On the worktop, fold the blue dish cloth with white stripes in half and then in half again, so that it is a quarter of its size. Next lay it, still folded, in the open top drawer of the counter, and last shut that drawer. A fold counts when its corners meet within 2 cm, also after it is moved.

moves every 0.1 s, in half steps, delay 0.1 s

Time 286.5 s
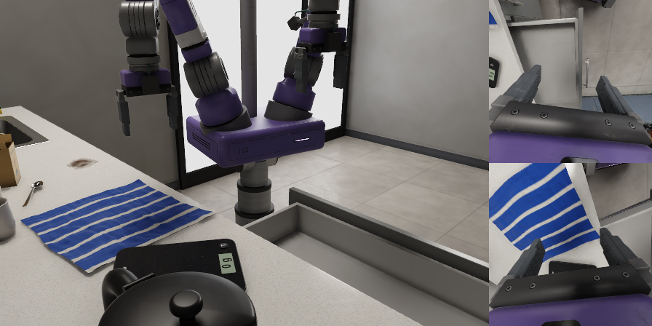C520 R447561472500600500588500547094e447469539 L542542485500600500589500546094e560475557

hold
R499502503 L495504498502508499500
R498506505500498500494 L485510496503518497494
R496512511500496500500 L475518494504532494500
R493516514500494500489 L465524491505544491490
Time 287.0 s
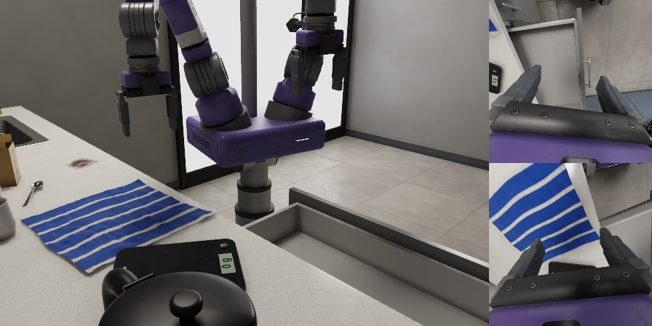C520 R447562473500600500588500548090e446469539 L539544484503600502594497533094e558477554

R491518515500494500500 L460530489504552489500
R492518517500494500496 L459530486504554489486
R492518517500494500500 L459530486506556489500
R490518517500494500495 L458530488506556489495
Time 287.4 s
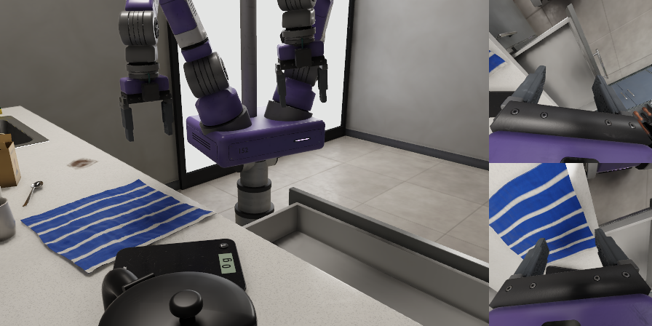C520 R445566477500600500585500552079e446469541 L530551481512599503599488492080e552481548

R490520517500494500500 L458530488507554490500
R493520518500494500496 L457530486507554490496
R493520518500494500500 L459532486506556489500
R492518517500492500495 L459530486506556489496
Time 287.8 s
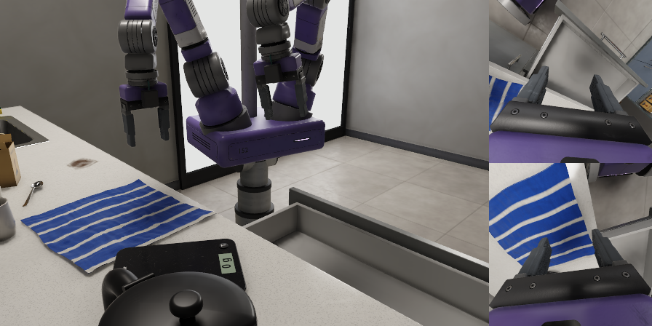C520 R443571481500600500583500556070e446469542 L521558478521598501585482451071e544486542

R492518517500492500500 L458530484505556491500
R492518517500494500496 L456530485505556491496
R492520517500494500500 L456530485506554489500
R492520517500494500495 L456530485506554489495
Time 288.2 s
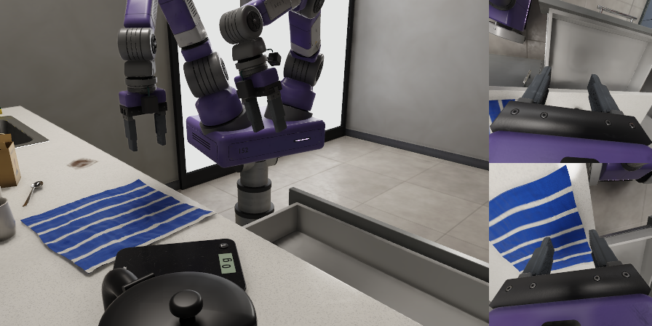C520 R442574484500600500580500560061e445469542 L512563475527596495560480422063e539490539

R490518517500494500500 L456530485507556490500
R493518518500494500496 L458530484507556490496
R493518518500494500500 L456530485504554489500
R490520517500494500495 L454530485504554489496
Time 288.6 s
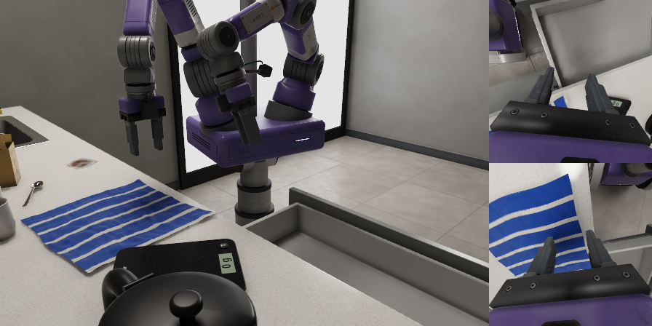C520 R440579488500600500577500564052e445469542 L501571471532594486515481403054e530498535

R490520517500494500500 L456530485507556490500
R492518517500492500496 L456530485507556490496
R494518516500494500500 L455530483504556489500
R492520517500494500496 L453530484504556489495
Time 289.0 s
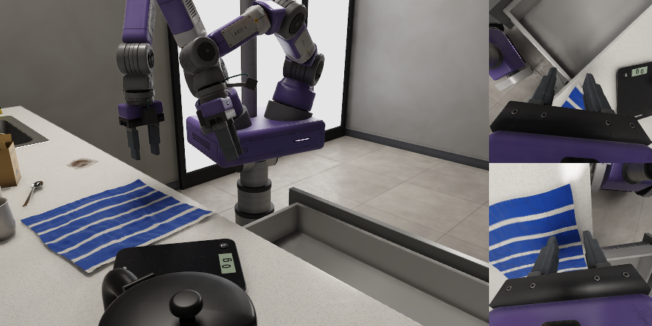C520 R438583492500600499573500568043e445469542 L493577468532592478477485404046e525503533

R491520519502494499500 L451530484507556490500
R492518517500494500495 L453530484507554490496
R492520517501494502500 L453532484506554489500
R492522517501494502500 L454534485504556489500
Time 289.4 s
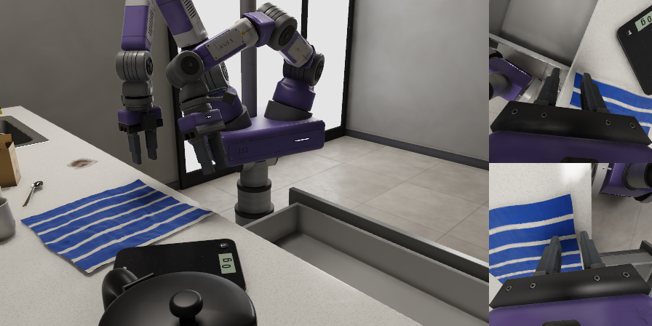C520 R436588496500600500570500572034e444470540 L481585464527591469434494425037e517511532

R493532514500494500500 L459544487505548491500
R494550511 L469556490504536494500
R496554506500498500500 L482560493501522497500
R498548501500498500497 L494550496500508500497
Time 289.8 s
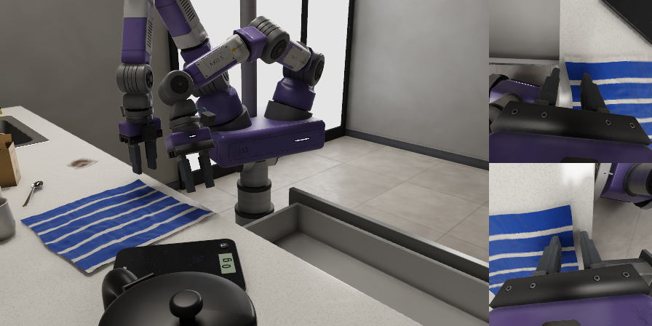C520 R435598498500600500567500574034e443473532 L474596462522591464415500447037e514519530

R500530500 L500530500500500500497
R501512502 L503512501500498500497
hold
L500500500500500500500
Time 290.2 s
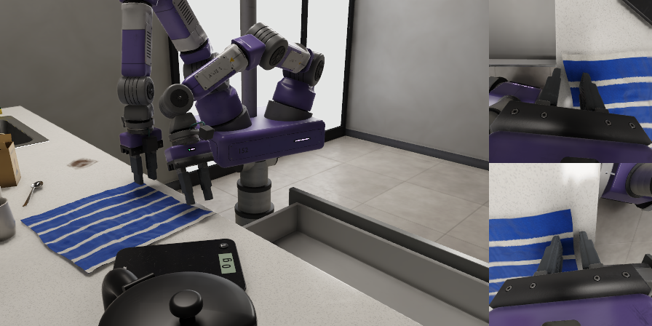C520 R435602499500600500567500574031e443475528 L474600462522591464415500447034e513521530

hold
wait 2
R500502500 L500502500
R500506500 L499506498
R500510500 L498510496
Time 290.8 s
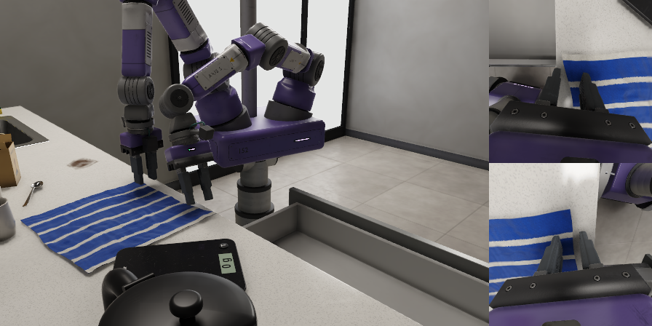C520 R435602499500600500567500574031e443475527 L474601462522591464415500447034e513522530

R502512499 L497512497
R502512499 L497510497
R500510500 L499510498
R500510500 L500510500
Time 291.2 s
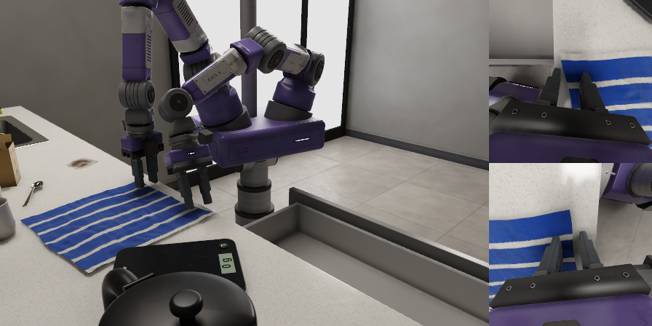C520 R435604499500600500567500574031e442476525 L473603461522591464415500447034e512524530

R500510500 L500510500
R500510500 L500510500
R500510500 L500510500
R500500500 L500498500
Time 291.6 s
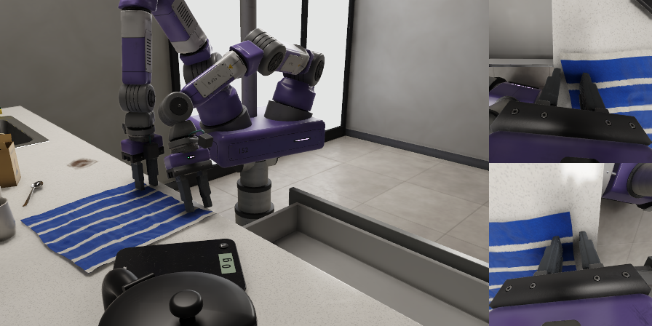C520 R435606499500600500567500574031e442477523 L473605461522591464415500447034e512525530

hold
hold
hold
hold
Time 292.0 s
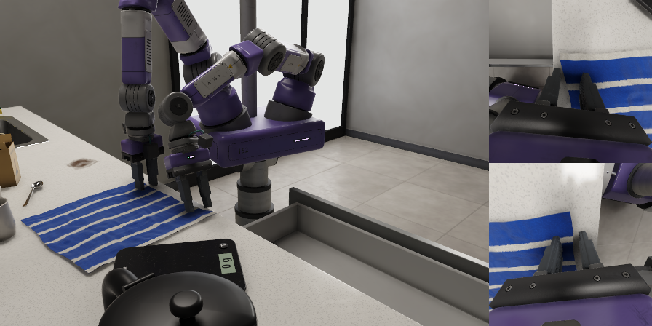C520 R435606499500600500567500574031e442477523 L473605461522591464415500447034e512525530

hold
R496502495500500500490 L495502498500500500489
R494504492500500500480 L491504495500500500478
R494504492 L489504494
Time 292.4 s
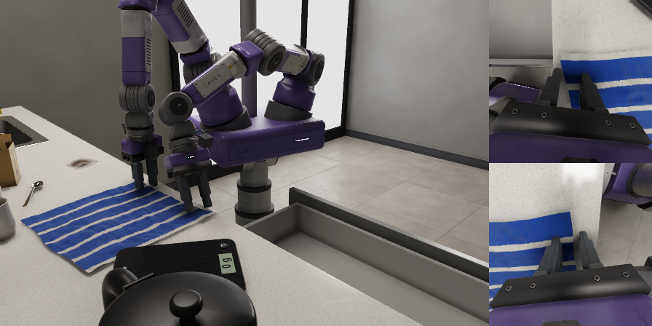C520 R434606498500600500567500574031e442478523 L473605461522591464415500447034e511526530

R491504491500500500470 L489504494500500500466
R492504492 L490504493
R493504494 L493504494
L496504495
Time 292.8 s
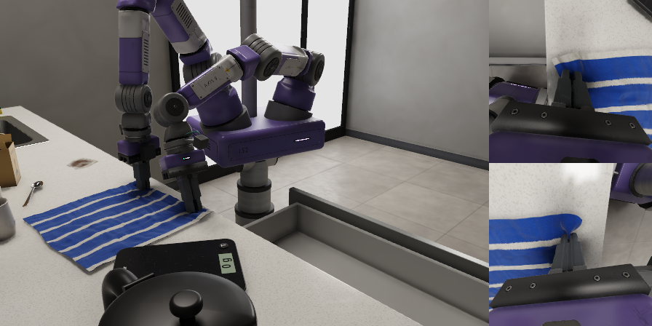C520 R433606496500600500567500574002e442478522 L470605460522591464415500447002e509529530

hold
hold
hold
hold
L499504498e505506498
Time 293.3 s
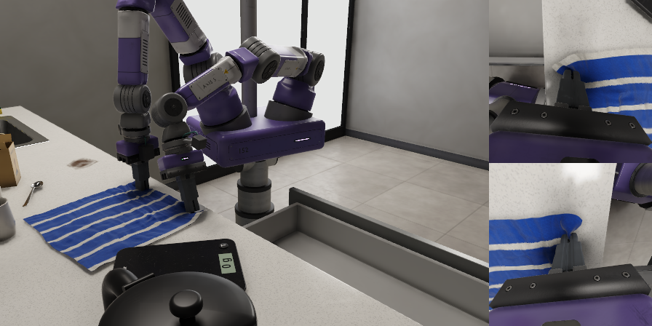C520 R433606496500600500567500574002e441478522 L470605460522591464415500447002e508530530

Le512512492
R499498498 L500496500
R499478503 L502476504
R501452508 L503450507
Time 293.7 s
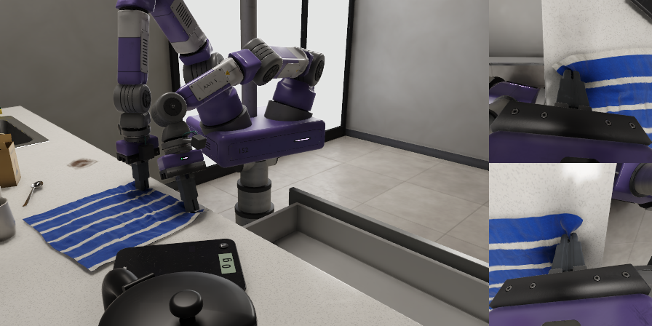C520 R432604496500600500567500574002e442477524 L470603460522591464415500447002e510530529

R505424517 L507422516
R510406526 L510406526
R514404537 L514402536
R516406545 L517406543
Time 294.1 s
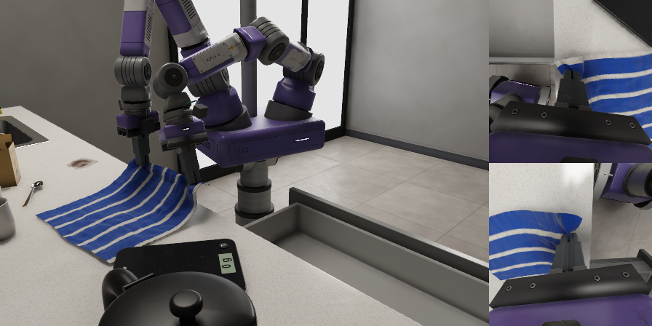C520 R434588500500600499567501574002e444470540 L471586464522591464415500447002e514518531

R519408548 L519408548
R520408550 L520408550
R520408550 L519408548
R519408548e528516608 L519408548
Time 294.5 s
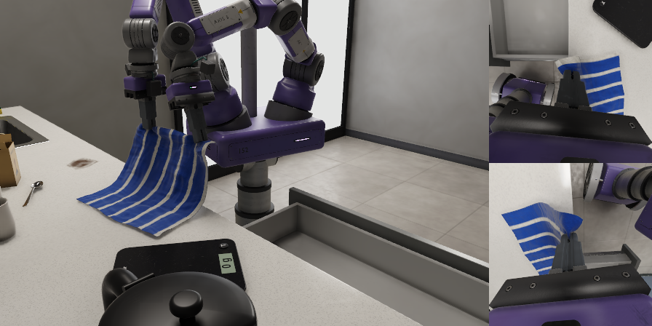C520 R439565512500600499567501574002e449468576 L476563476522591464415500448002e524496538

R519408548 L519408548
R513416538 L512416536500500500500
R486434504 L486436502495500504500
R457458467 L457458467491500509500
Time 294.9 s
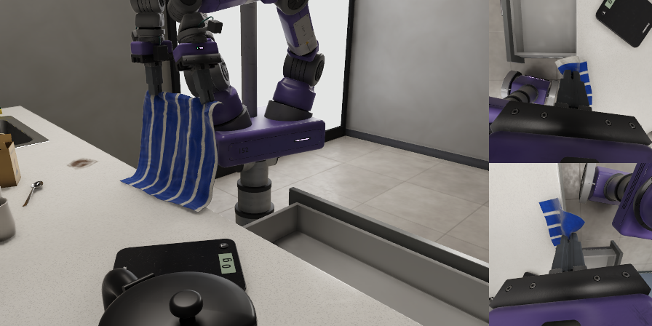C520 R440546519500600499567501574002e453471591 L477545483520590462415497447002e528487545

R437482438 L435484437487500510500
R429498424 L428500422483500512500
R426510423 L428510422479500516500
R429520424 L429520424476500520500
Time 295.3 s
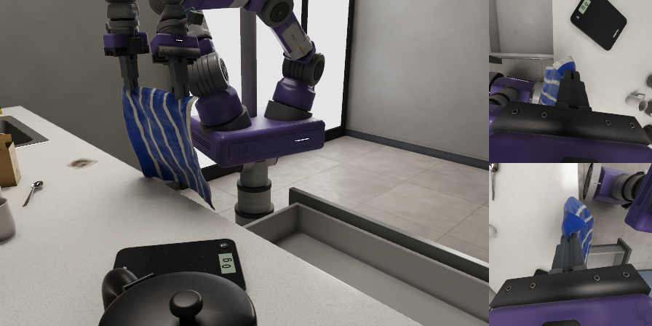C520 R425545504501600501567499574002e447468573 L462543468512587452416484448002e514498542

R433534429 L433536427472500521500
R437546432498500501500 L436546430470500522500
R442550438 L441550436469502525500
R447552445 L448550442470502526500
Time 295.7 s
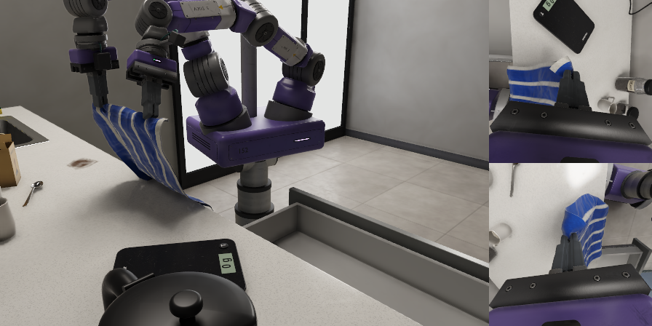C520 R411554490501600501567499574002e443468551 L448552453499576435421460454002e507509539

R454550450 L453550449470500526500
R456550456 L455550454469500525500e487538490
R460550459 L459550457471500524500
R462548460 L462550460471500524500
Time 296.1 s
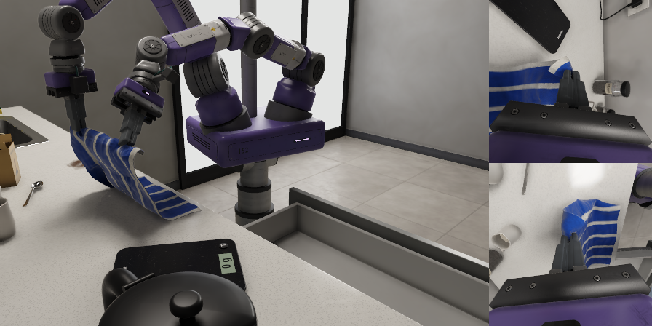C520 R401565479500600500567500574002e442473533 L439563443486559420431437465002e503518537

R464546463 L463548462469502525500
R468548468 L468550468473502523500
R479554478 L480556480484502514500
R493556494 L493558494497500503500
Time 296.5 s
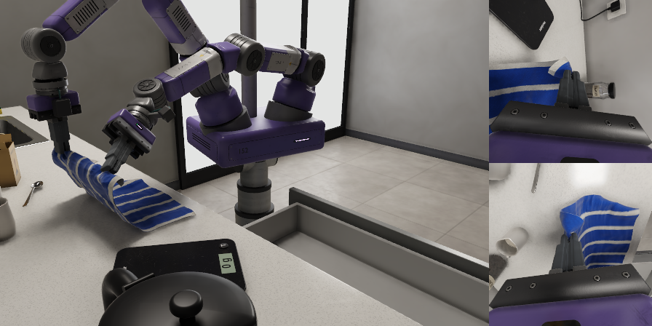C520 R395576473500600500567500574002e440481520 L432574436478541412441422478002e498530538

R513544514 L512546512513500490500
R528532529 L527532527524500480500
R535522535 L535524535527500477500
R534522537 L534524537529500476500
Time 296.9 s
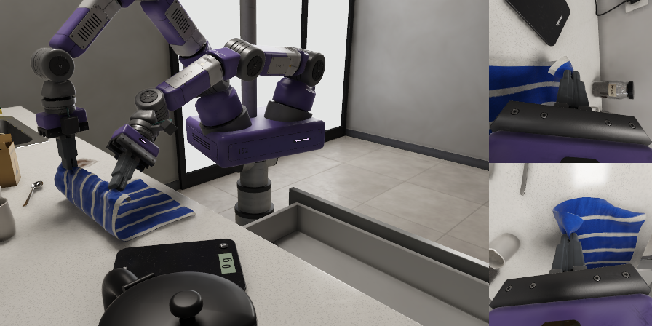C520 R400584478500600500567500574002e440480521 L437583441484555418432434468002e500529537

R533522536 L533524536531500475500
R533522536 L533524536529500476500
R533520536 L533520536527500477500
R530516533 L533516534525500478500
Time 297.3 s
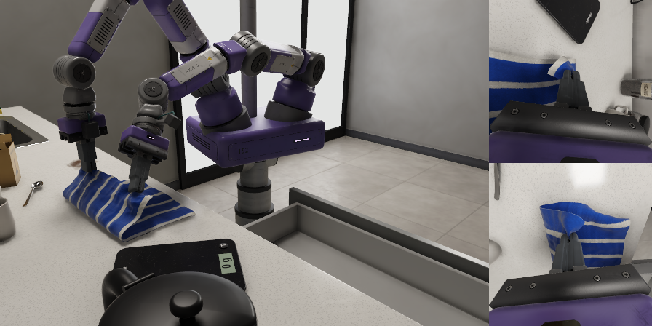C520 R406589484500600500567500574002e441477524 L443587448494572431423452457002e502526535

R522512525 L524514524519500483500
R514508516 L514510516513500490500
L508504508
R503502501 L503500501
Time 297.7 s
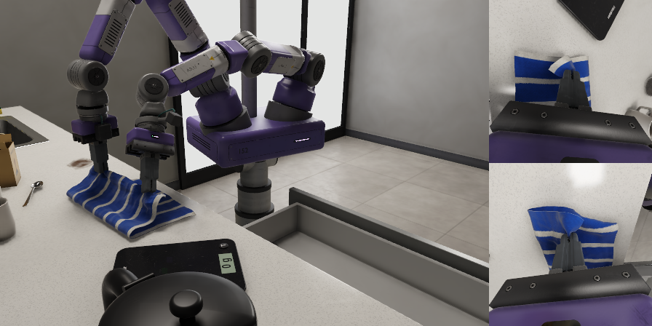C520 R411591489500600500567500574002e441476527 L448590453502580441419467452002e503527535

hold
hold
hold
hold
R510504509500504500500 L506504504502502495500
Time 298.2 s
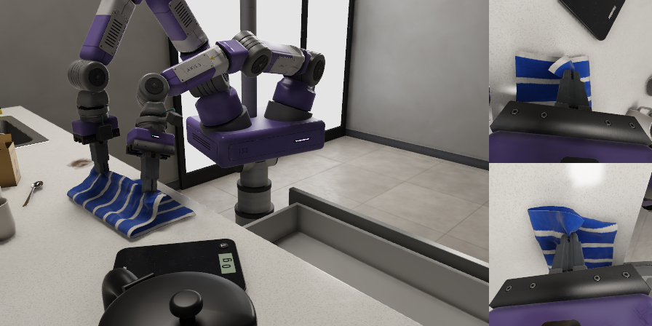C520 R411591489500600500567500574002e441476527 L448590453502580440419467452002e503527535

R523510516500506500500 L515510509507504490500
R534514522500508500500 L525516511510508487500
R543516527500512500500 L528518514512510484500
R543518529500512500500 L529520516514508483500
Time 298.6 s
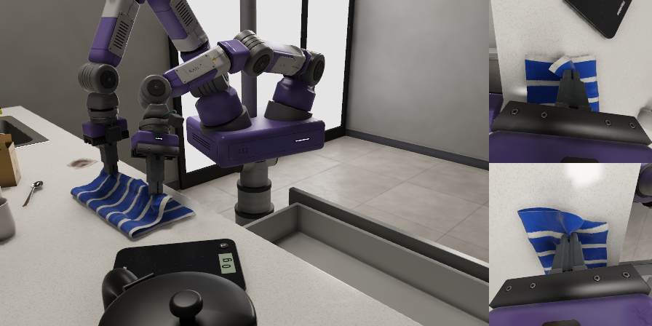C520 R418594494500600500572500569002e442474529 L452593455507584446413478455002e504526534

R539520529502508499500 L528522518513506485500
R531520526502506499500 L525522517514506487500
R523520523 L522520519513502490500
R517518519 L516518517511500491500
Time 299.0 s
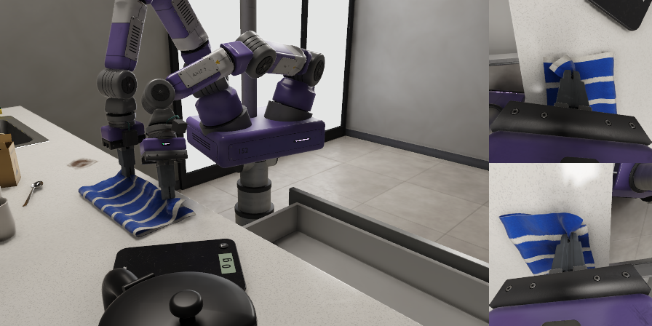C520 R425599499500600500575500566002e443474530 L458597459513588454410491457002e506527533

R511514515 L513512514509500491500
R506508508 L506506508
hold
hold
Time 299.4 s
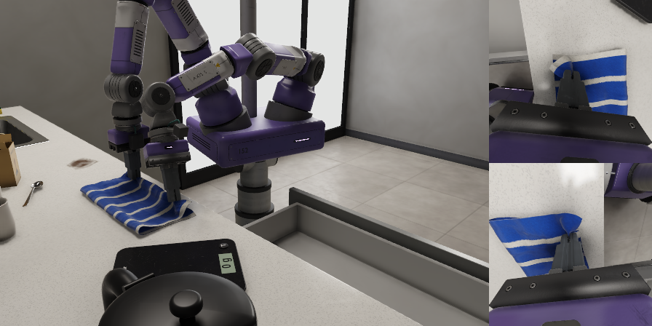C520 R427601501500600500575500566002e443474529 L460599461516589458410496457002e505528533

hold
R500498500500500500514 L500500500500500500514
R500498500500500500528 L500498500500500500528
R500496500
R500492500 L499494503
R500480500 L497482508
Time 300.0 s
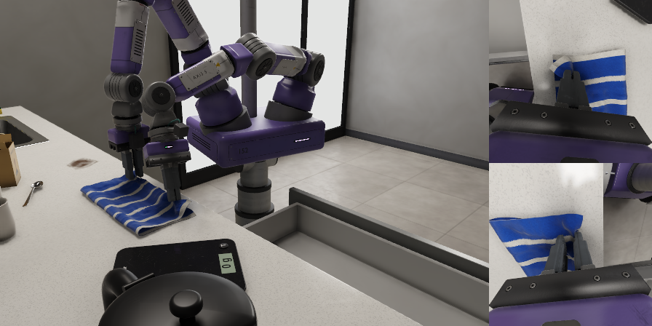C520 R427600501500600500575500566030e443474530 L460599461516589458410496457015e506528533

R500468500500502500500 L499468513501498502510
R496462500500518500500 L512454521504492505500
R490464498500536500506 L530448528508484508503e542446490
R486478498500548500500 L543456529511478510500e554446489
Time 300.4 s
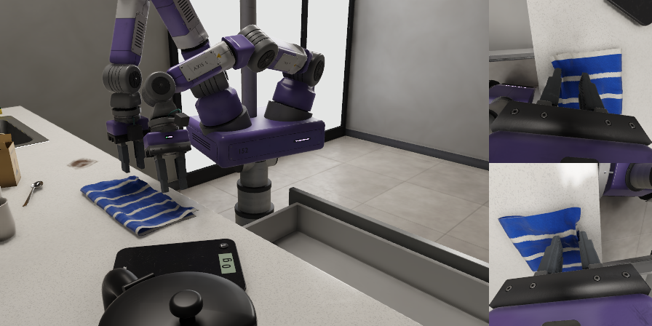C520 R426594501500600500579500561030e443471537 L460592464516590459411495454032e508521533

R484492498499556498509 L552466527514476511503
R485500500499558498500 L553472527514474511500
R485500500499558498503 L553472527514474511503
R482500499499558498500 L553470527514474511500
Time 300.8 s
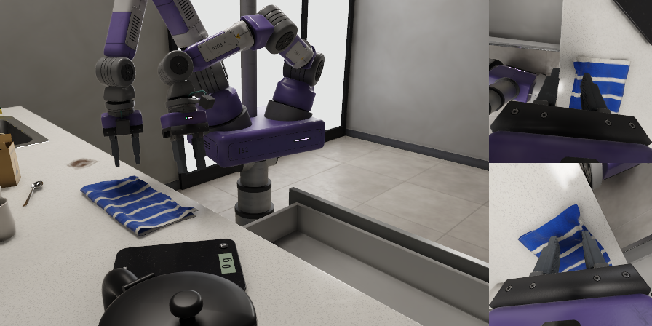C520 R423591501501600499598499520042e442471539 L472583471514595472423493436041e524508531

R482500499501558497504 L553470527514474511503
R484500498501558497500 L551470526514474511500
R484500498499558498503 L551470526516474511503
R485500500499558498500 L552470527516474512500
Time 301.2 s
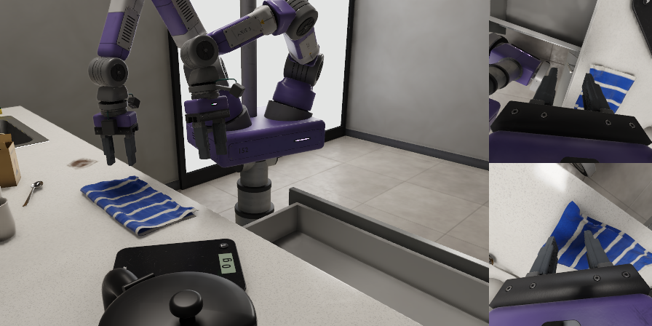C520 R419591501503600499597497474049e442471537 L484576477510598484438494422047e536500532

R485498500500558500504 L554470528515472513503
R484500498500556500500 L563470533512468512500
R484502498499552498500 L573474540511466510503
R487504501499538498500 L580482547510464509500
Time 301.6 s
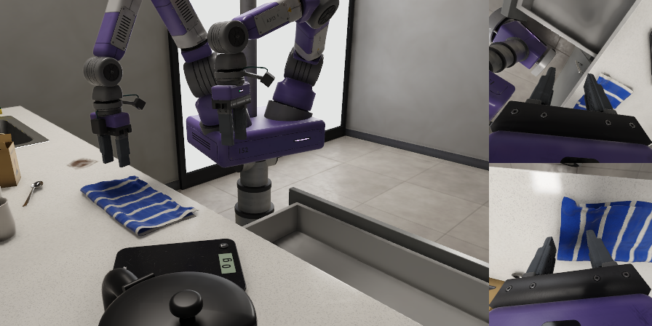C520 R415591501502600497576496436053e442472536 L497569484502600496458497409053e552492537

R494504501500522500500 L585490554507462506500e578462546
R497506499500510500500 L587496558503462501500
R500508500 L588498559502462499504
R500508500 L587500558502462499500
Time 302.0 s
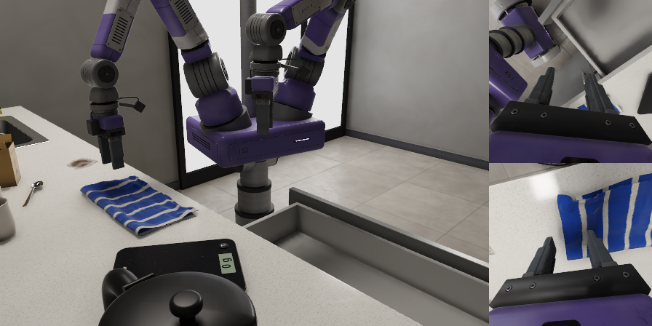C520 R414592501503600497565496425053e442473534 L517568496499600500487499401057e567483549

R500508500 L587502558502462499500
R500508500 L590502559500462500500
R500508500 L588502559500462500504
R500506500 L587502558502462499500
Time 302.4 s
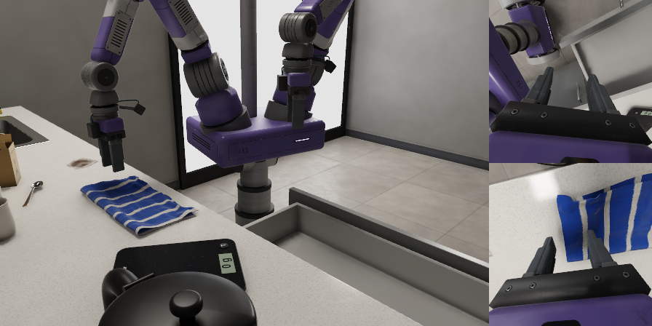C520 R414594501503600497566496425053e442473532 L536568509499600499516499401061e576475566

R500506500 L587500558502464499500
R500508500 L589500557502464499500
R500508500 L587502558500462500504
R500508500 L588502559500462500500
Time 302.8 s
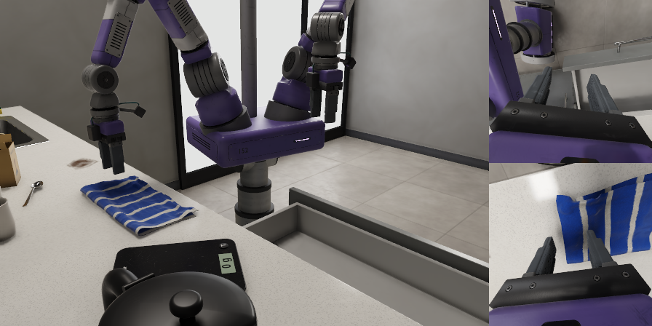C520 R414596501503600497566496425053e442474531 L556568522500600500544500410065e580470584

R500508500 L588500559502462499500
R500508500 L587500558502464499500
R500508500 L587502558502464499504
R500506500 L584502557502464499500
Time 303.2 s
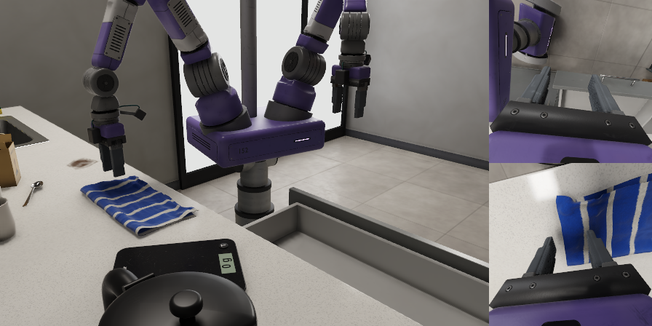C520 R414597501503600497566496425053e441475529 L576568535499600500568500427069e579468599

R500506500 L578502553500466500500
R500506500 L562500540500474500500
L543500527502482499500
L521500513501490497500
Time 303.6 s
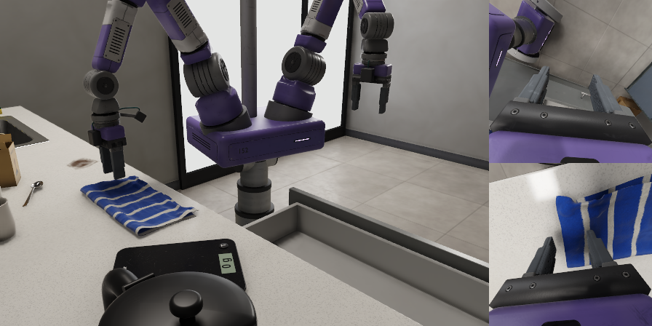C520 R414599501503600497566496425053e441476528 L591569545499600500583501444069e577468605

hold
L500500500
hold
R500502500
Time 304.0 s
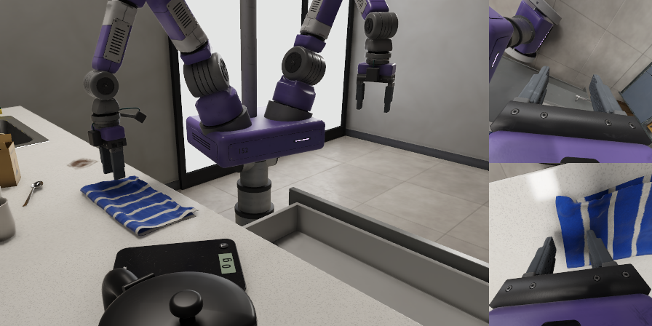C520 R414599501503600497566496425053e441475528 L593569546500600500585500447069e577468606

R500506500
R501510502
R501510502
R501510502
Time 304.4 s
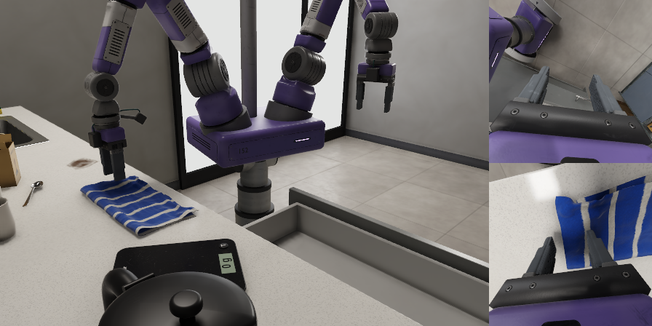C520 R414600501503600497566496425053e441476526 L593569546500600500584500447069e577468606

R501512502
R501512502499500498500
R503510501
R501510502
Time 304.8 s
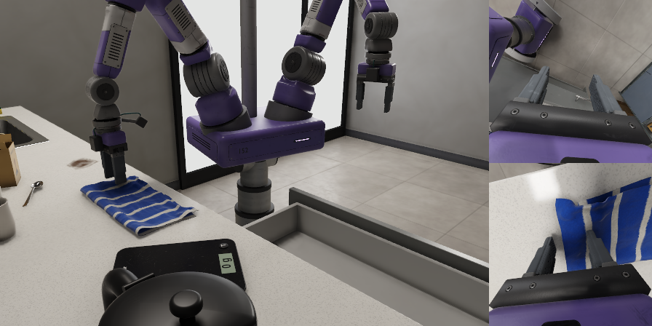C520 R414602501503600496566495425053e440478525 L593569546500600500584500447069e577468606

R503510501
R501510502
R501512502
R500512500
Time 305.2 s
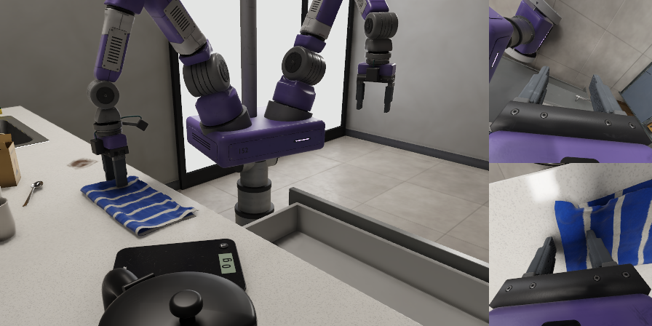C520 R415605502503600496566495425053e439479523 L593569546500600500584500447069e577468606

R500510500
R500508500
R500500500
hold
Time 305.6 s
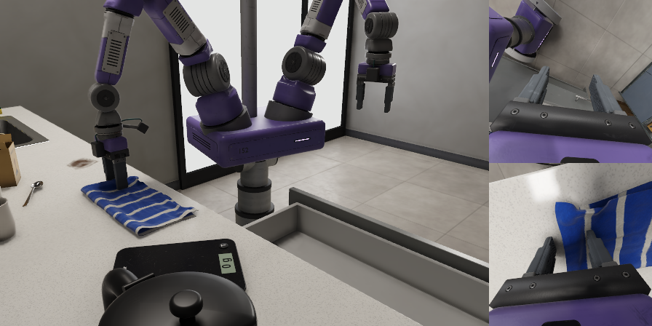C520 R415606502503600496566495425053e438480522 L593569546500600500585500447069e577468606

hold
hold
hold
hold
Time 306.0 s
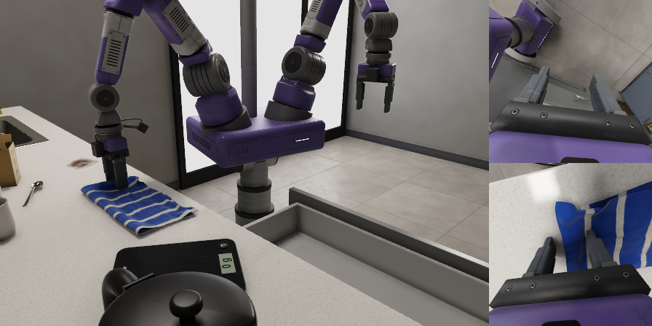C520 R415606502503600496566495425053e438480522 L593569546500600500584500447069e577468606

R504502494500500500487
R509504490500500500474
R511504486
R512504484499500498460
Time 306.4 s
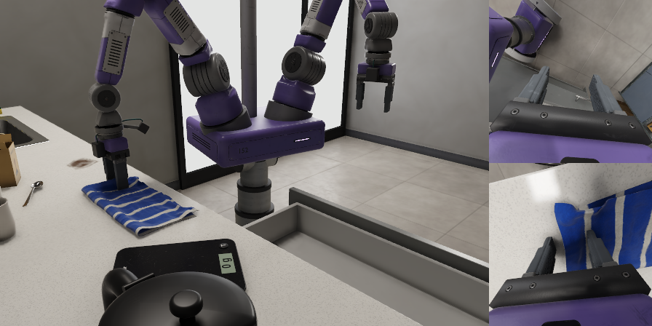C520 R416606500503600496565495425041e439480522 L593569546500600500585500447069e577468606

R511504486
R509504490500500500490
R508504492501500502493
R509504491500500500493
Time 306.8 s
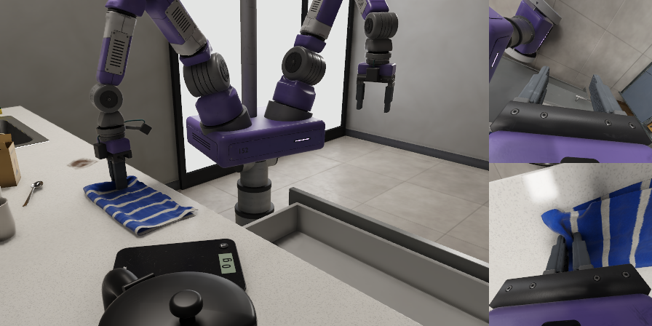C520 R418606498503600496566495425014e440480521 L593569546500600500585500447069e577468606

R508504492500500500493
R503504497
hold
hold
hold
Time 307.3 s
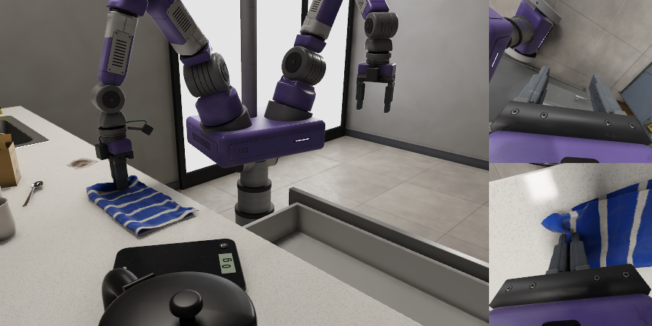C520 R419606497504600496566494425008e441480520 L593569546500600500585500447069e577468606

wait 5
R504496498506500504500
R506484495511500510500
R512472488515500515500
R513466485518500516500
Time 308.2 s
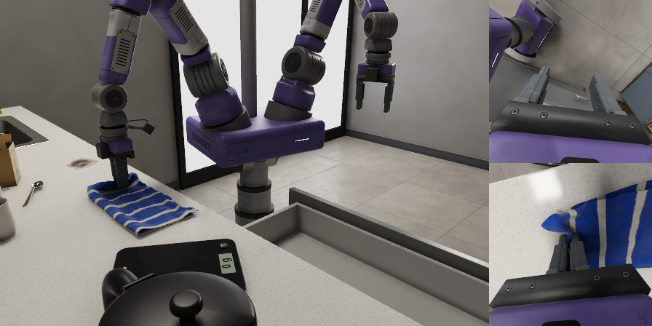C520 R420604496499600501566502425008e448478518 L593569546500600500585500447069e577468606

R511470486517500514500
R508478488512500512500
R504490494
hold
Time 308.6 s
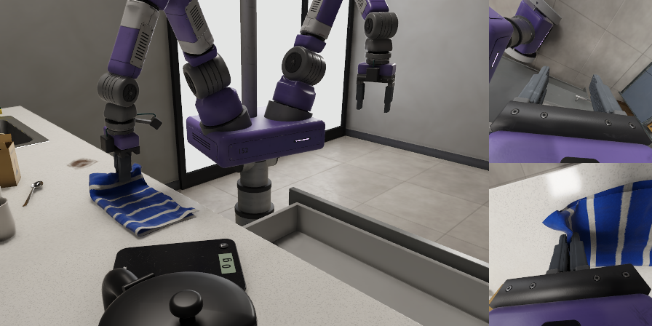C520 R422598493490599512565516426008e456477516 L593569546500600500584500447069e577468606

R500500500502500499500
hold
hold
R505490496504500505500
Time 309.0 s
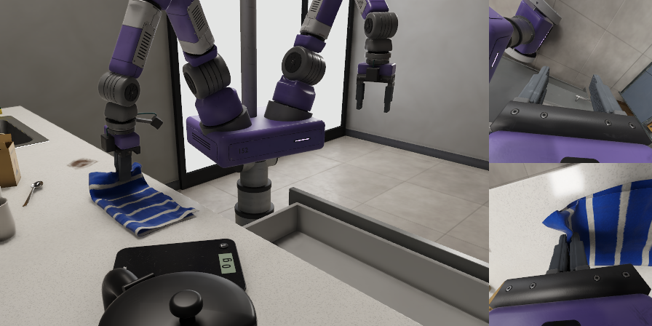C520 R422598493489599513565517426008e457477515 L593569546500600500585500447069e577468606

R510478489511500510500
R523468477518500516500
R529460467522500521500
R535458460525500522500
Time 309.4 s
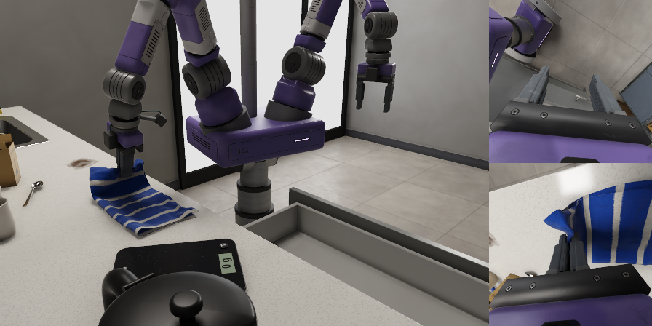C520 R426592489480595523563530428008e469478512 L593569546500600500584500447069e577468606

R538462457525500522500
R543470450526500524500
R550482445525500522500
R551500442522500519500
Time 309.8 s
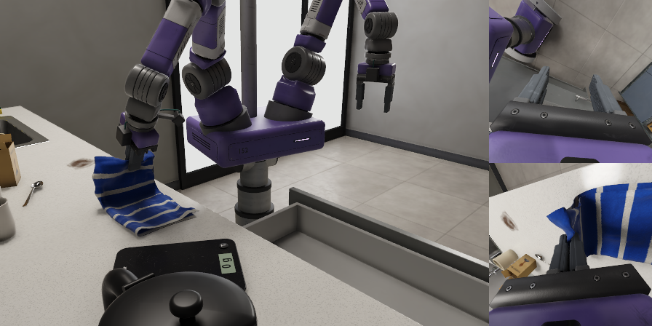C520 R433585480466586538556551435007e482484505 L593569546500600500584500447069e577468606

R549516443518502516500
R547528448514502511500
R542532453510500507500
R536534458506500504500
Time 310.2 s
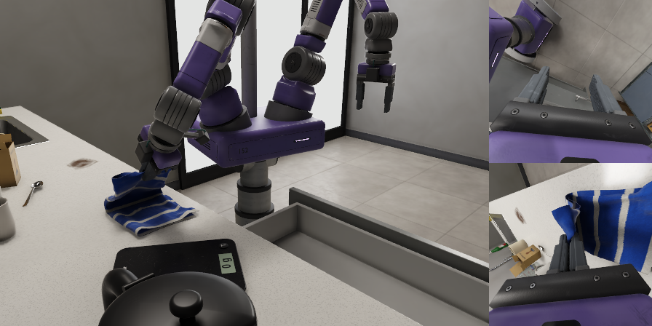C520 R445588466456574551548567444007e494503493 L593569546500600500585500447069e577468606

R530536465503500503500
R529536467
R527534468500498500495
R523532472
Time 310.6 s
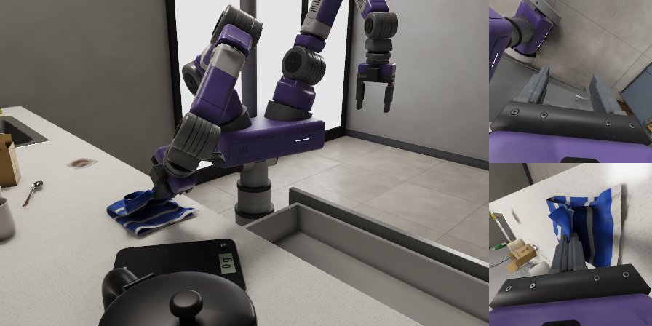C520 R452595459455572553547570445004e496512488 L593569546500600500585500447069e577468606

R519526478
R510514489
hold
hold
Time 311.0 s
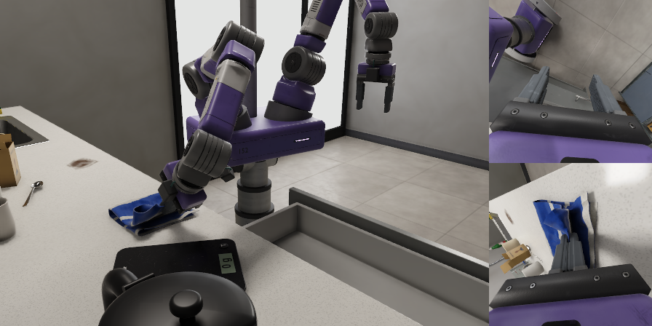C520 R456600454454572552547570446003e496519486 L593569546500600500585500447069e577468606

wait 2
R499500498500500500511
R501498497500500500524
hold
R502496499500500500525
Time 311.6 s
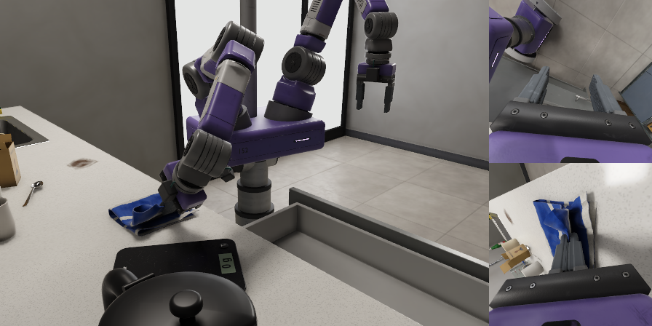C520 R456600454454572552547569446004e496519486 L593569546500600500584500447069e577468606

R505490496
R508482492497500499500
R509472491492500492500
R510468493485500487495
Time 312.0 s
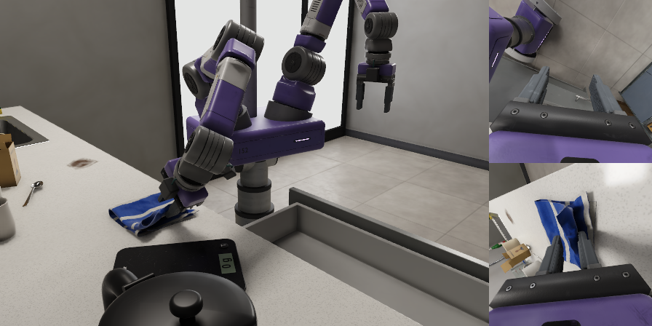C520 R457598453455573552547569445028e496518486 L593569546500600500584500447069e577468606

R505476502478502479500
R501488513472500475493
R498492516469500474500
R498492516468500473497
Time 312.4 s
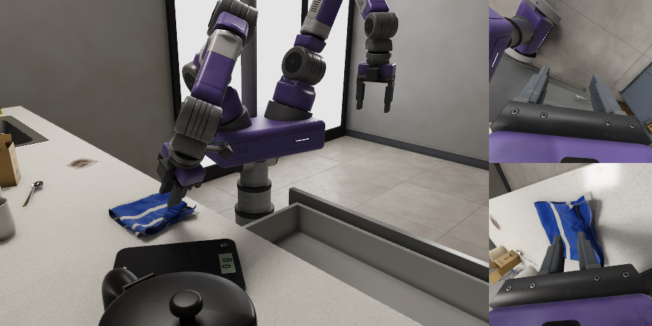C520 R458593454466586539556552435021e493503492 L593569546500600500585500447069e577468606

R498492514468500473500
R496492515470500472497
R498492514471500474500
R497492512475500478500
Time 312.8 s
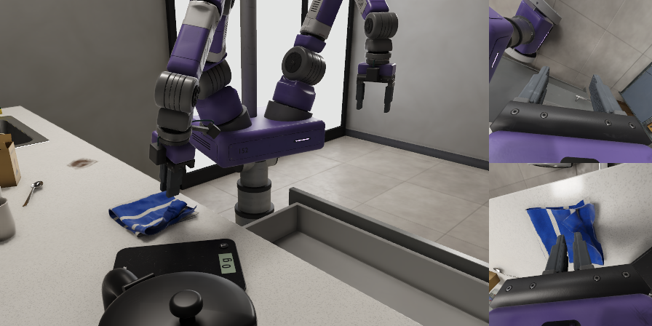C520 R458591457486598516564522426015e482486503 L593569546500600500585500447069e577468606

R498492510479500483500
R498494505486500489500
R499498503493500494500
hold
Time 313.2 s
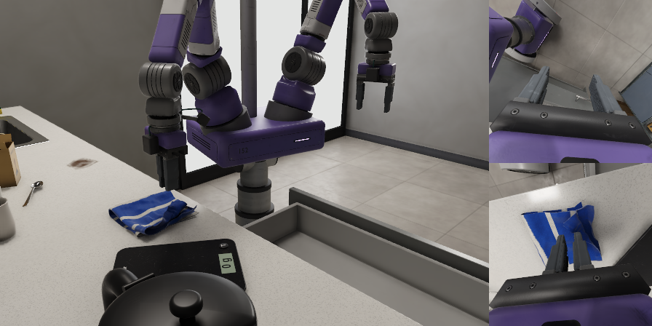C520 R457589459500600500566500424015e471478511 L593569546500600500585500447069e577468606

R502500499
hold
R501500502
R495504509502494499500
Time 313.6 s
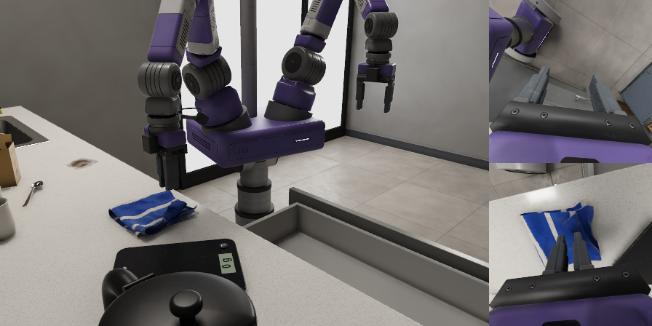C520 R457590459500600499565500424015e471478511 L593569546500600500584500447069e577468606

R489510516501488497500
R483518525499484498500
R480524533499480498500
R483532530499482498500
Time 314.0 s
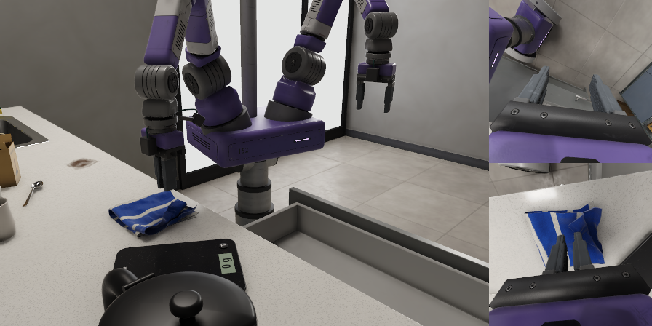C520 R455593464501600499573499431015e466478512 L593569546500600500585500447069e577468606

R487538521500486500500
R494536511500492500500
R498528505
R500516500
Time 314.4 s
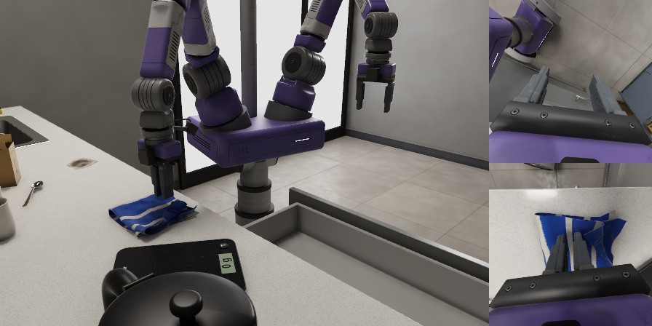C520 R452600468502600499578498438015e464480509 L593569546500600500584500447069e577468606

hold
hold
hold
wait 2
R498504501
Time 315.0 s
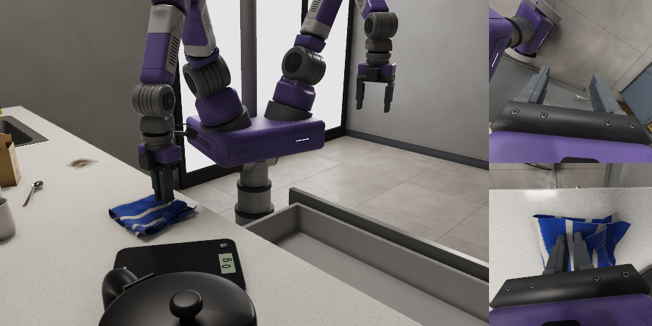C520 R452601468502600499578498438015e464481508 L593569546500600500584500447069e577468606

R498508501
R498510501
R500510500
R502510499
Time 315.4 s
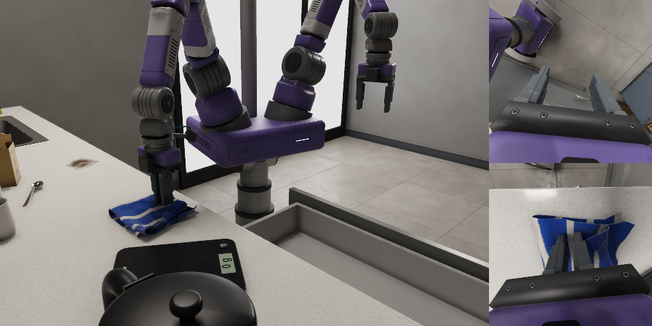C520 R452603468502600499578498438015e464482507 L593569546500600500585500447069e577468606

R500510500
R500510500
R500510500500500500497
R500510500500500500509
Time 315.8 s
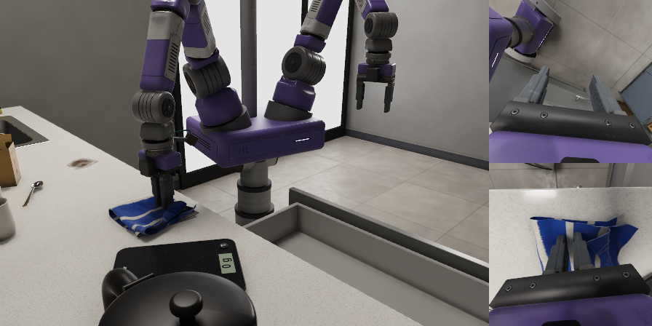C520 R452606468502600499578498438015e464483506 L593569546500600500584500447069e577468606

R500510500
R500500500
hold
hold
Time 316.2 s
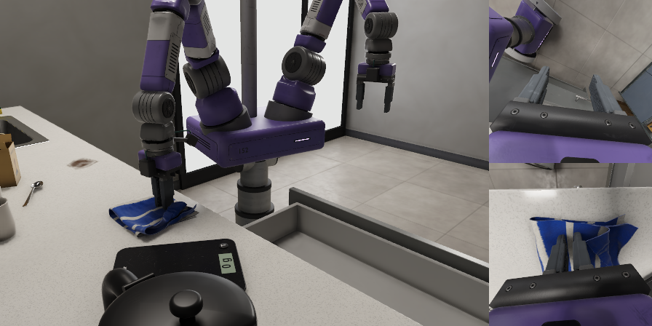C520 R452605468502600499578498438014e464483506 L593569546500600500585500447069e577468606

hold
hold
hold
R503502497496500495508
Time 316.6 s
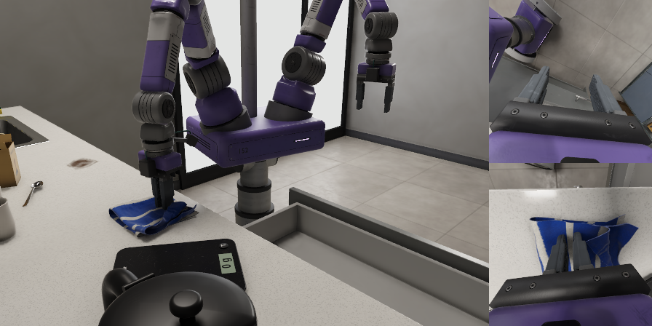C520 R452606468502600499578498438014e464483506 L593569546500600500584500447069e577468606

R506502495491500491520
R508502494490500487500
R509500491489500485532
R511500491495500494500
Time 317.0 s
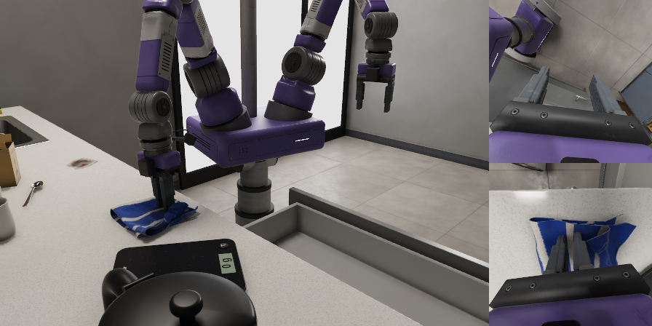C520 R454605466510599492578487438025e457483508 L593569546500600500585500447069e577468606

R509504491504500505533
R512508492509500511500
R512510492510500513517
R511508491506500508500
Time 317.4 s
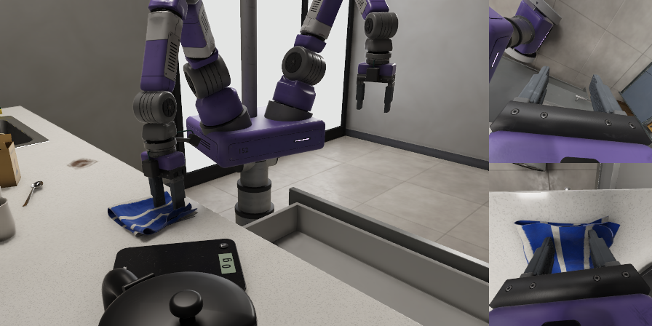C520 R456605465505600496578494438064e462483506 L593569546500600500584500447069e577468606

R510506493504500505512
R512504492
R510504493500500500512
R511504491
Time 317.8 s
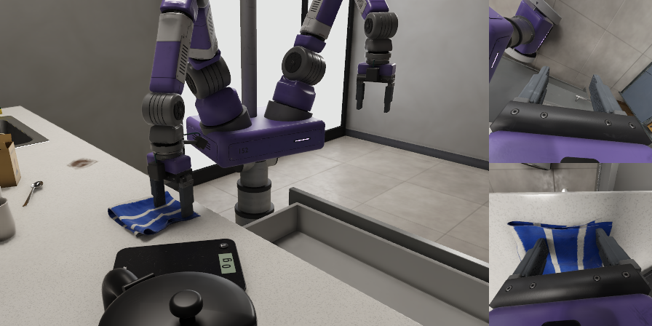C520 R459606463501600499578498438094e469485503 L593569546500600500585500447069e577468606

R509504491
R508504494500500500500
hold
hold
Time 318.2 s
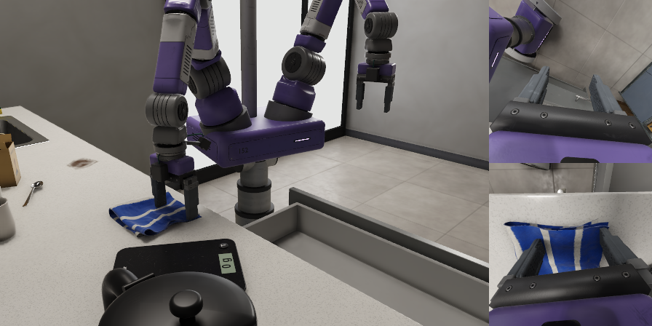C520 R460606462501600500578499438094e470485503 L593569546500600500585500447069e577468606

hold
R502486499
R500468496500502500490
R497462484501506502500
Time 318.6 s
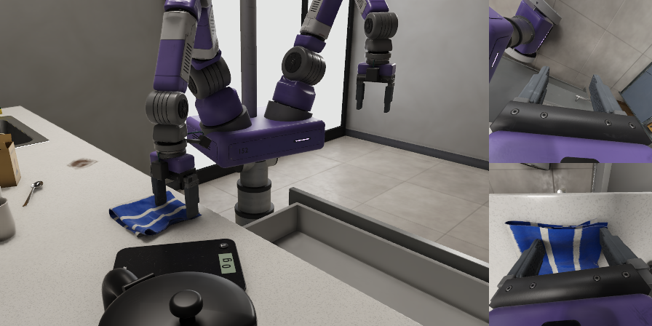C520 R460602461501600500578499437094e470483505 L593569546500600500584500447069e577468606

R497468469504510505474
R497480453508516508500
R495492445508520508487
R495498450508518508500
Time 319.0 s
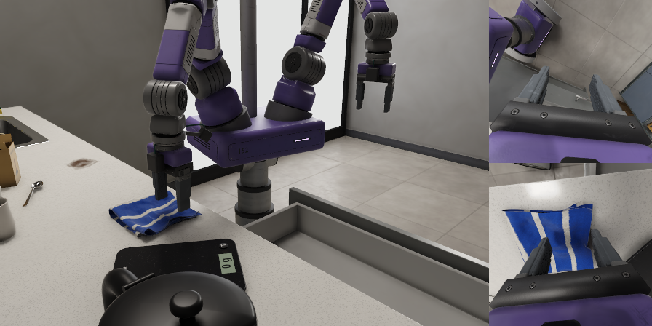C520 R459597454497600504572505431061e474485503 L593569546500600500584500447069e577468606

R496498462505514506500
R498498481502508504500
hold
hold
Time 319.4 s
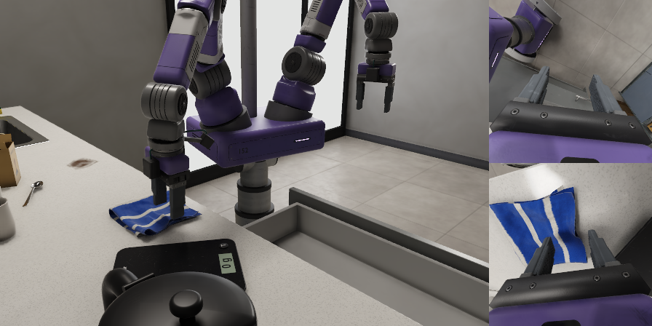C520 R458597447494600507565510425058e478491498 L593569546500600500585500447069e577468606

R480500504497498497497
R460500509493498494500
R443502514491500491500
R436508518491498491500
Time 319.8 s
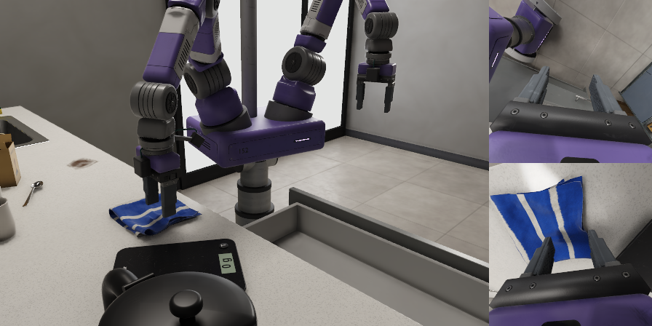C520 R451597449498600503566504425058e471489500 L593569546500600500585500447069e577468606

R450518511493498494500
R471524504
R487518501500500500497
R497506499500500500500
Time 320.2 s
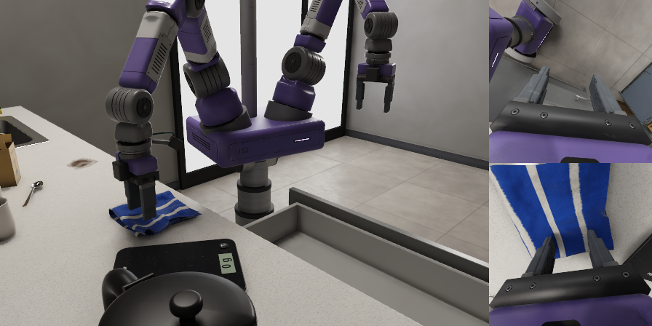C520 R443601451500600500566500425052e465489499 L593569546500600500585500447069e577468606

hold
hold
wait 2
R501502502
R501506502
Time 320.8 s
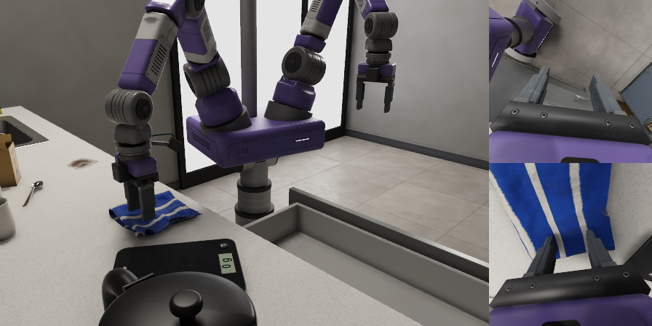C520 R443601450500600500566500425052e465490499 L593569546500600500584500447069e577468606

R500508500
R500510500
R500510500
R500510500
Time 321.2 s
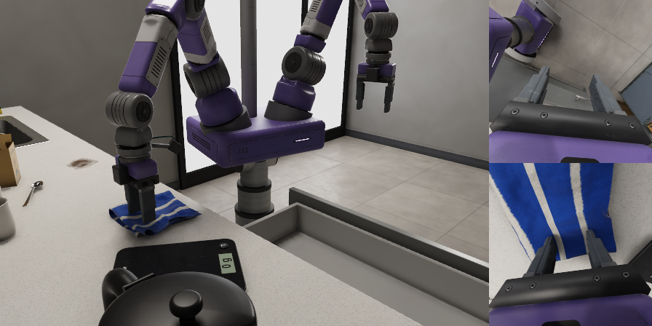C520 R443603450500600500566500425052e465491498 L593569546500600500585500447069e577468606

R500510500
R500510500
R500510500
R500510500
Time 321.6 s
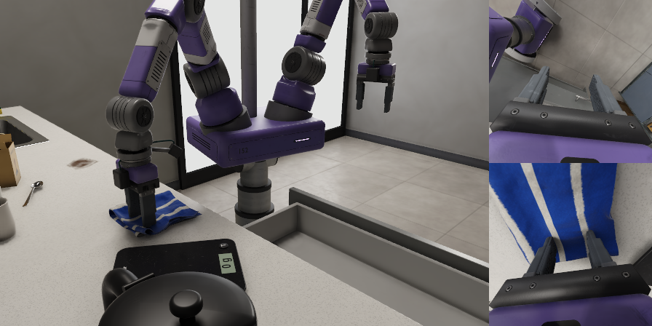C520 R443605451500600500566500425052e465492497 L593569546500600500585500447069e577468606

R500510500
R500500500
hold
hold
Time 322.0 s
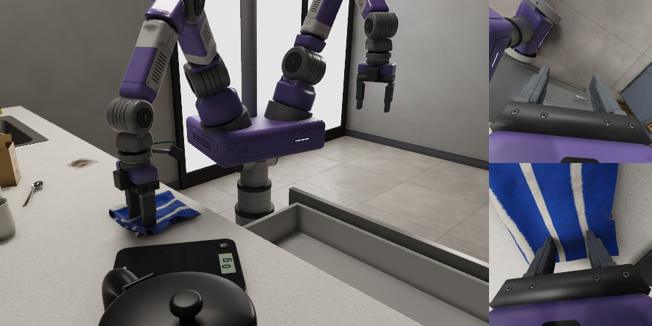C520 R443605450500600500566500425052e465492497 L593569546500600500585500447069e577468606

hold
hold
hold
R501502502
R499502503
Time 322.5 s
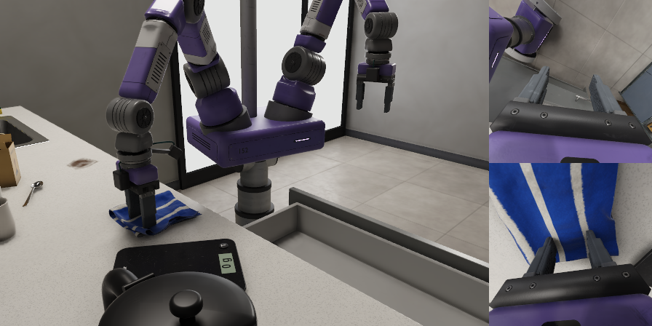C520 R443606450500600500566500425052e465492497 L593569546500600500584500447069e577468606

R496504506
R493504510
R492502512
R492502512
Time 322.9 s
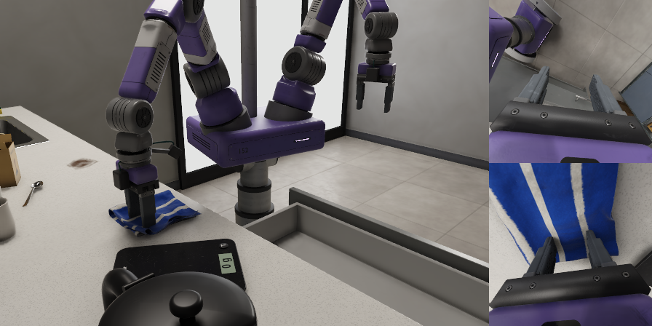C520 R442606452500600500566500425052e464492498 L593569546500600500585500447069e577468606

hold
R497502503
R499494503
R499486503
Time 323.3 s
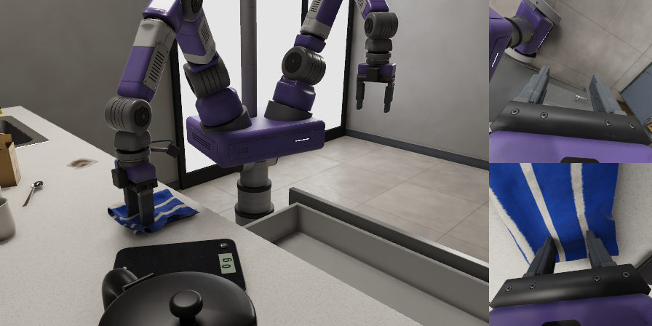C520 R441605453500600500566500425052e463491498 L593569546500600500584500447069e577468606

hold
R500496500
hold
hold
R500480500501500502500
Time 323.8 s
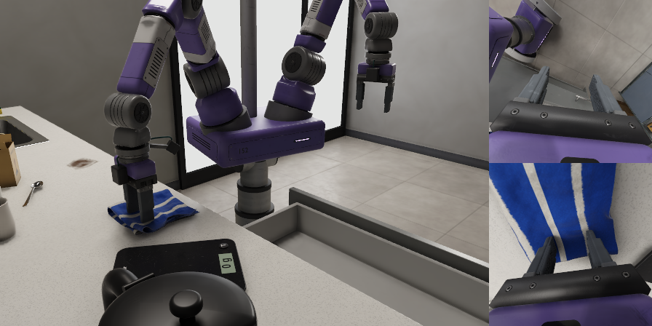C520 R441604453500600500566500425052e463490499 L593569546500600500585500447069e577468606

R505462498501500502503
R526468490503500503500
R544482485507502506504
R555494480508502508500
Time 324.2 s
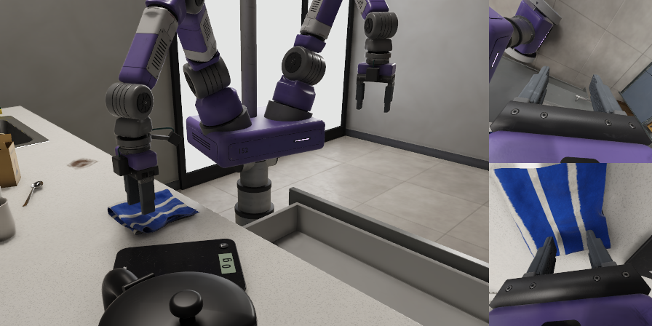C520 R444598452499600501566502425052e466487501 L593569546500600500585500447069e577468606

R556498477507500506500
R548500481505500506500
R538500487504500505500
R523500492
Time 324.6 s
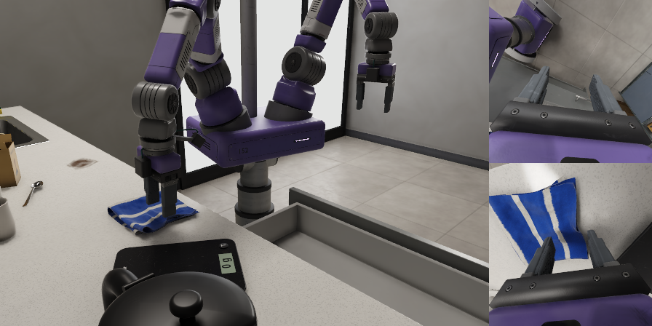C520 R455597448494600506565509425056e476490498 L593569546500600500584500447069e577468606

R507500497500500500503
hold
hold
hold
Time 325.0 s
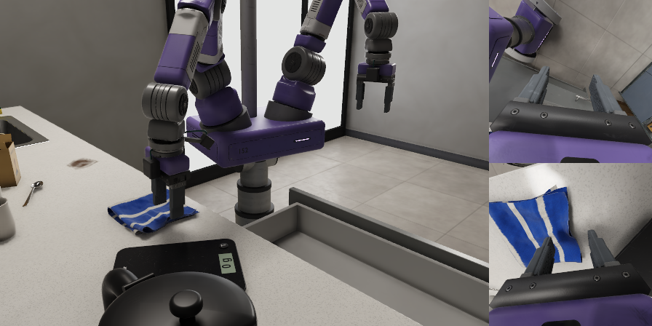C520 R458597447493599507565510425059e478491498 L593569546500600500585500447069e577468606

hold
R495500504502488499500
R490500511501474497500
R483500516498462496503
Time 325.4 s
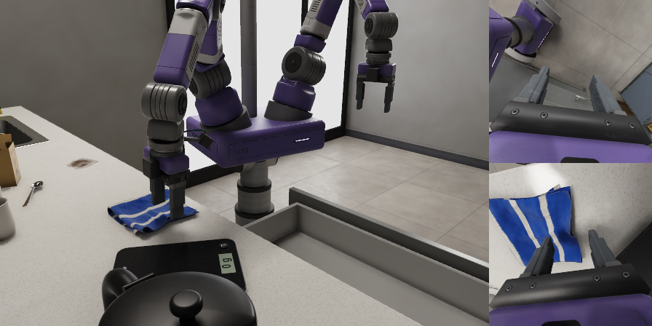C520 R457597448493600507572510432059e476490499 L593569546500600500585500447069e577468606

R478498521498452496505
R479498522500444496500
R479498522501442497503
R478498525500444496500
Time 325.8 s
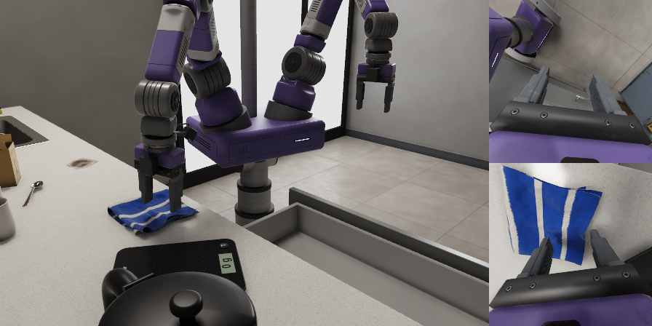C520 R453597453494600504594507466067e469486502 L593569546500600500585500447069e577468606

R478498525500444496500
R478498525500442496500
R478500525500442496505
R477498523500442496500
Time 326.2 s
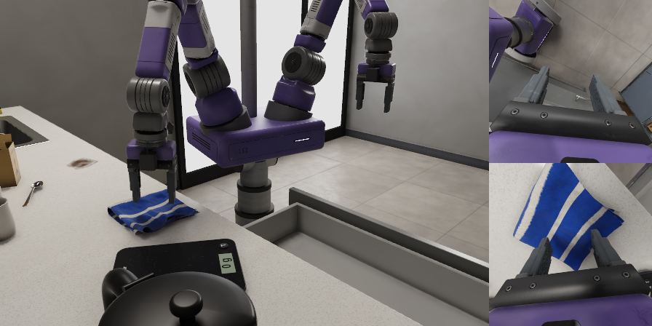C520 R448597459496600502599504510072e460483507 L593569546500600500585500447069e577468606

R477498523500442496500
R478498525500444496500
R479500527500446496504
R474510531501452497500
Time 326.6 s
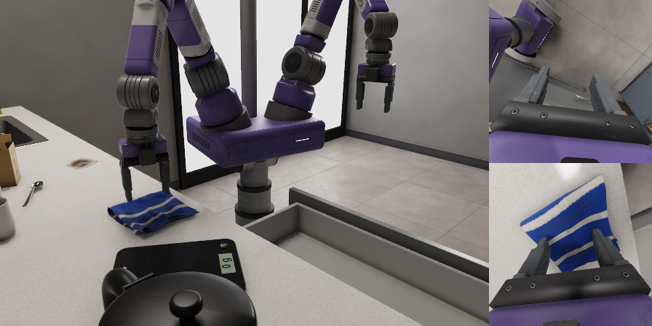C520 R444596463499600501589501546076e455481511 L593569546500600500585500447069e577468606

R471522533499462498500
R476530526499478498500
R484532518
R493526510
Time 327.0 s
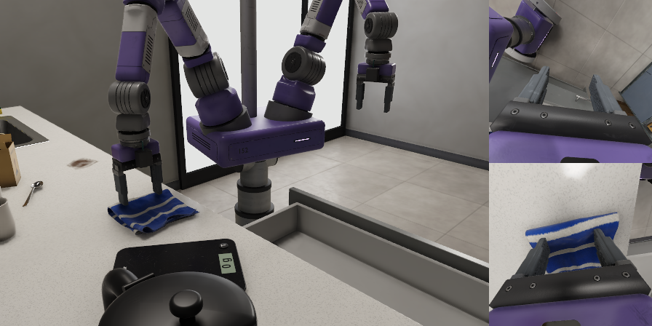C520 R438602470500600500575500566076e449482512 L593569546500600500585500447069e577468606

R497520503
hold
hold
R499500503
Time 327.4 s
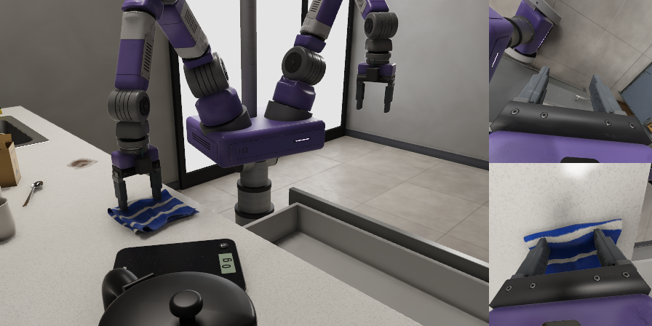C520 R438605470500600500575500566076e448484510 L593569546500600500584500447069e577468606

R496500506
R492500508
R492500508
R492500508
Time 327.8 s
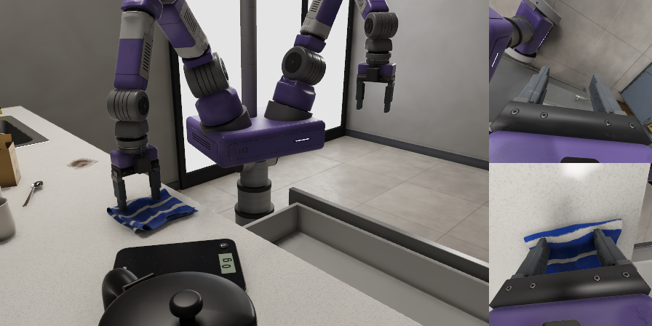C520 R436605472500600500575500566076e448483511 L593569546500600500585500447069e577468606

R494500507
R497500503
R498500501
hold
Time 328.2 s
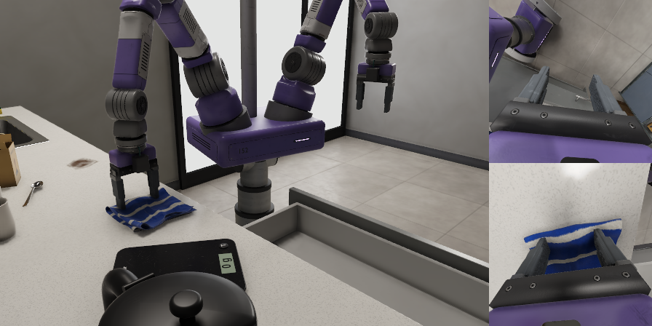C520 R435605473500600500575500566076e447483511 L593569546500600500584500447069e577468606

hold
R500480500
R502460499500504500497
R510456493501520502500
R518466486502536504495
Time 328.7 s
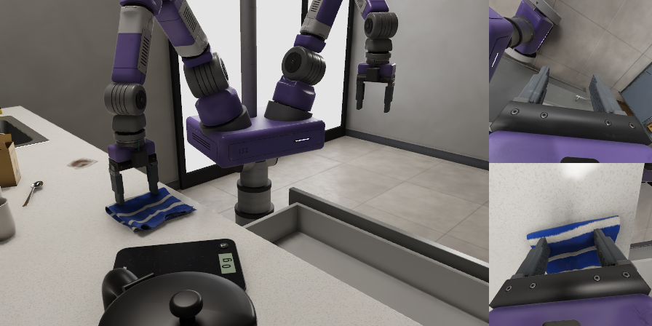C520 R436599473500600500578500563076e449480515 L593569546500600500585500447069e577468606

R523482477500548504500
R526496475500556504500
R529500476500558504500
R528500474500558504495
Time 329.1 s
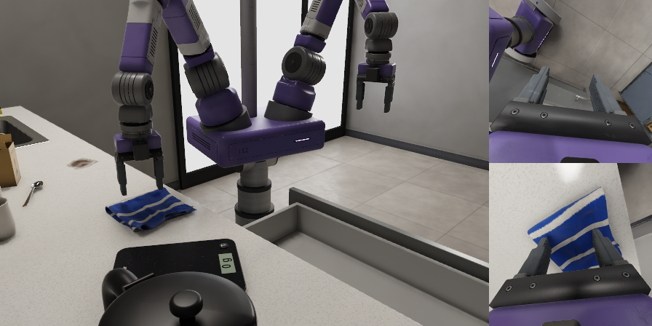C520 R441596468497600501596503530071e455479513 L593569546500600500584500447069e577468606

R526500475500560504500
R527502477500560504500e542510477
R528500474500558504500e545510478
R528500474500558504495e541512479
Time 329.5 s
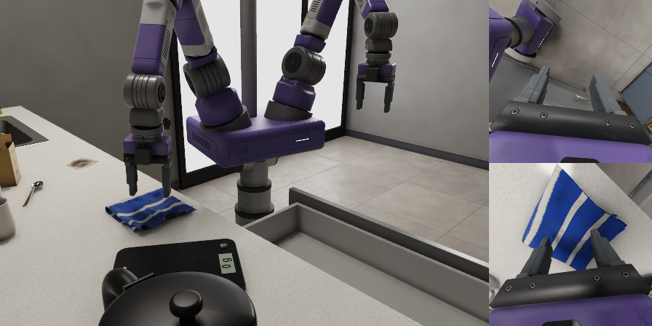C520 R446596463495600503599506490066e461481509 L593569546500600500585500447069e577468606

R527500477500558504500e539514480
R527500477499558503500e539514480
R527500477499556503500e538514481
R526504480502550504497
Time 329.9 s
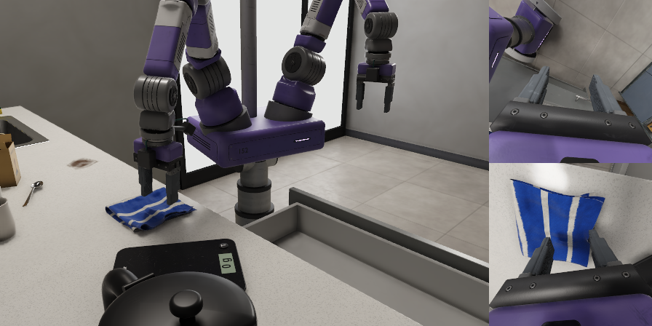C520 R453595457493600506582509443061e472484504 L593569546500600500584500447069e577468606

R518514486501536502500
R508524492499520503500
R501518497
hold
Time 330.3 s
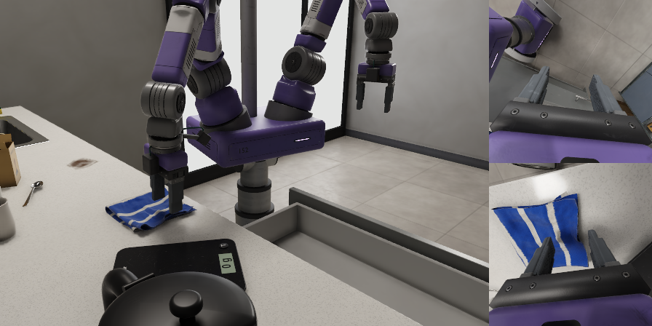C520 R456599454493599508566511426058e476488500 L593569546500600500585500447069e577468606

hold
hold
R500502500
R500506500
R500510500
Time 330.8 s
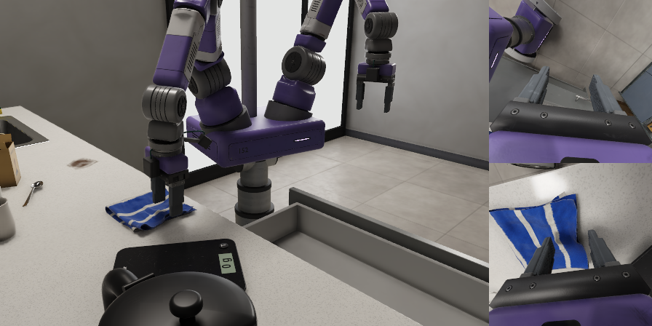C520 R456600454493599508566510426058e476488500 L593569546500600500585500447069e577468606

R499512503499500498500
R499512503
R498510501
R500510500
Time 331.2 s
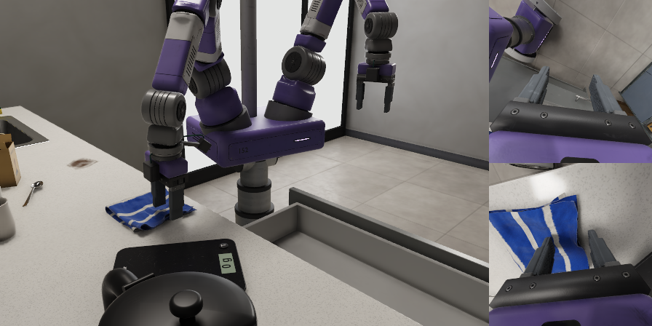C520 R456602454494600507566510426058e476489499 L593569546500600500584500447069e577468606

R500512500
R500512500
R500510500
R500510500
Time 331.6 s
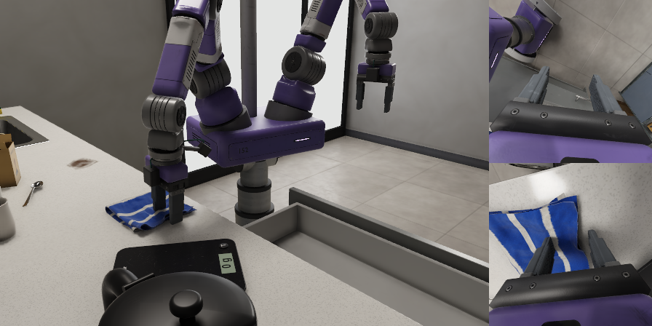C520 R456605454493600507566510426058e476491498 L593569546500600500584500447069e577468606

R500510500
R500510500
R500500500
hold
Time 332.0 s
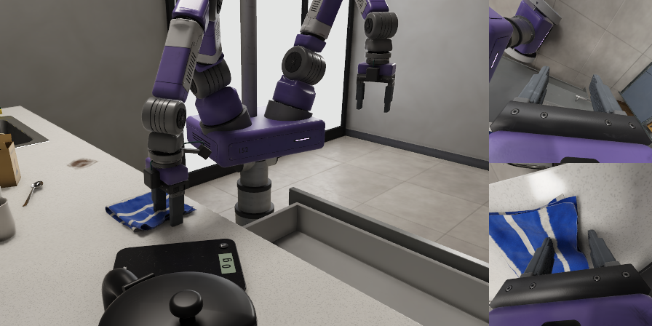C520 R456606455494600507566509426058e476491497 L593569546500600500585500447069e577468606

hold
hold
hold
hold
R495504504502500499486
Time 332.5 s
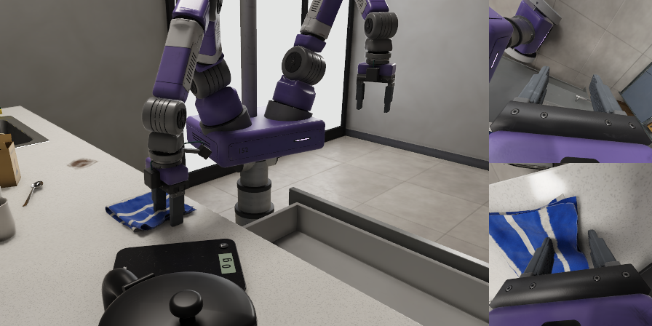C520 R456606454494600507566510426058e476491497 L593569546500600500584500447069e577468606

R491506509502500499471
R486506513
R482506519501502502460
R482506519501502502460
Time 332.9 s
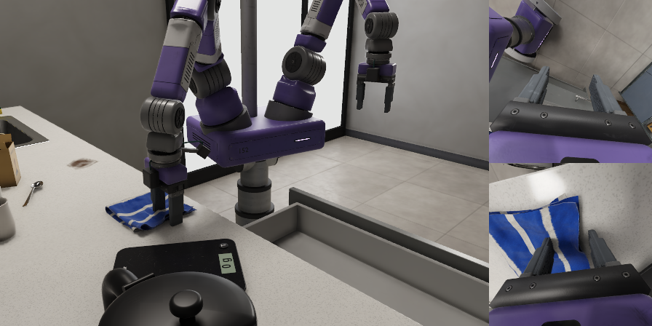C520 R455606456495600507567509426049e474490498 L593569546500600500585500447069e577468606

R485504515503502501490
R488504512503500501490
R491504510503500501492
R492504508501500502492
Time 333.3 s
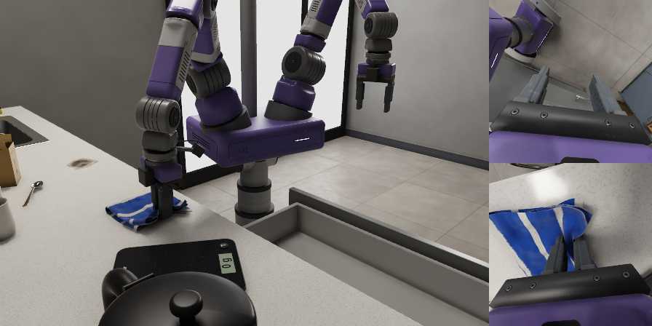C520 R452606459494600507566509426017e473490499 L593569546500600500584500447069e577468606

R497504503500500500493
R499504503500500500495
hold
hold
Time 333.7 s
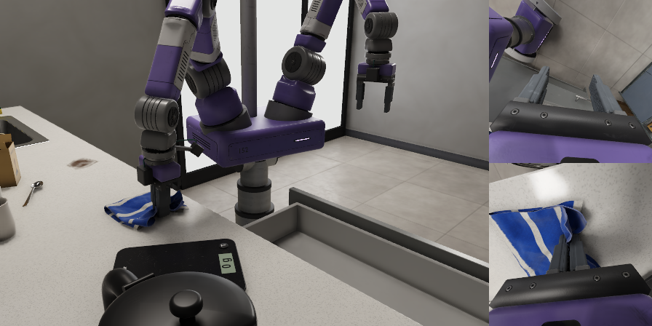C520 R452606459494600507566510426007e473489499 L593569546500600500584500447069e577468606

hold
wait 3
R499492503498500496500
R497476503496500495500
R495464504493500494500
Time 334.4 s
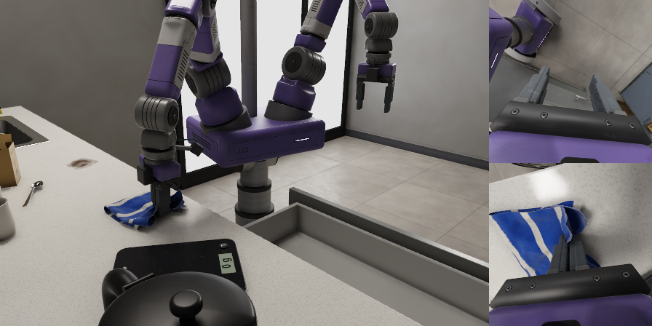C520 R451604460495600506566508425007e471487501 L593569546500600500584500447069e577468606

R496456506492500492500
R496462506495500494500
R497472503496500495500
R498486501
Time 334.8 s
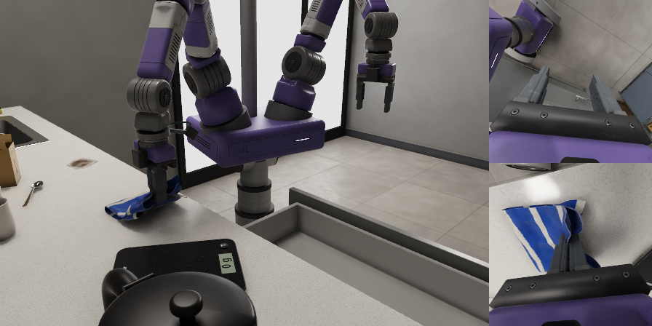C520 R450596461500600501566501425006e466481508 L593569546500600500585500447069e577468606

hold
hold
hold
hold
R500478500
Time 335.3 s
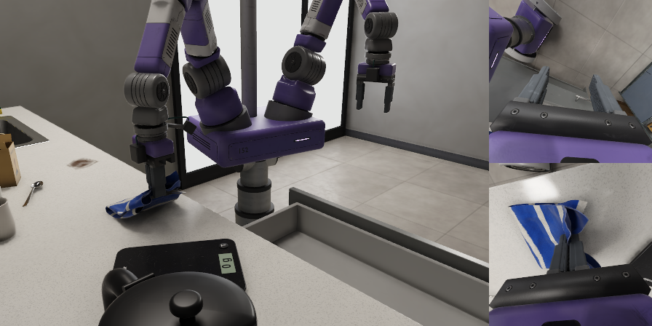C520 R450595461500600501566500425006e466481508 L593569546500600500584500447069e577468606

R500454500
R500432500
R501418502
R509412500
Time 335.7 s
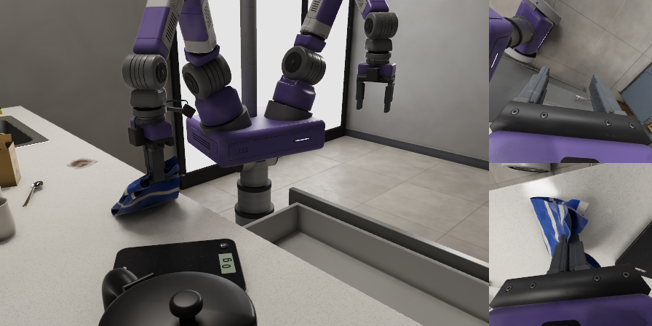C520 R450581461500600500566500425006e464475517 L593569546500600500585500447069e577468606

R522416501500502500500
R549434502
R574456504
R588478507
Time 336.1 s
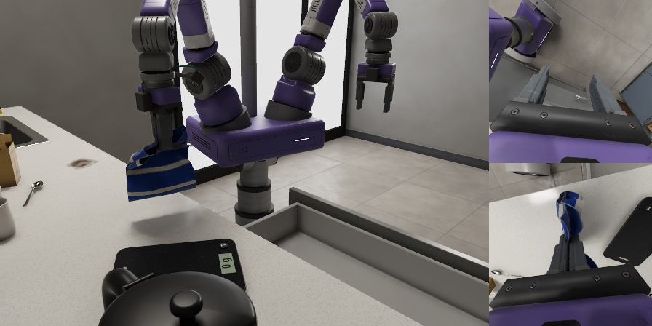C520 R461566462500600500566500425006e462470526 L593569546500600500584500447069e577468606

R596496505
R598504504
R598504504
R598504504
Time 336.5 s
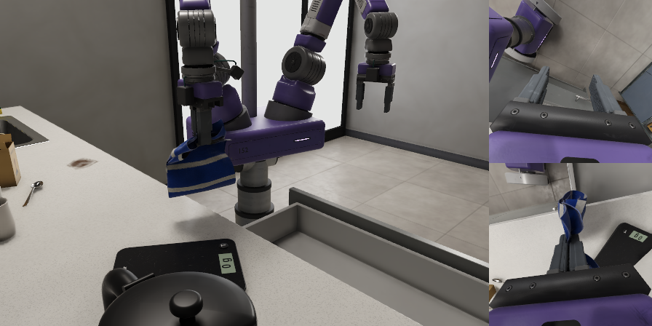C520 R482566463500600501566500425006e471469526 L593569546500600500584500447069e577468606

R598504504
R598504504
R596504505e563508498
R595514506e565512498
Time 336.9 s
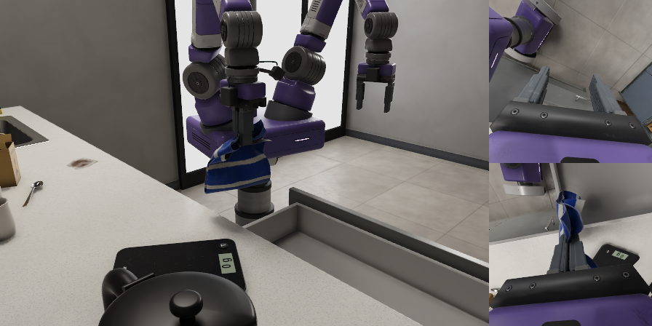C520 R504567463500600501566500425006e483471525 L593569546500600500585500447069e577468606

R590526506
R579544504
R563560503
R545572502
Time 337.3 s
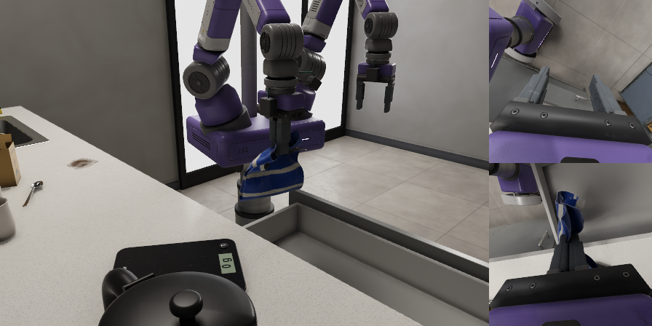C520 R521576464500600501566501425006e497476522 L593569546500600500584500447069e577468606

R529580502
R519584503
R512584501
R509582500
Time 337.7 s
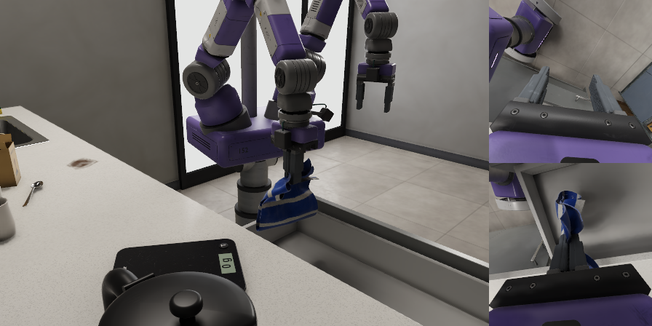C520 R526594465500600501566500425006e505484515 L593569546500600500585500447069e577468606

R510580498
R514574492500500500500
R517566484501500502500
R521558478501500502500
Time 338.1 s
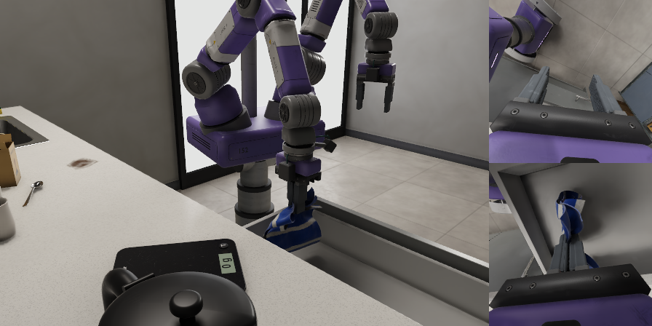C520 R529609464499600501566501425006e510492509 L593569546500600500585500447069e577468606

R525552473503500501500
R528548470
R531544466
R534538463497500499500
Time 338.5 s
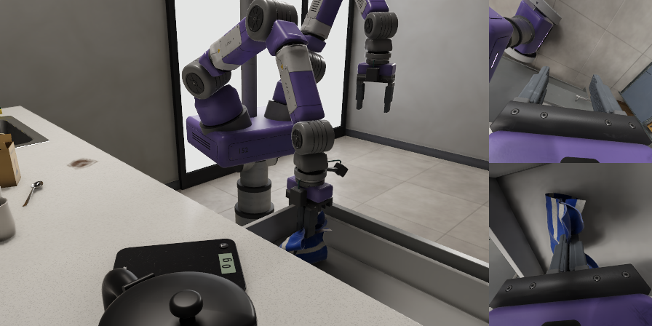C520 R536622456498600503566503425006e517508502 L593569546500600500585500447069e577468606

R535536460497500497500
R533534461496500495500
R530534465496500495500
R529532467494500496500
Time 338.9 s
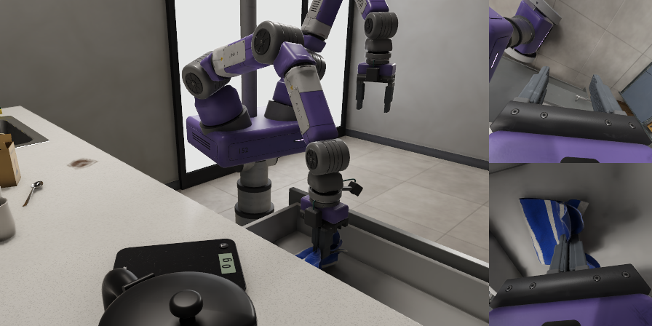C520 R542629449500600501566500425006e519518498 L593569546500600500585500447069e577468606

R528530470494500496500
R524524474496500495500
R519520478496500495500
R511512486
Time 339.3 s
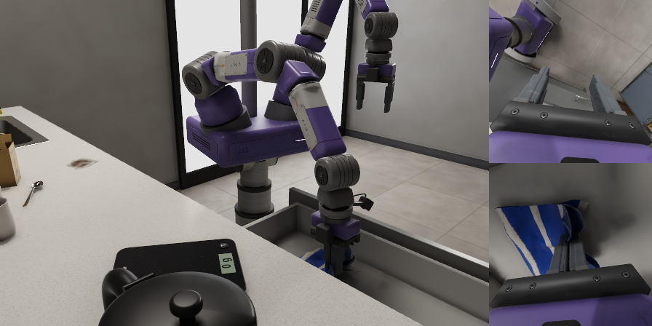C520 R548635443503600497566496425006e520528496 L593569546500600500585500447069e577468606

hold
hold
hold
hold
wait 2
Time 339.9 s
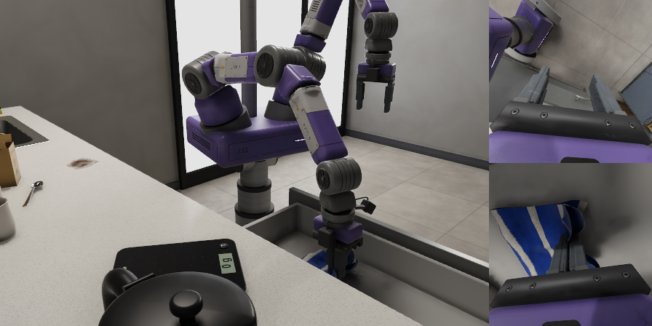C520 R549636441504600496566495425006e520530496 L593569546500600500585500447069e577468606

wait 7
R500500500500500500511
R500498500500500500529
hold
R500496500500500500523
R500490500
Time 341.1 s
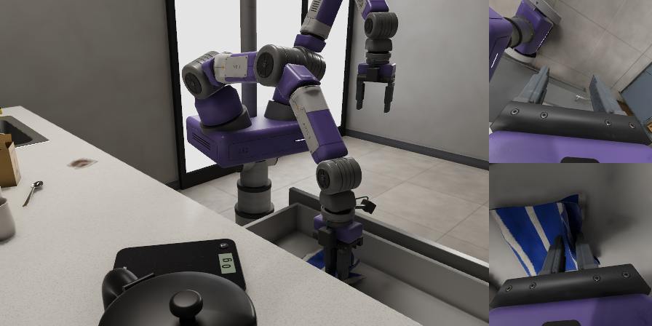C520 R549636441504600496566495425029e520530496 L593569546500600500585500447069e577468606

R498480501
R498462501
R499448503
R499452503
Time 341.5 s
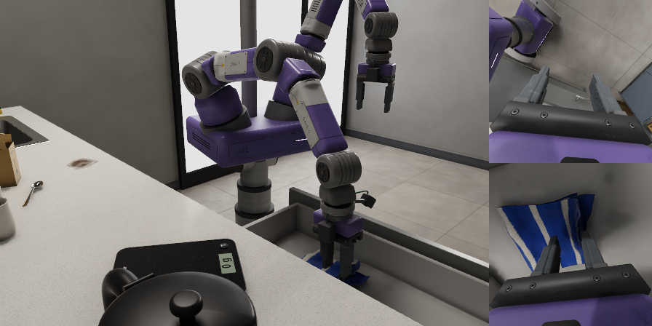C520 R549629441504600496566494425038e520523497 L593569546500600500585500447069e577468606

R498464501
R498480501
R500494500
hold
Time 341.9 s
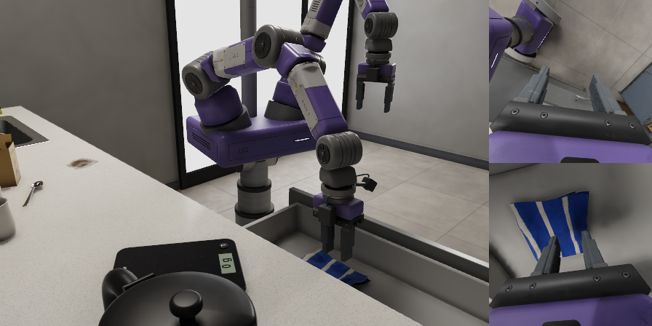C520 R548623442504600496566495425038e519519498 L593569546500600500585500447069e577468606

hold
hold
R502502499500488500497
R504504500498476501493
R507508501498462501500
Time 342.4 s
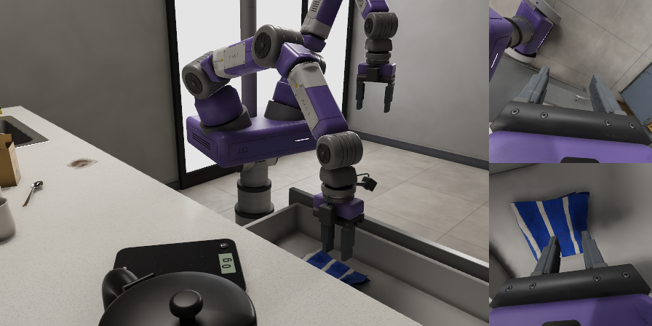C520 R548623442504600496570495429038e519520498 L593569546500600500585500447069e577468606

R510508502499452503487
R510508502499448503500
R510510502496446502495
R510510502496444502500
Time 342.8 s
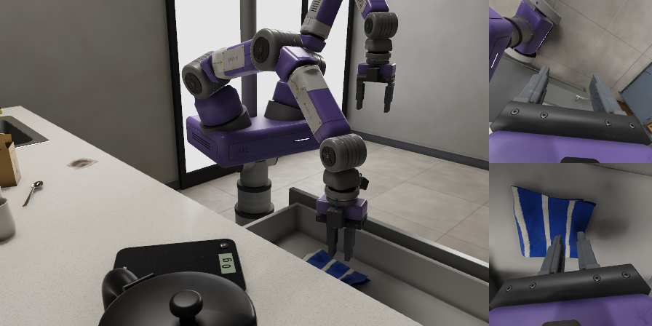C520 R551625442504600496591495459020e518522496 L593569546500600500584500447069e577468606

R510510502499444503494
R510510502499444503500
R510510502499444503496
R512508501498446501500
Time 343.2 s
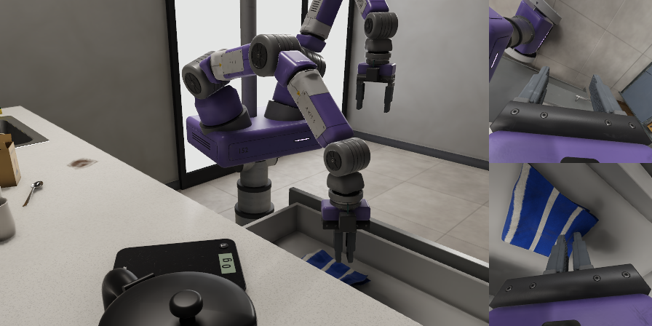C520 R553627443503600496600497502009e517524495 L593569546500600500585500447069e577468606

R510510502496446502497
R510510502496444502500
R512512501498446501495
R516522502499456503500
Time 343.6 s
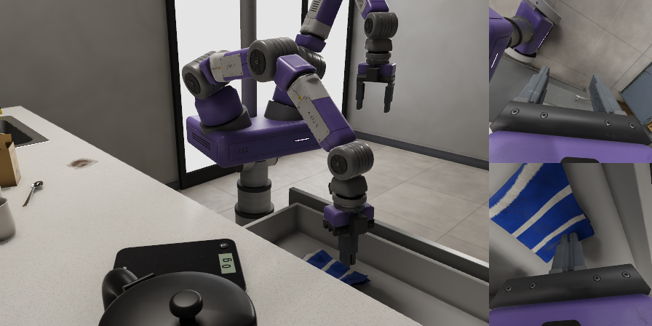C520 R555629443504600496592498539003e516526494 L593569546500600500584500447069e577468606

R521534502499468503500
R522534501500482500500
R523528498
R525520498
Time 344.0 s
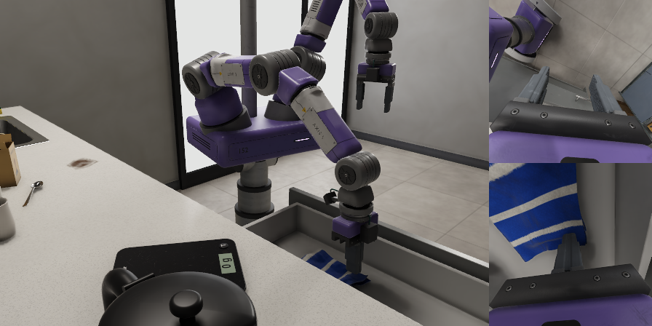C520 R559636443503600496579500561000e518536493 L593569546500600500584500447069e577468606

R523514498
R522510499
R518510501
R511506500
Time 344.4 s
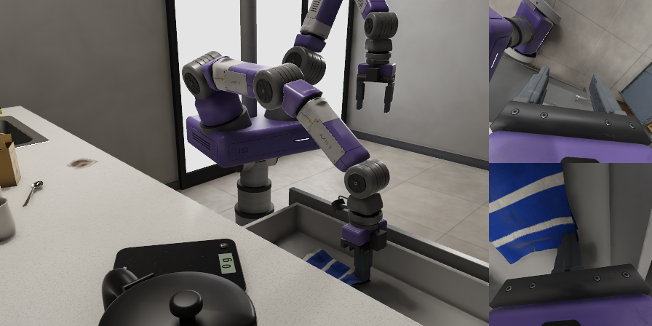C520 R564639443503600496579499561000e520542494 L593569546500600500585500447069e577468606

hold
R500500500
hold
R500500500
R500504500
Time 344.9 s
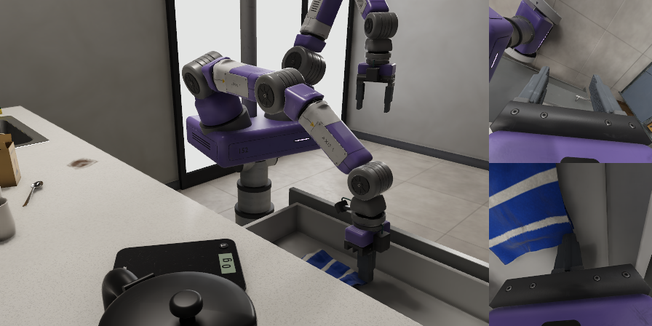C520 R565640443504600496579499561000e521544494 L593569546500600500585500447069e577468606

R500506500
R500508500
R499508498
R500510500
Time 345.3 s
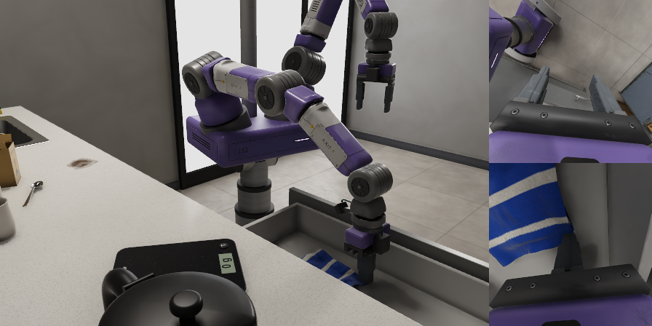C520 R565641443504600496579499561000e521545495 L593569546500600500584500447069e577468606

R500512500
R500500500
hold
hold
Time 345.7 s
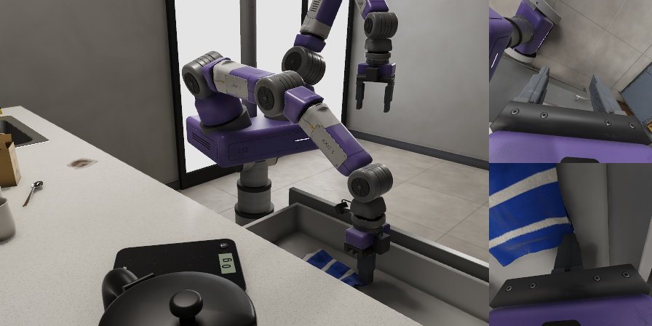C520 R565641443503600496579499561000e521546495 L593569546500600500584500447069e577468606

hold
hold
hold
R500504500
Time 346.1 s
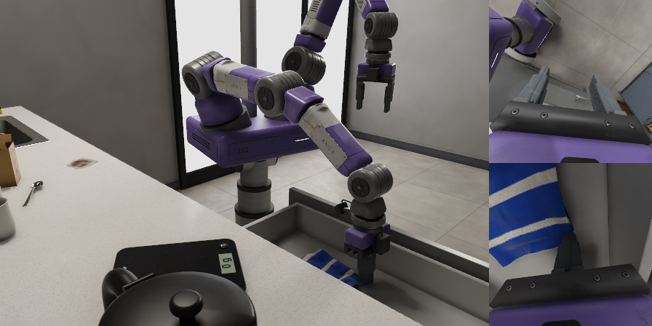C520 R565641443504600496579499561000e521546495 L593569546500600500584500447069e577468606

R500502500
R500494500
R500480500
R500452500
R500434500
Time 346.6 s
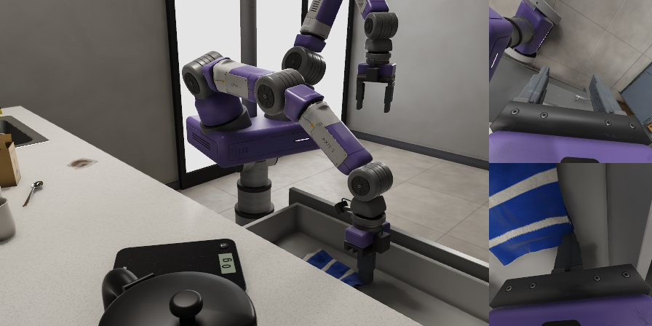C520 R565638443504600496579499561000e521540494 L593569546500600500585500447069e577468606

R500454500
R500486500
R500500500
hold
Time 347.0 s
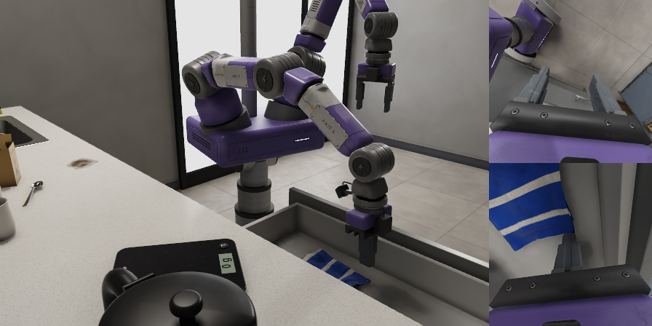C520 R565630443504600496579499561000e520535495 L593569546500600500585500447069e577468606

R501496502
R502480504500508500500
R501458508501518502500
R501434513503530503500
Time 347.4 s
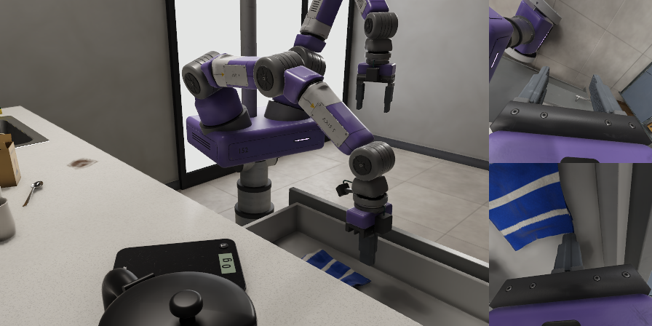C520 R565627443503600496582499557000e520531496 L593569546500600500585500447069e577468606

R504418518506538504500
R513418529503546503500
R522430540503552503500
R532454552503554501500
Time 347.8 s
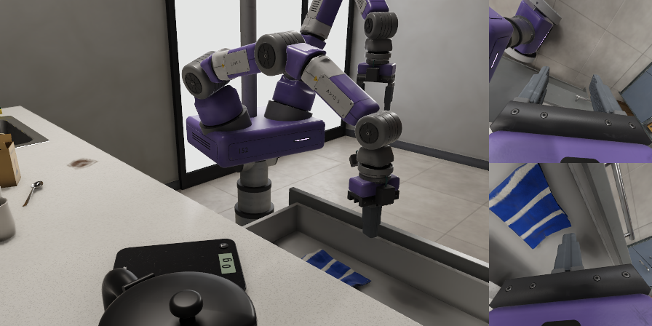C520 R568610449501600498596500529000e522518501 L593569546500600500585500447069e577468606

R541478558503554501500
R548494564503554501500
R550500568500556500500
R550502568500556500500
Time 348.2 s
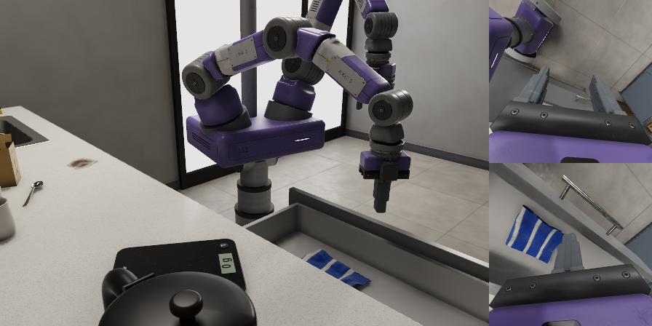C520 R577605462500600500599500487000e529514510 L593569546500600500584500447069e577468606

R549506566500554500500
R547524560500554500500
R541548554500552500500
R529574535500542500500
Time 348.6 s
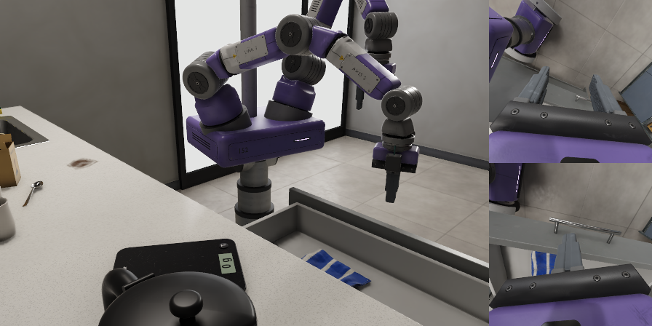C520 R587607475500600500588500452000e535515518 L593569546500600500584500447069e577468606

R516590517500530500500
R508594508500522500500
R507586506499520498500
R507566506499514498500
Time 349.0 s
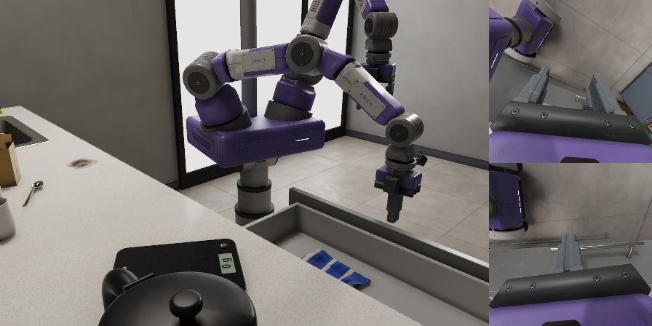C520 R591626480499600500573501431000e541529520 L593569546500600500585500447069e577468606

R504544505500510500500
R503522501
hold
R500500500
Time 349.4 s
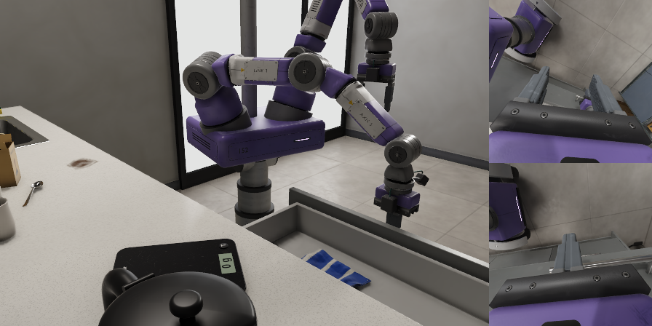C520 R592637481499600500566500425000e543538520 L593569546500600500585500447069e577468606

hold
R499500498
R489500490501500497500
R478500481
R472500475
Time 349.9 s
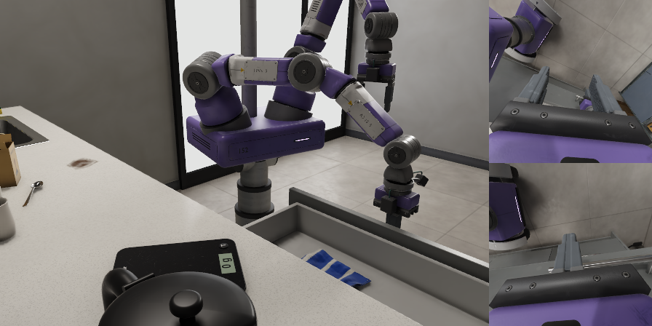C520 R590637479500600500566500425000e541536518 L593569546500600500584500447069e577468606

R466498469
R456500460499500503500
R444500448497500503500
R434500440495500504500
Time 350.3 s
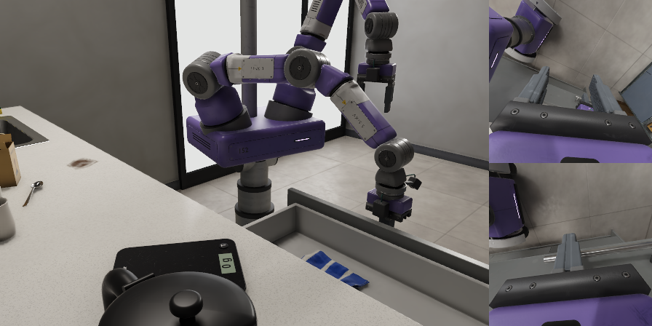C520 R583637473500600500567500425000e538533513 L593569546500600500585500447069e577468606

R436500441496500506500
R437500443494500507500
R440500444491500509500
R437500443489500514500
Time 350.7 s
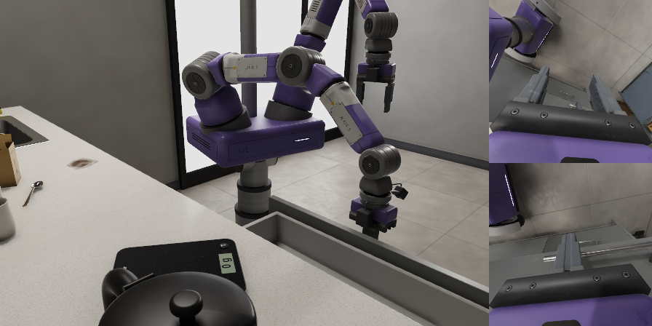C520 R569637460496600496567500425000e534532508 L593569546500600500585500447069e577468606

R436500441484500518500
R436500439479500522500
R437500443477500523500
R437500443478500525500
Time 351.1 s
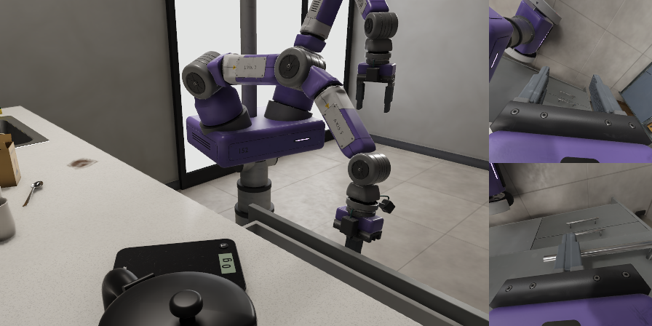C520 R556637449483597485567500425000e534534507 L593569546500600500584500447069e577468606

R435500442476500526500
R435498442476500526500
R439498446479500522500
R446496452482500519500
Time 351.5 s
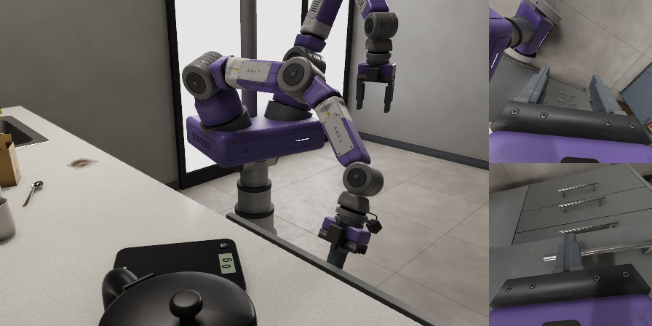C520 R540638435463587467567500425000e535544509 L593569546500600500584500447069e577468606

R453496459487500515500
R464496468491500510500
R471496474494500507500
R477496477495500504500
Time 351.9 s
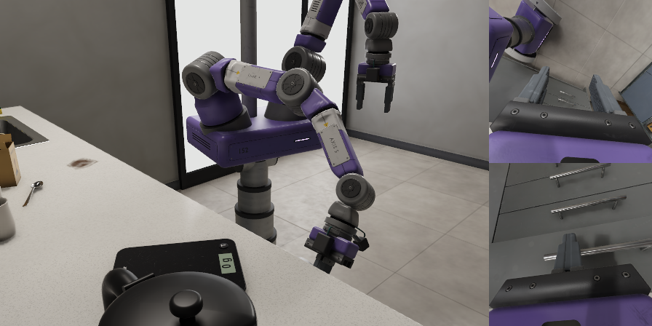C520 R530637426455580460567500425000e533549507 L593569546500600500585500447069e577468606

R478496479495500504500
R478496481
R482496484497500503500
R490496491
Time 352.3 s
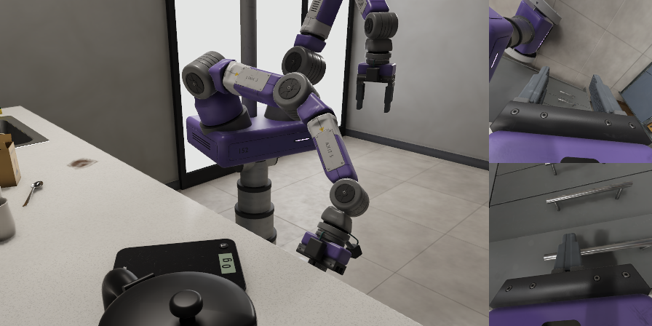C520 R525638422453578458566500425000e531550504 L593569546500600500585500447069e577468606

hold
hold
hold
hold
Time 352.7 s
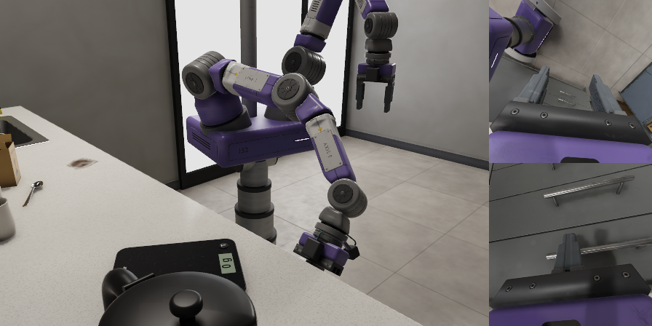C520 R525637421452577458566500425000e531550504 L593569546500600500585500447069e577468606

hold
R501502502
hold
hold
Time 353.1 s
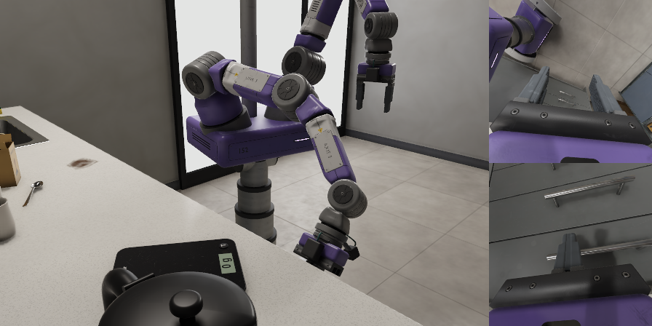C520 R525637421452577458566500425000e531550504 L593569546500600500584500447069e577468606

hold
R512498512500500500510
R529494526500500500524
R547488541
R554480548500500500540
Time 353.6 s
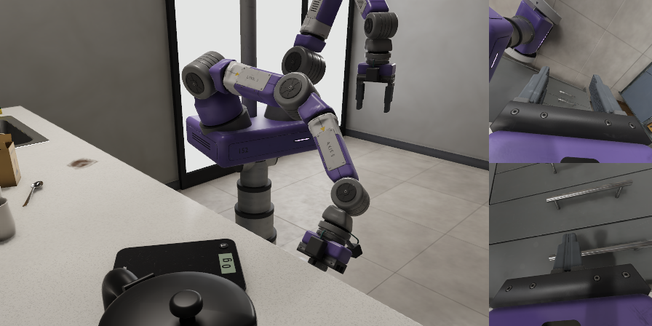C520 R529636425452577458566500425013e535549509 L593569546500600500585500447069e577468606

R555472550500500500540
R550468548500500500540
R540474537500500500531
R528482525
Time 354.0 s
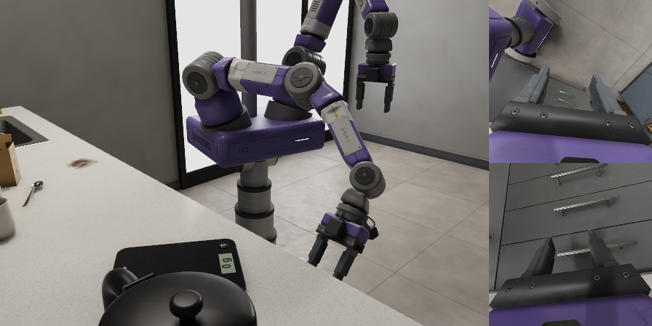C520 R541630435453577457567499426071e541543517 L593569546500600500584500447069e577468606

R512492512
hold
hold
hold
hold
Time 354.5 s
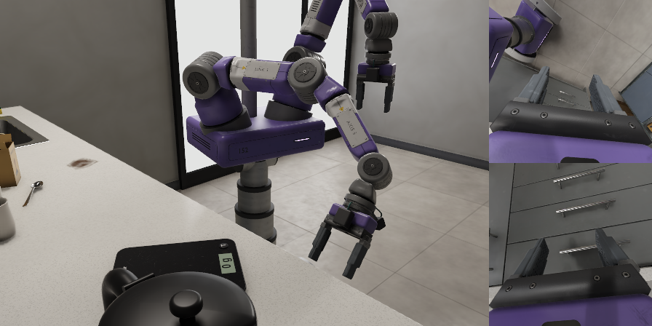C520 R543629438453577457567500425080e542542518 L593569546500600500585500447069e577468606

hold
R501498497
hold
hold
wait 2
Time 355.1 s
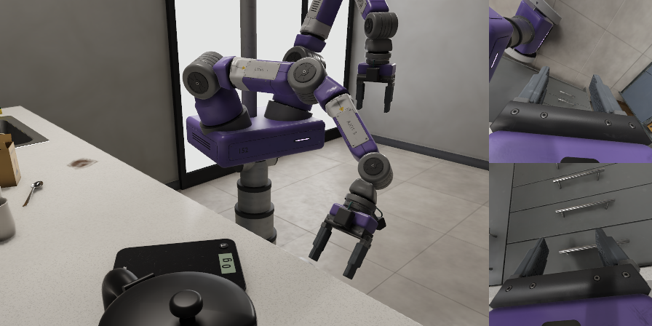C520 R543628437453577457567500425080e542542518 L593569546500600500585500447069e577468606

hold
hold
hold
hold
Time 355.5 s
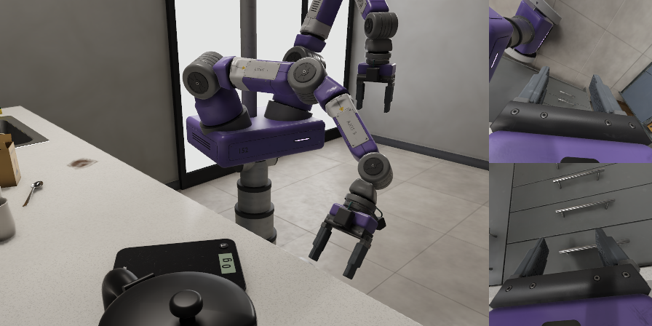C520 R543628437453577457567500425080e542542518 L593569546500600500584500447069e577468606

hold
hold
hold
hold
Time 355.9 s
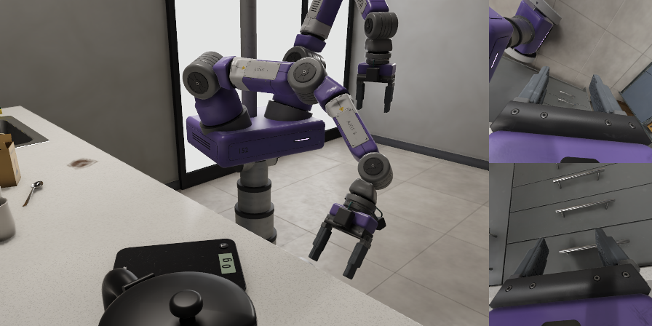C520 R543628437453577457567500425080e542542518 L593569546500600500584500447069e577468606

done
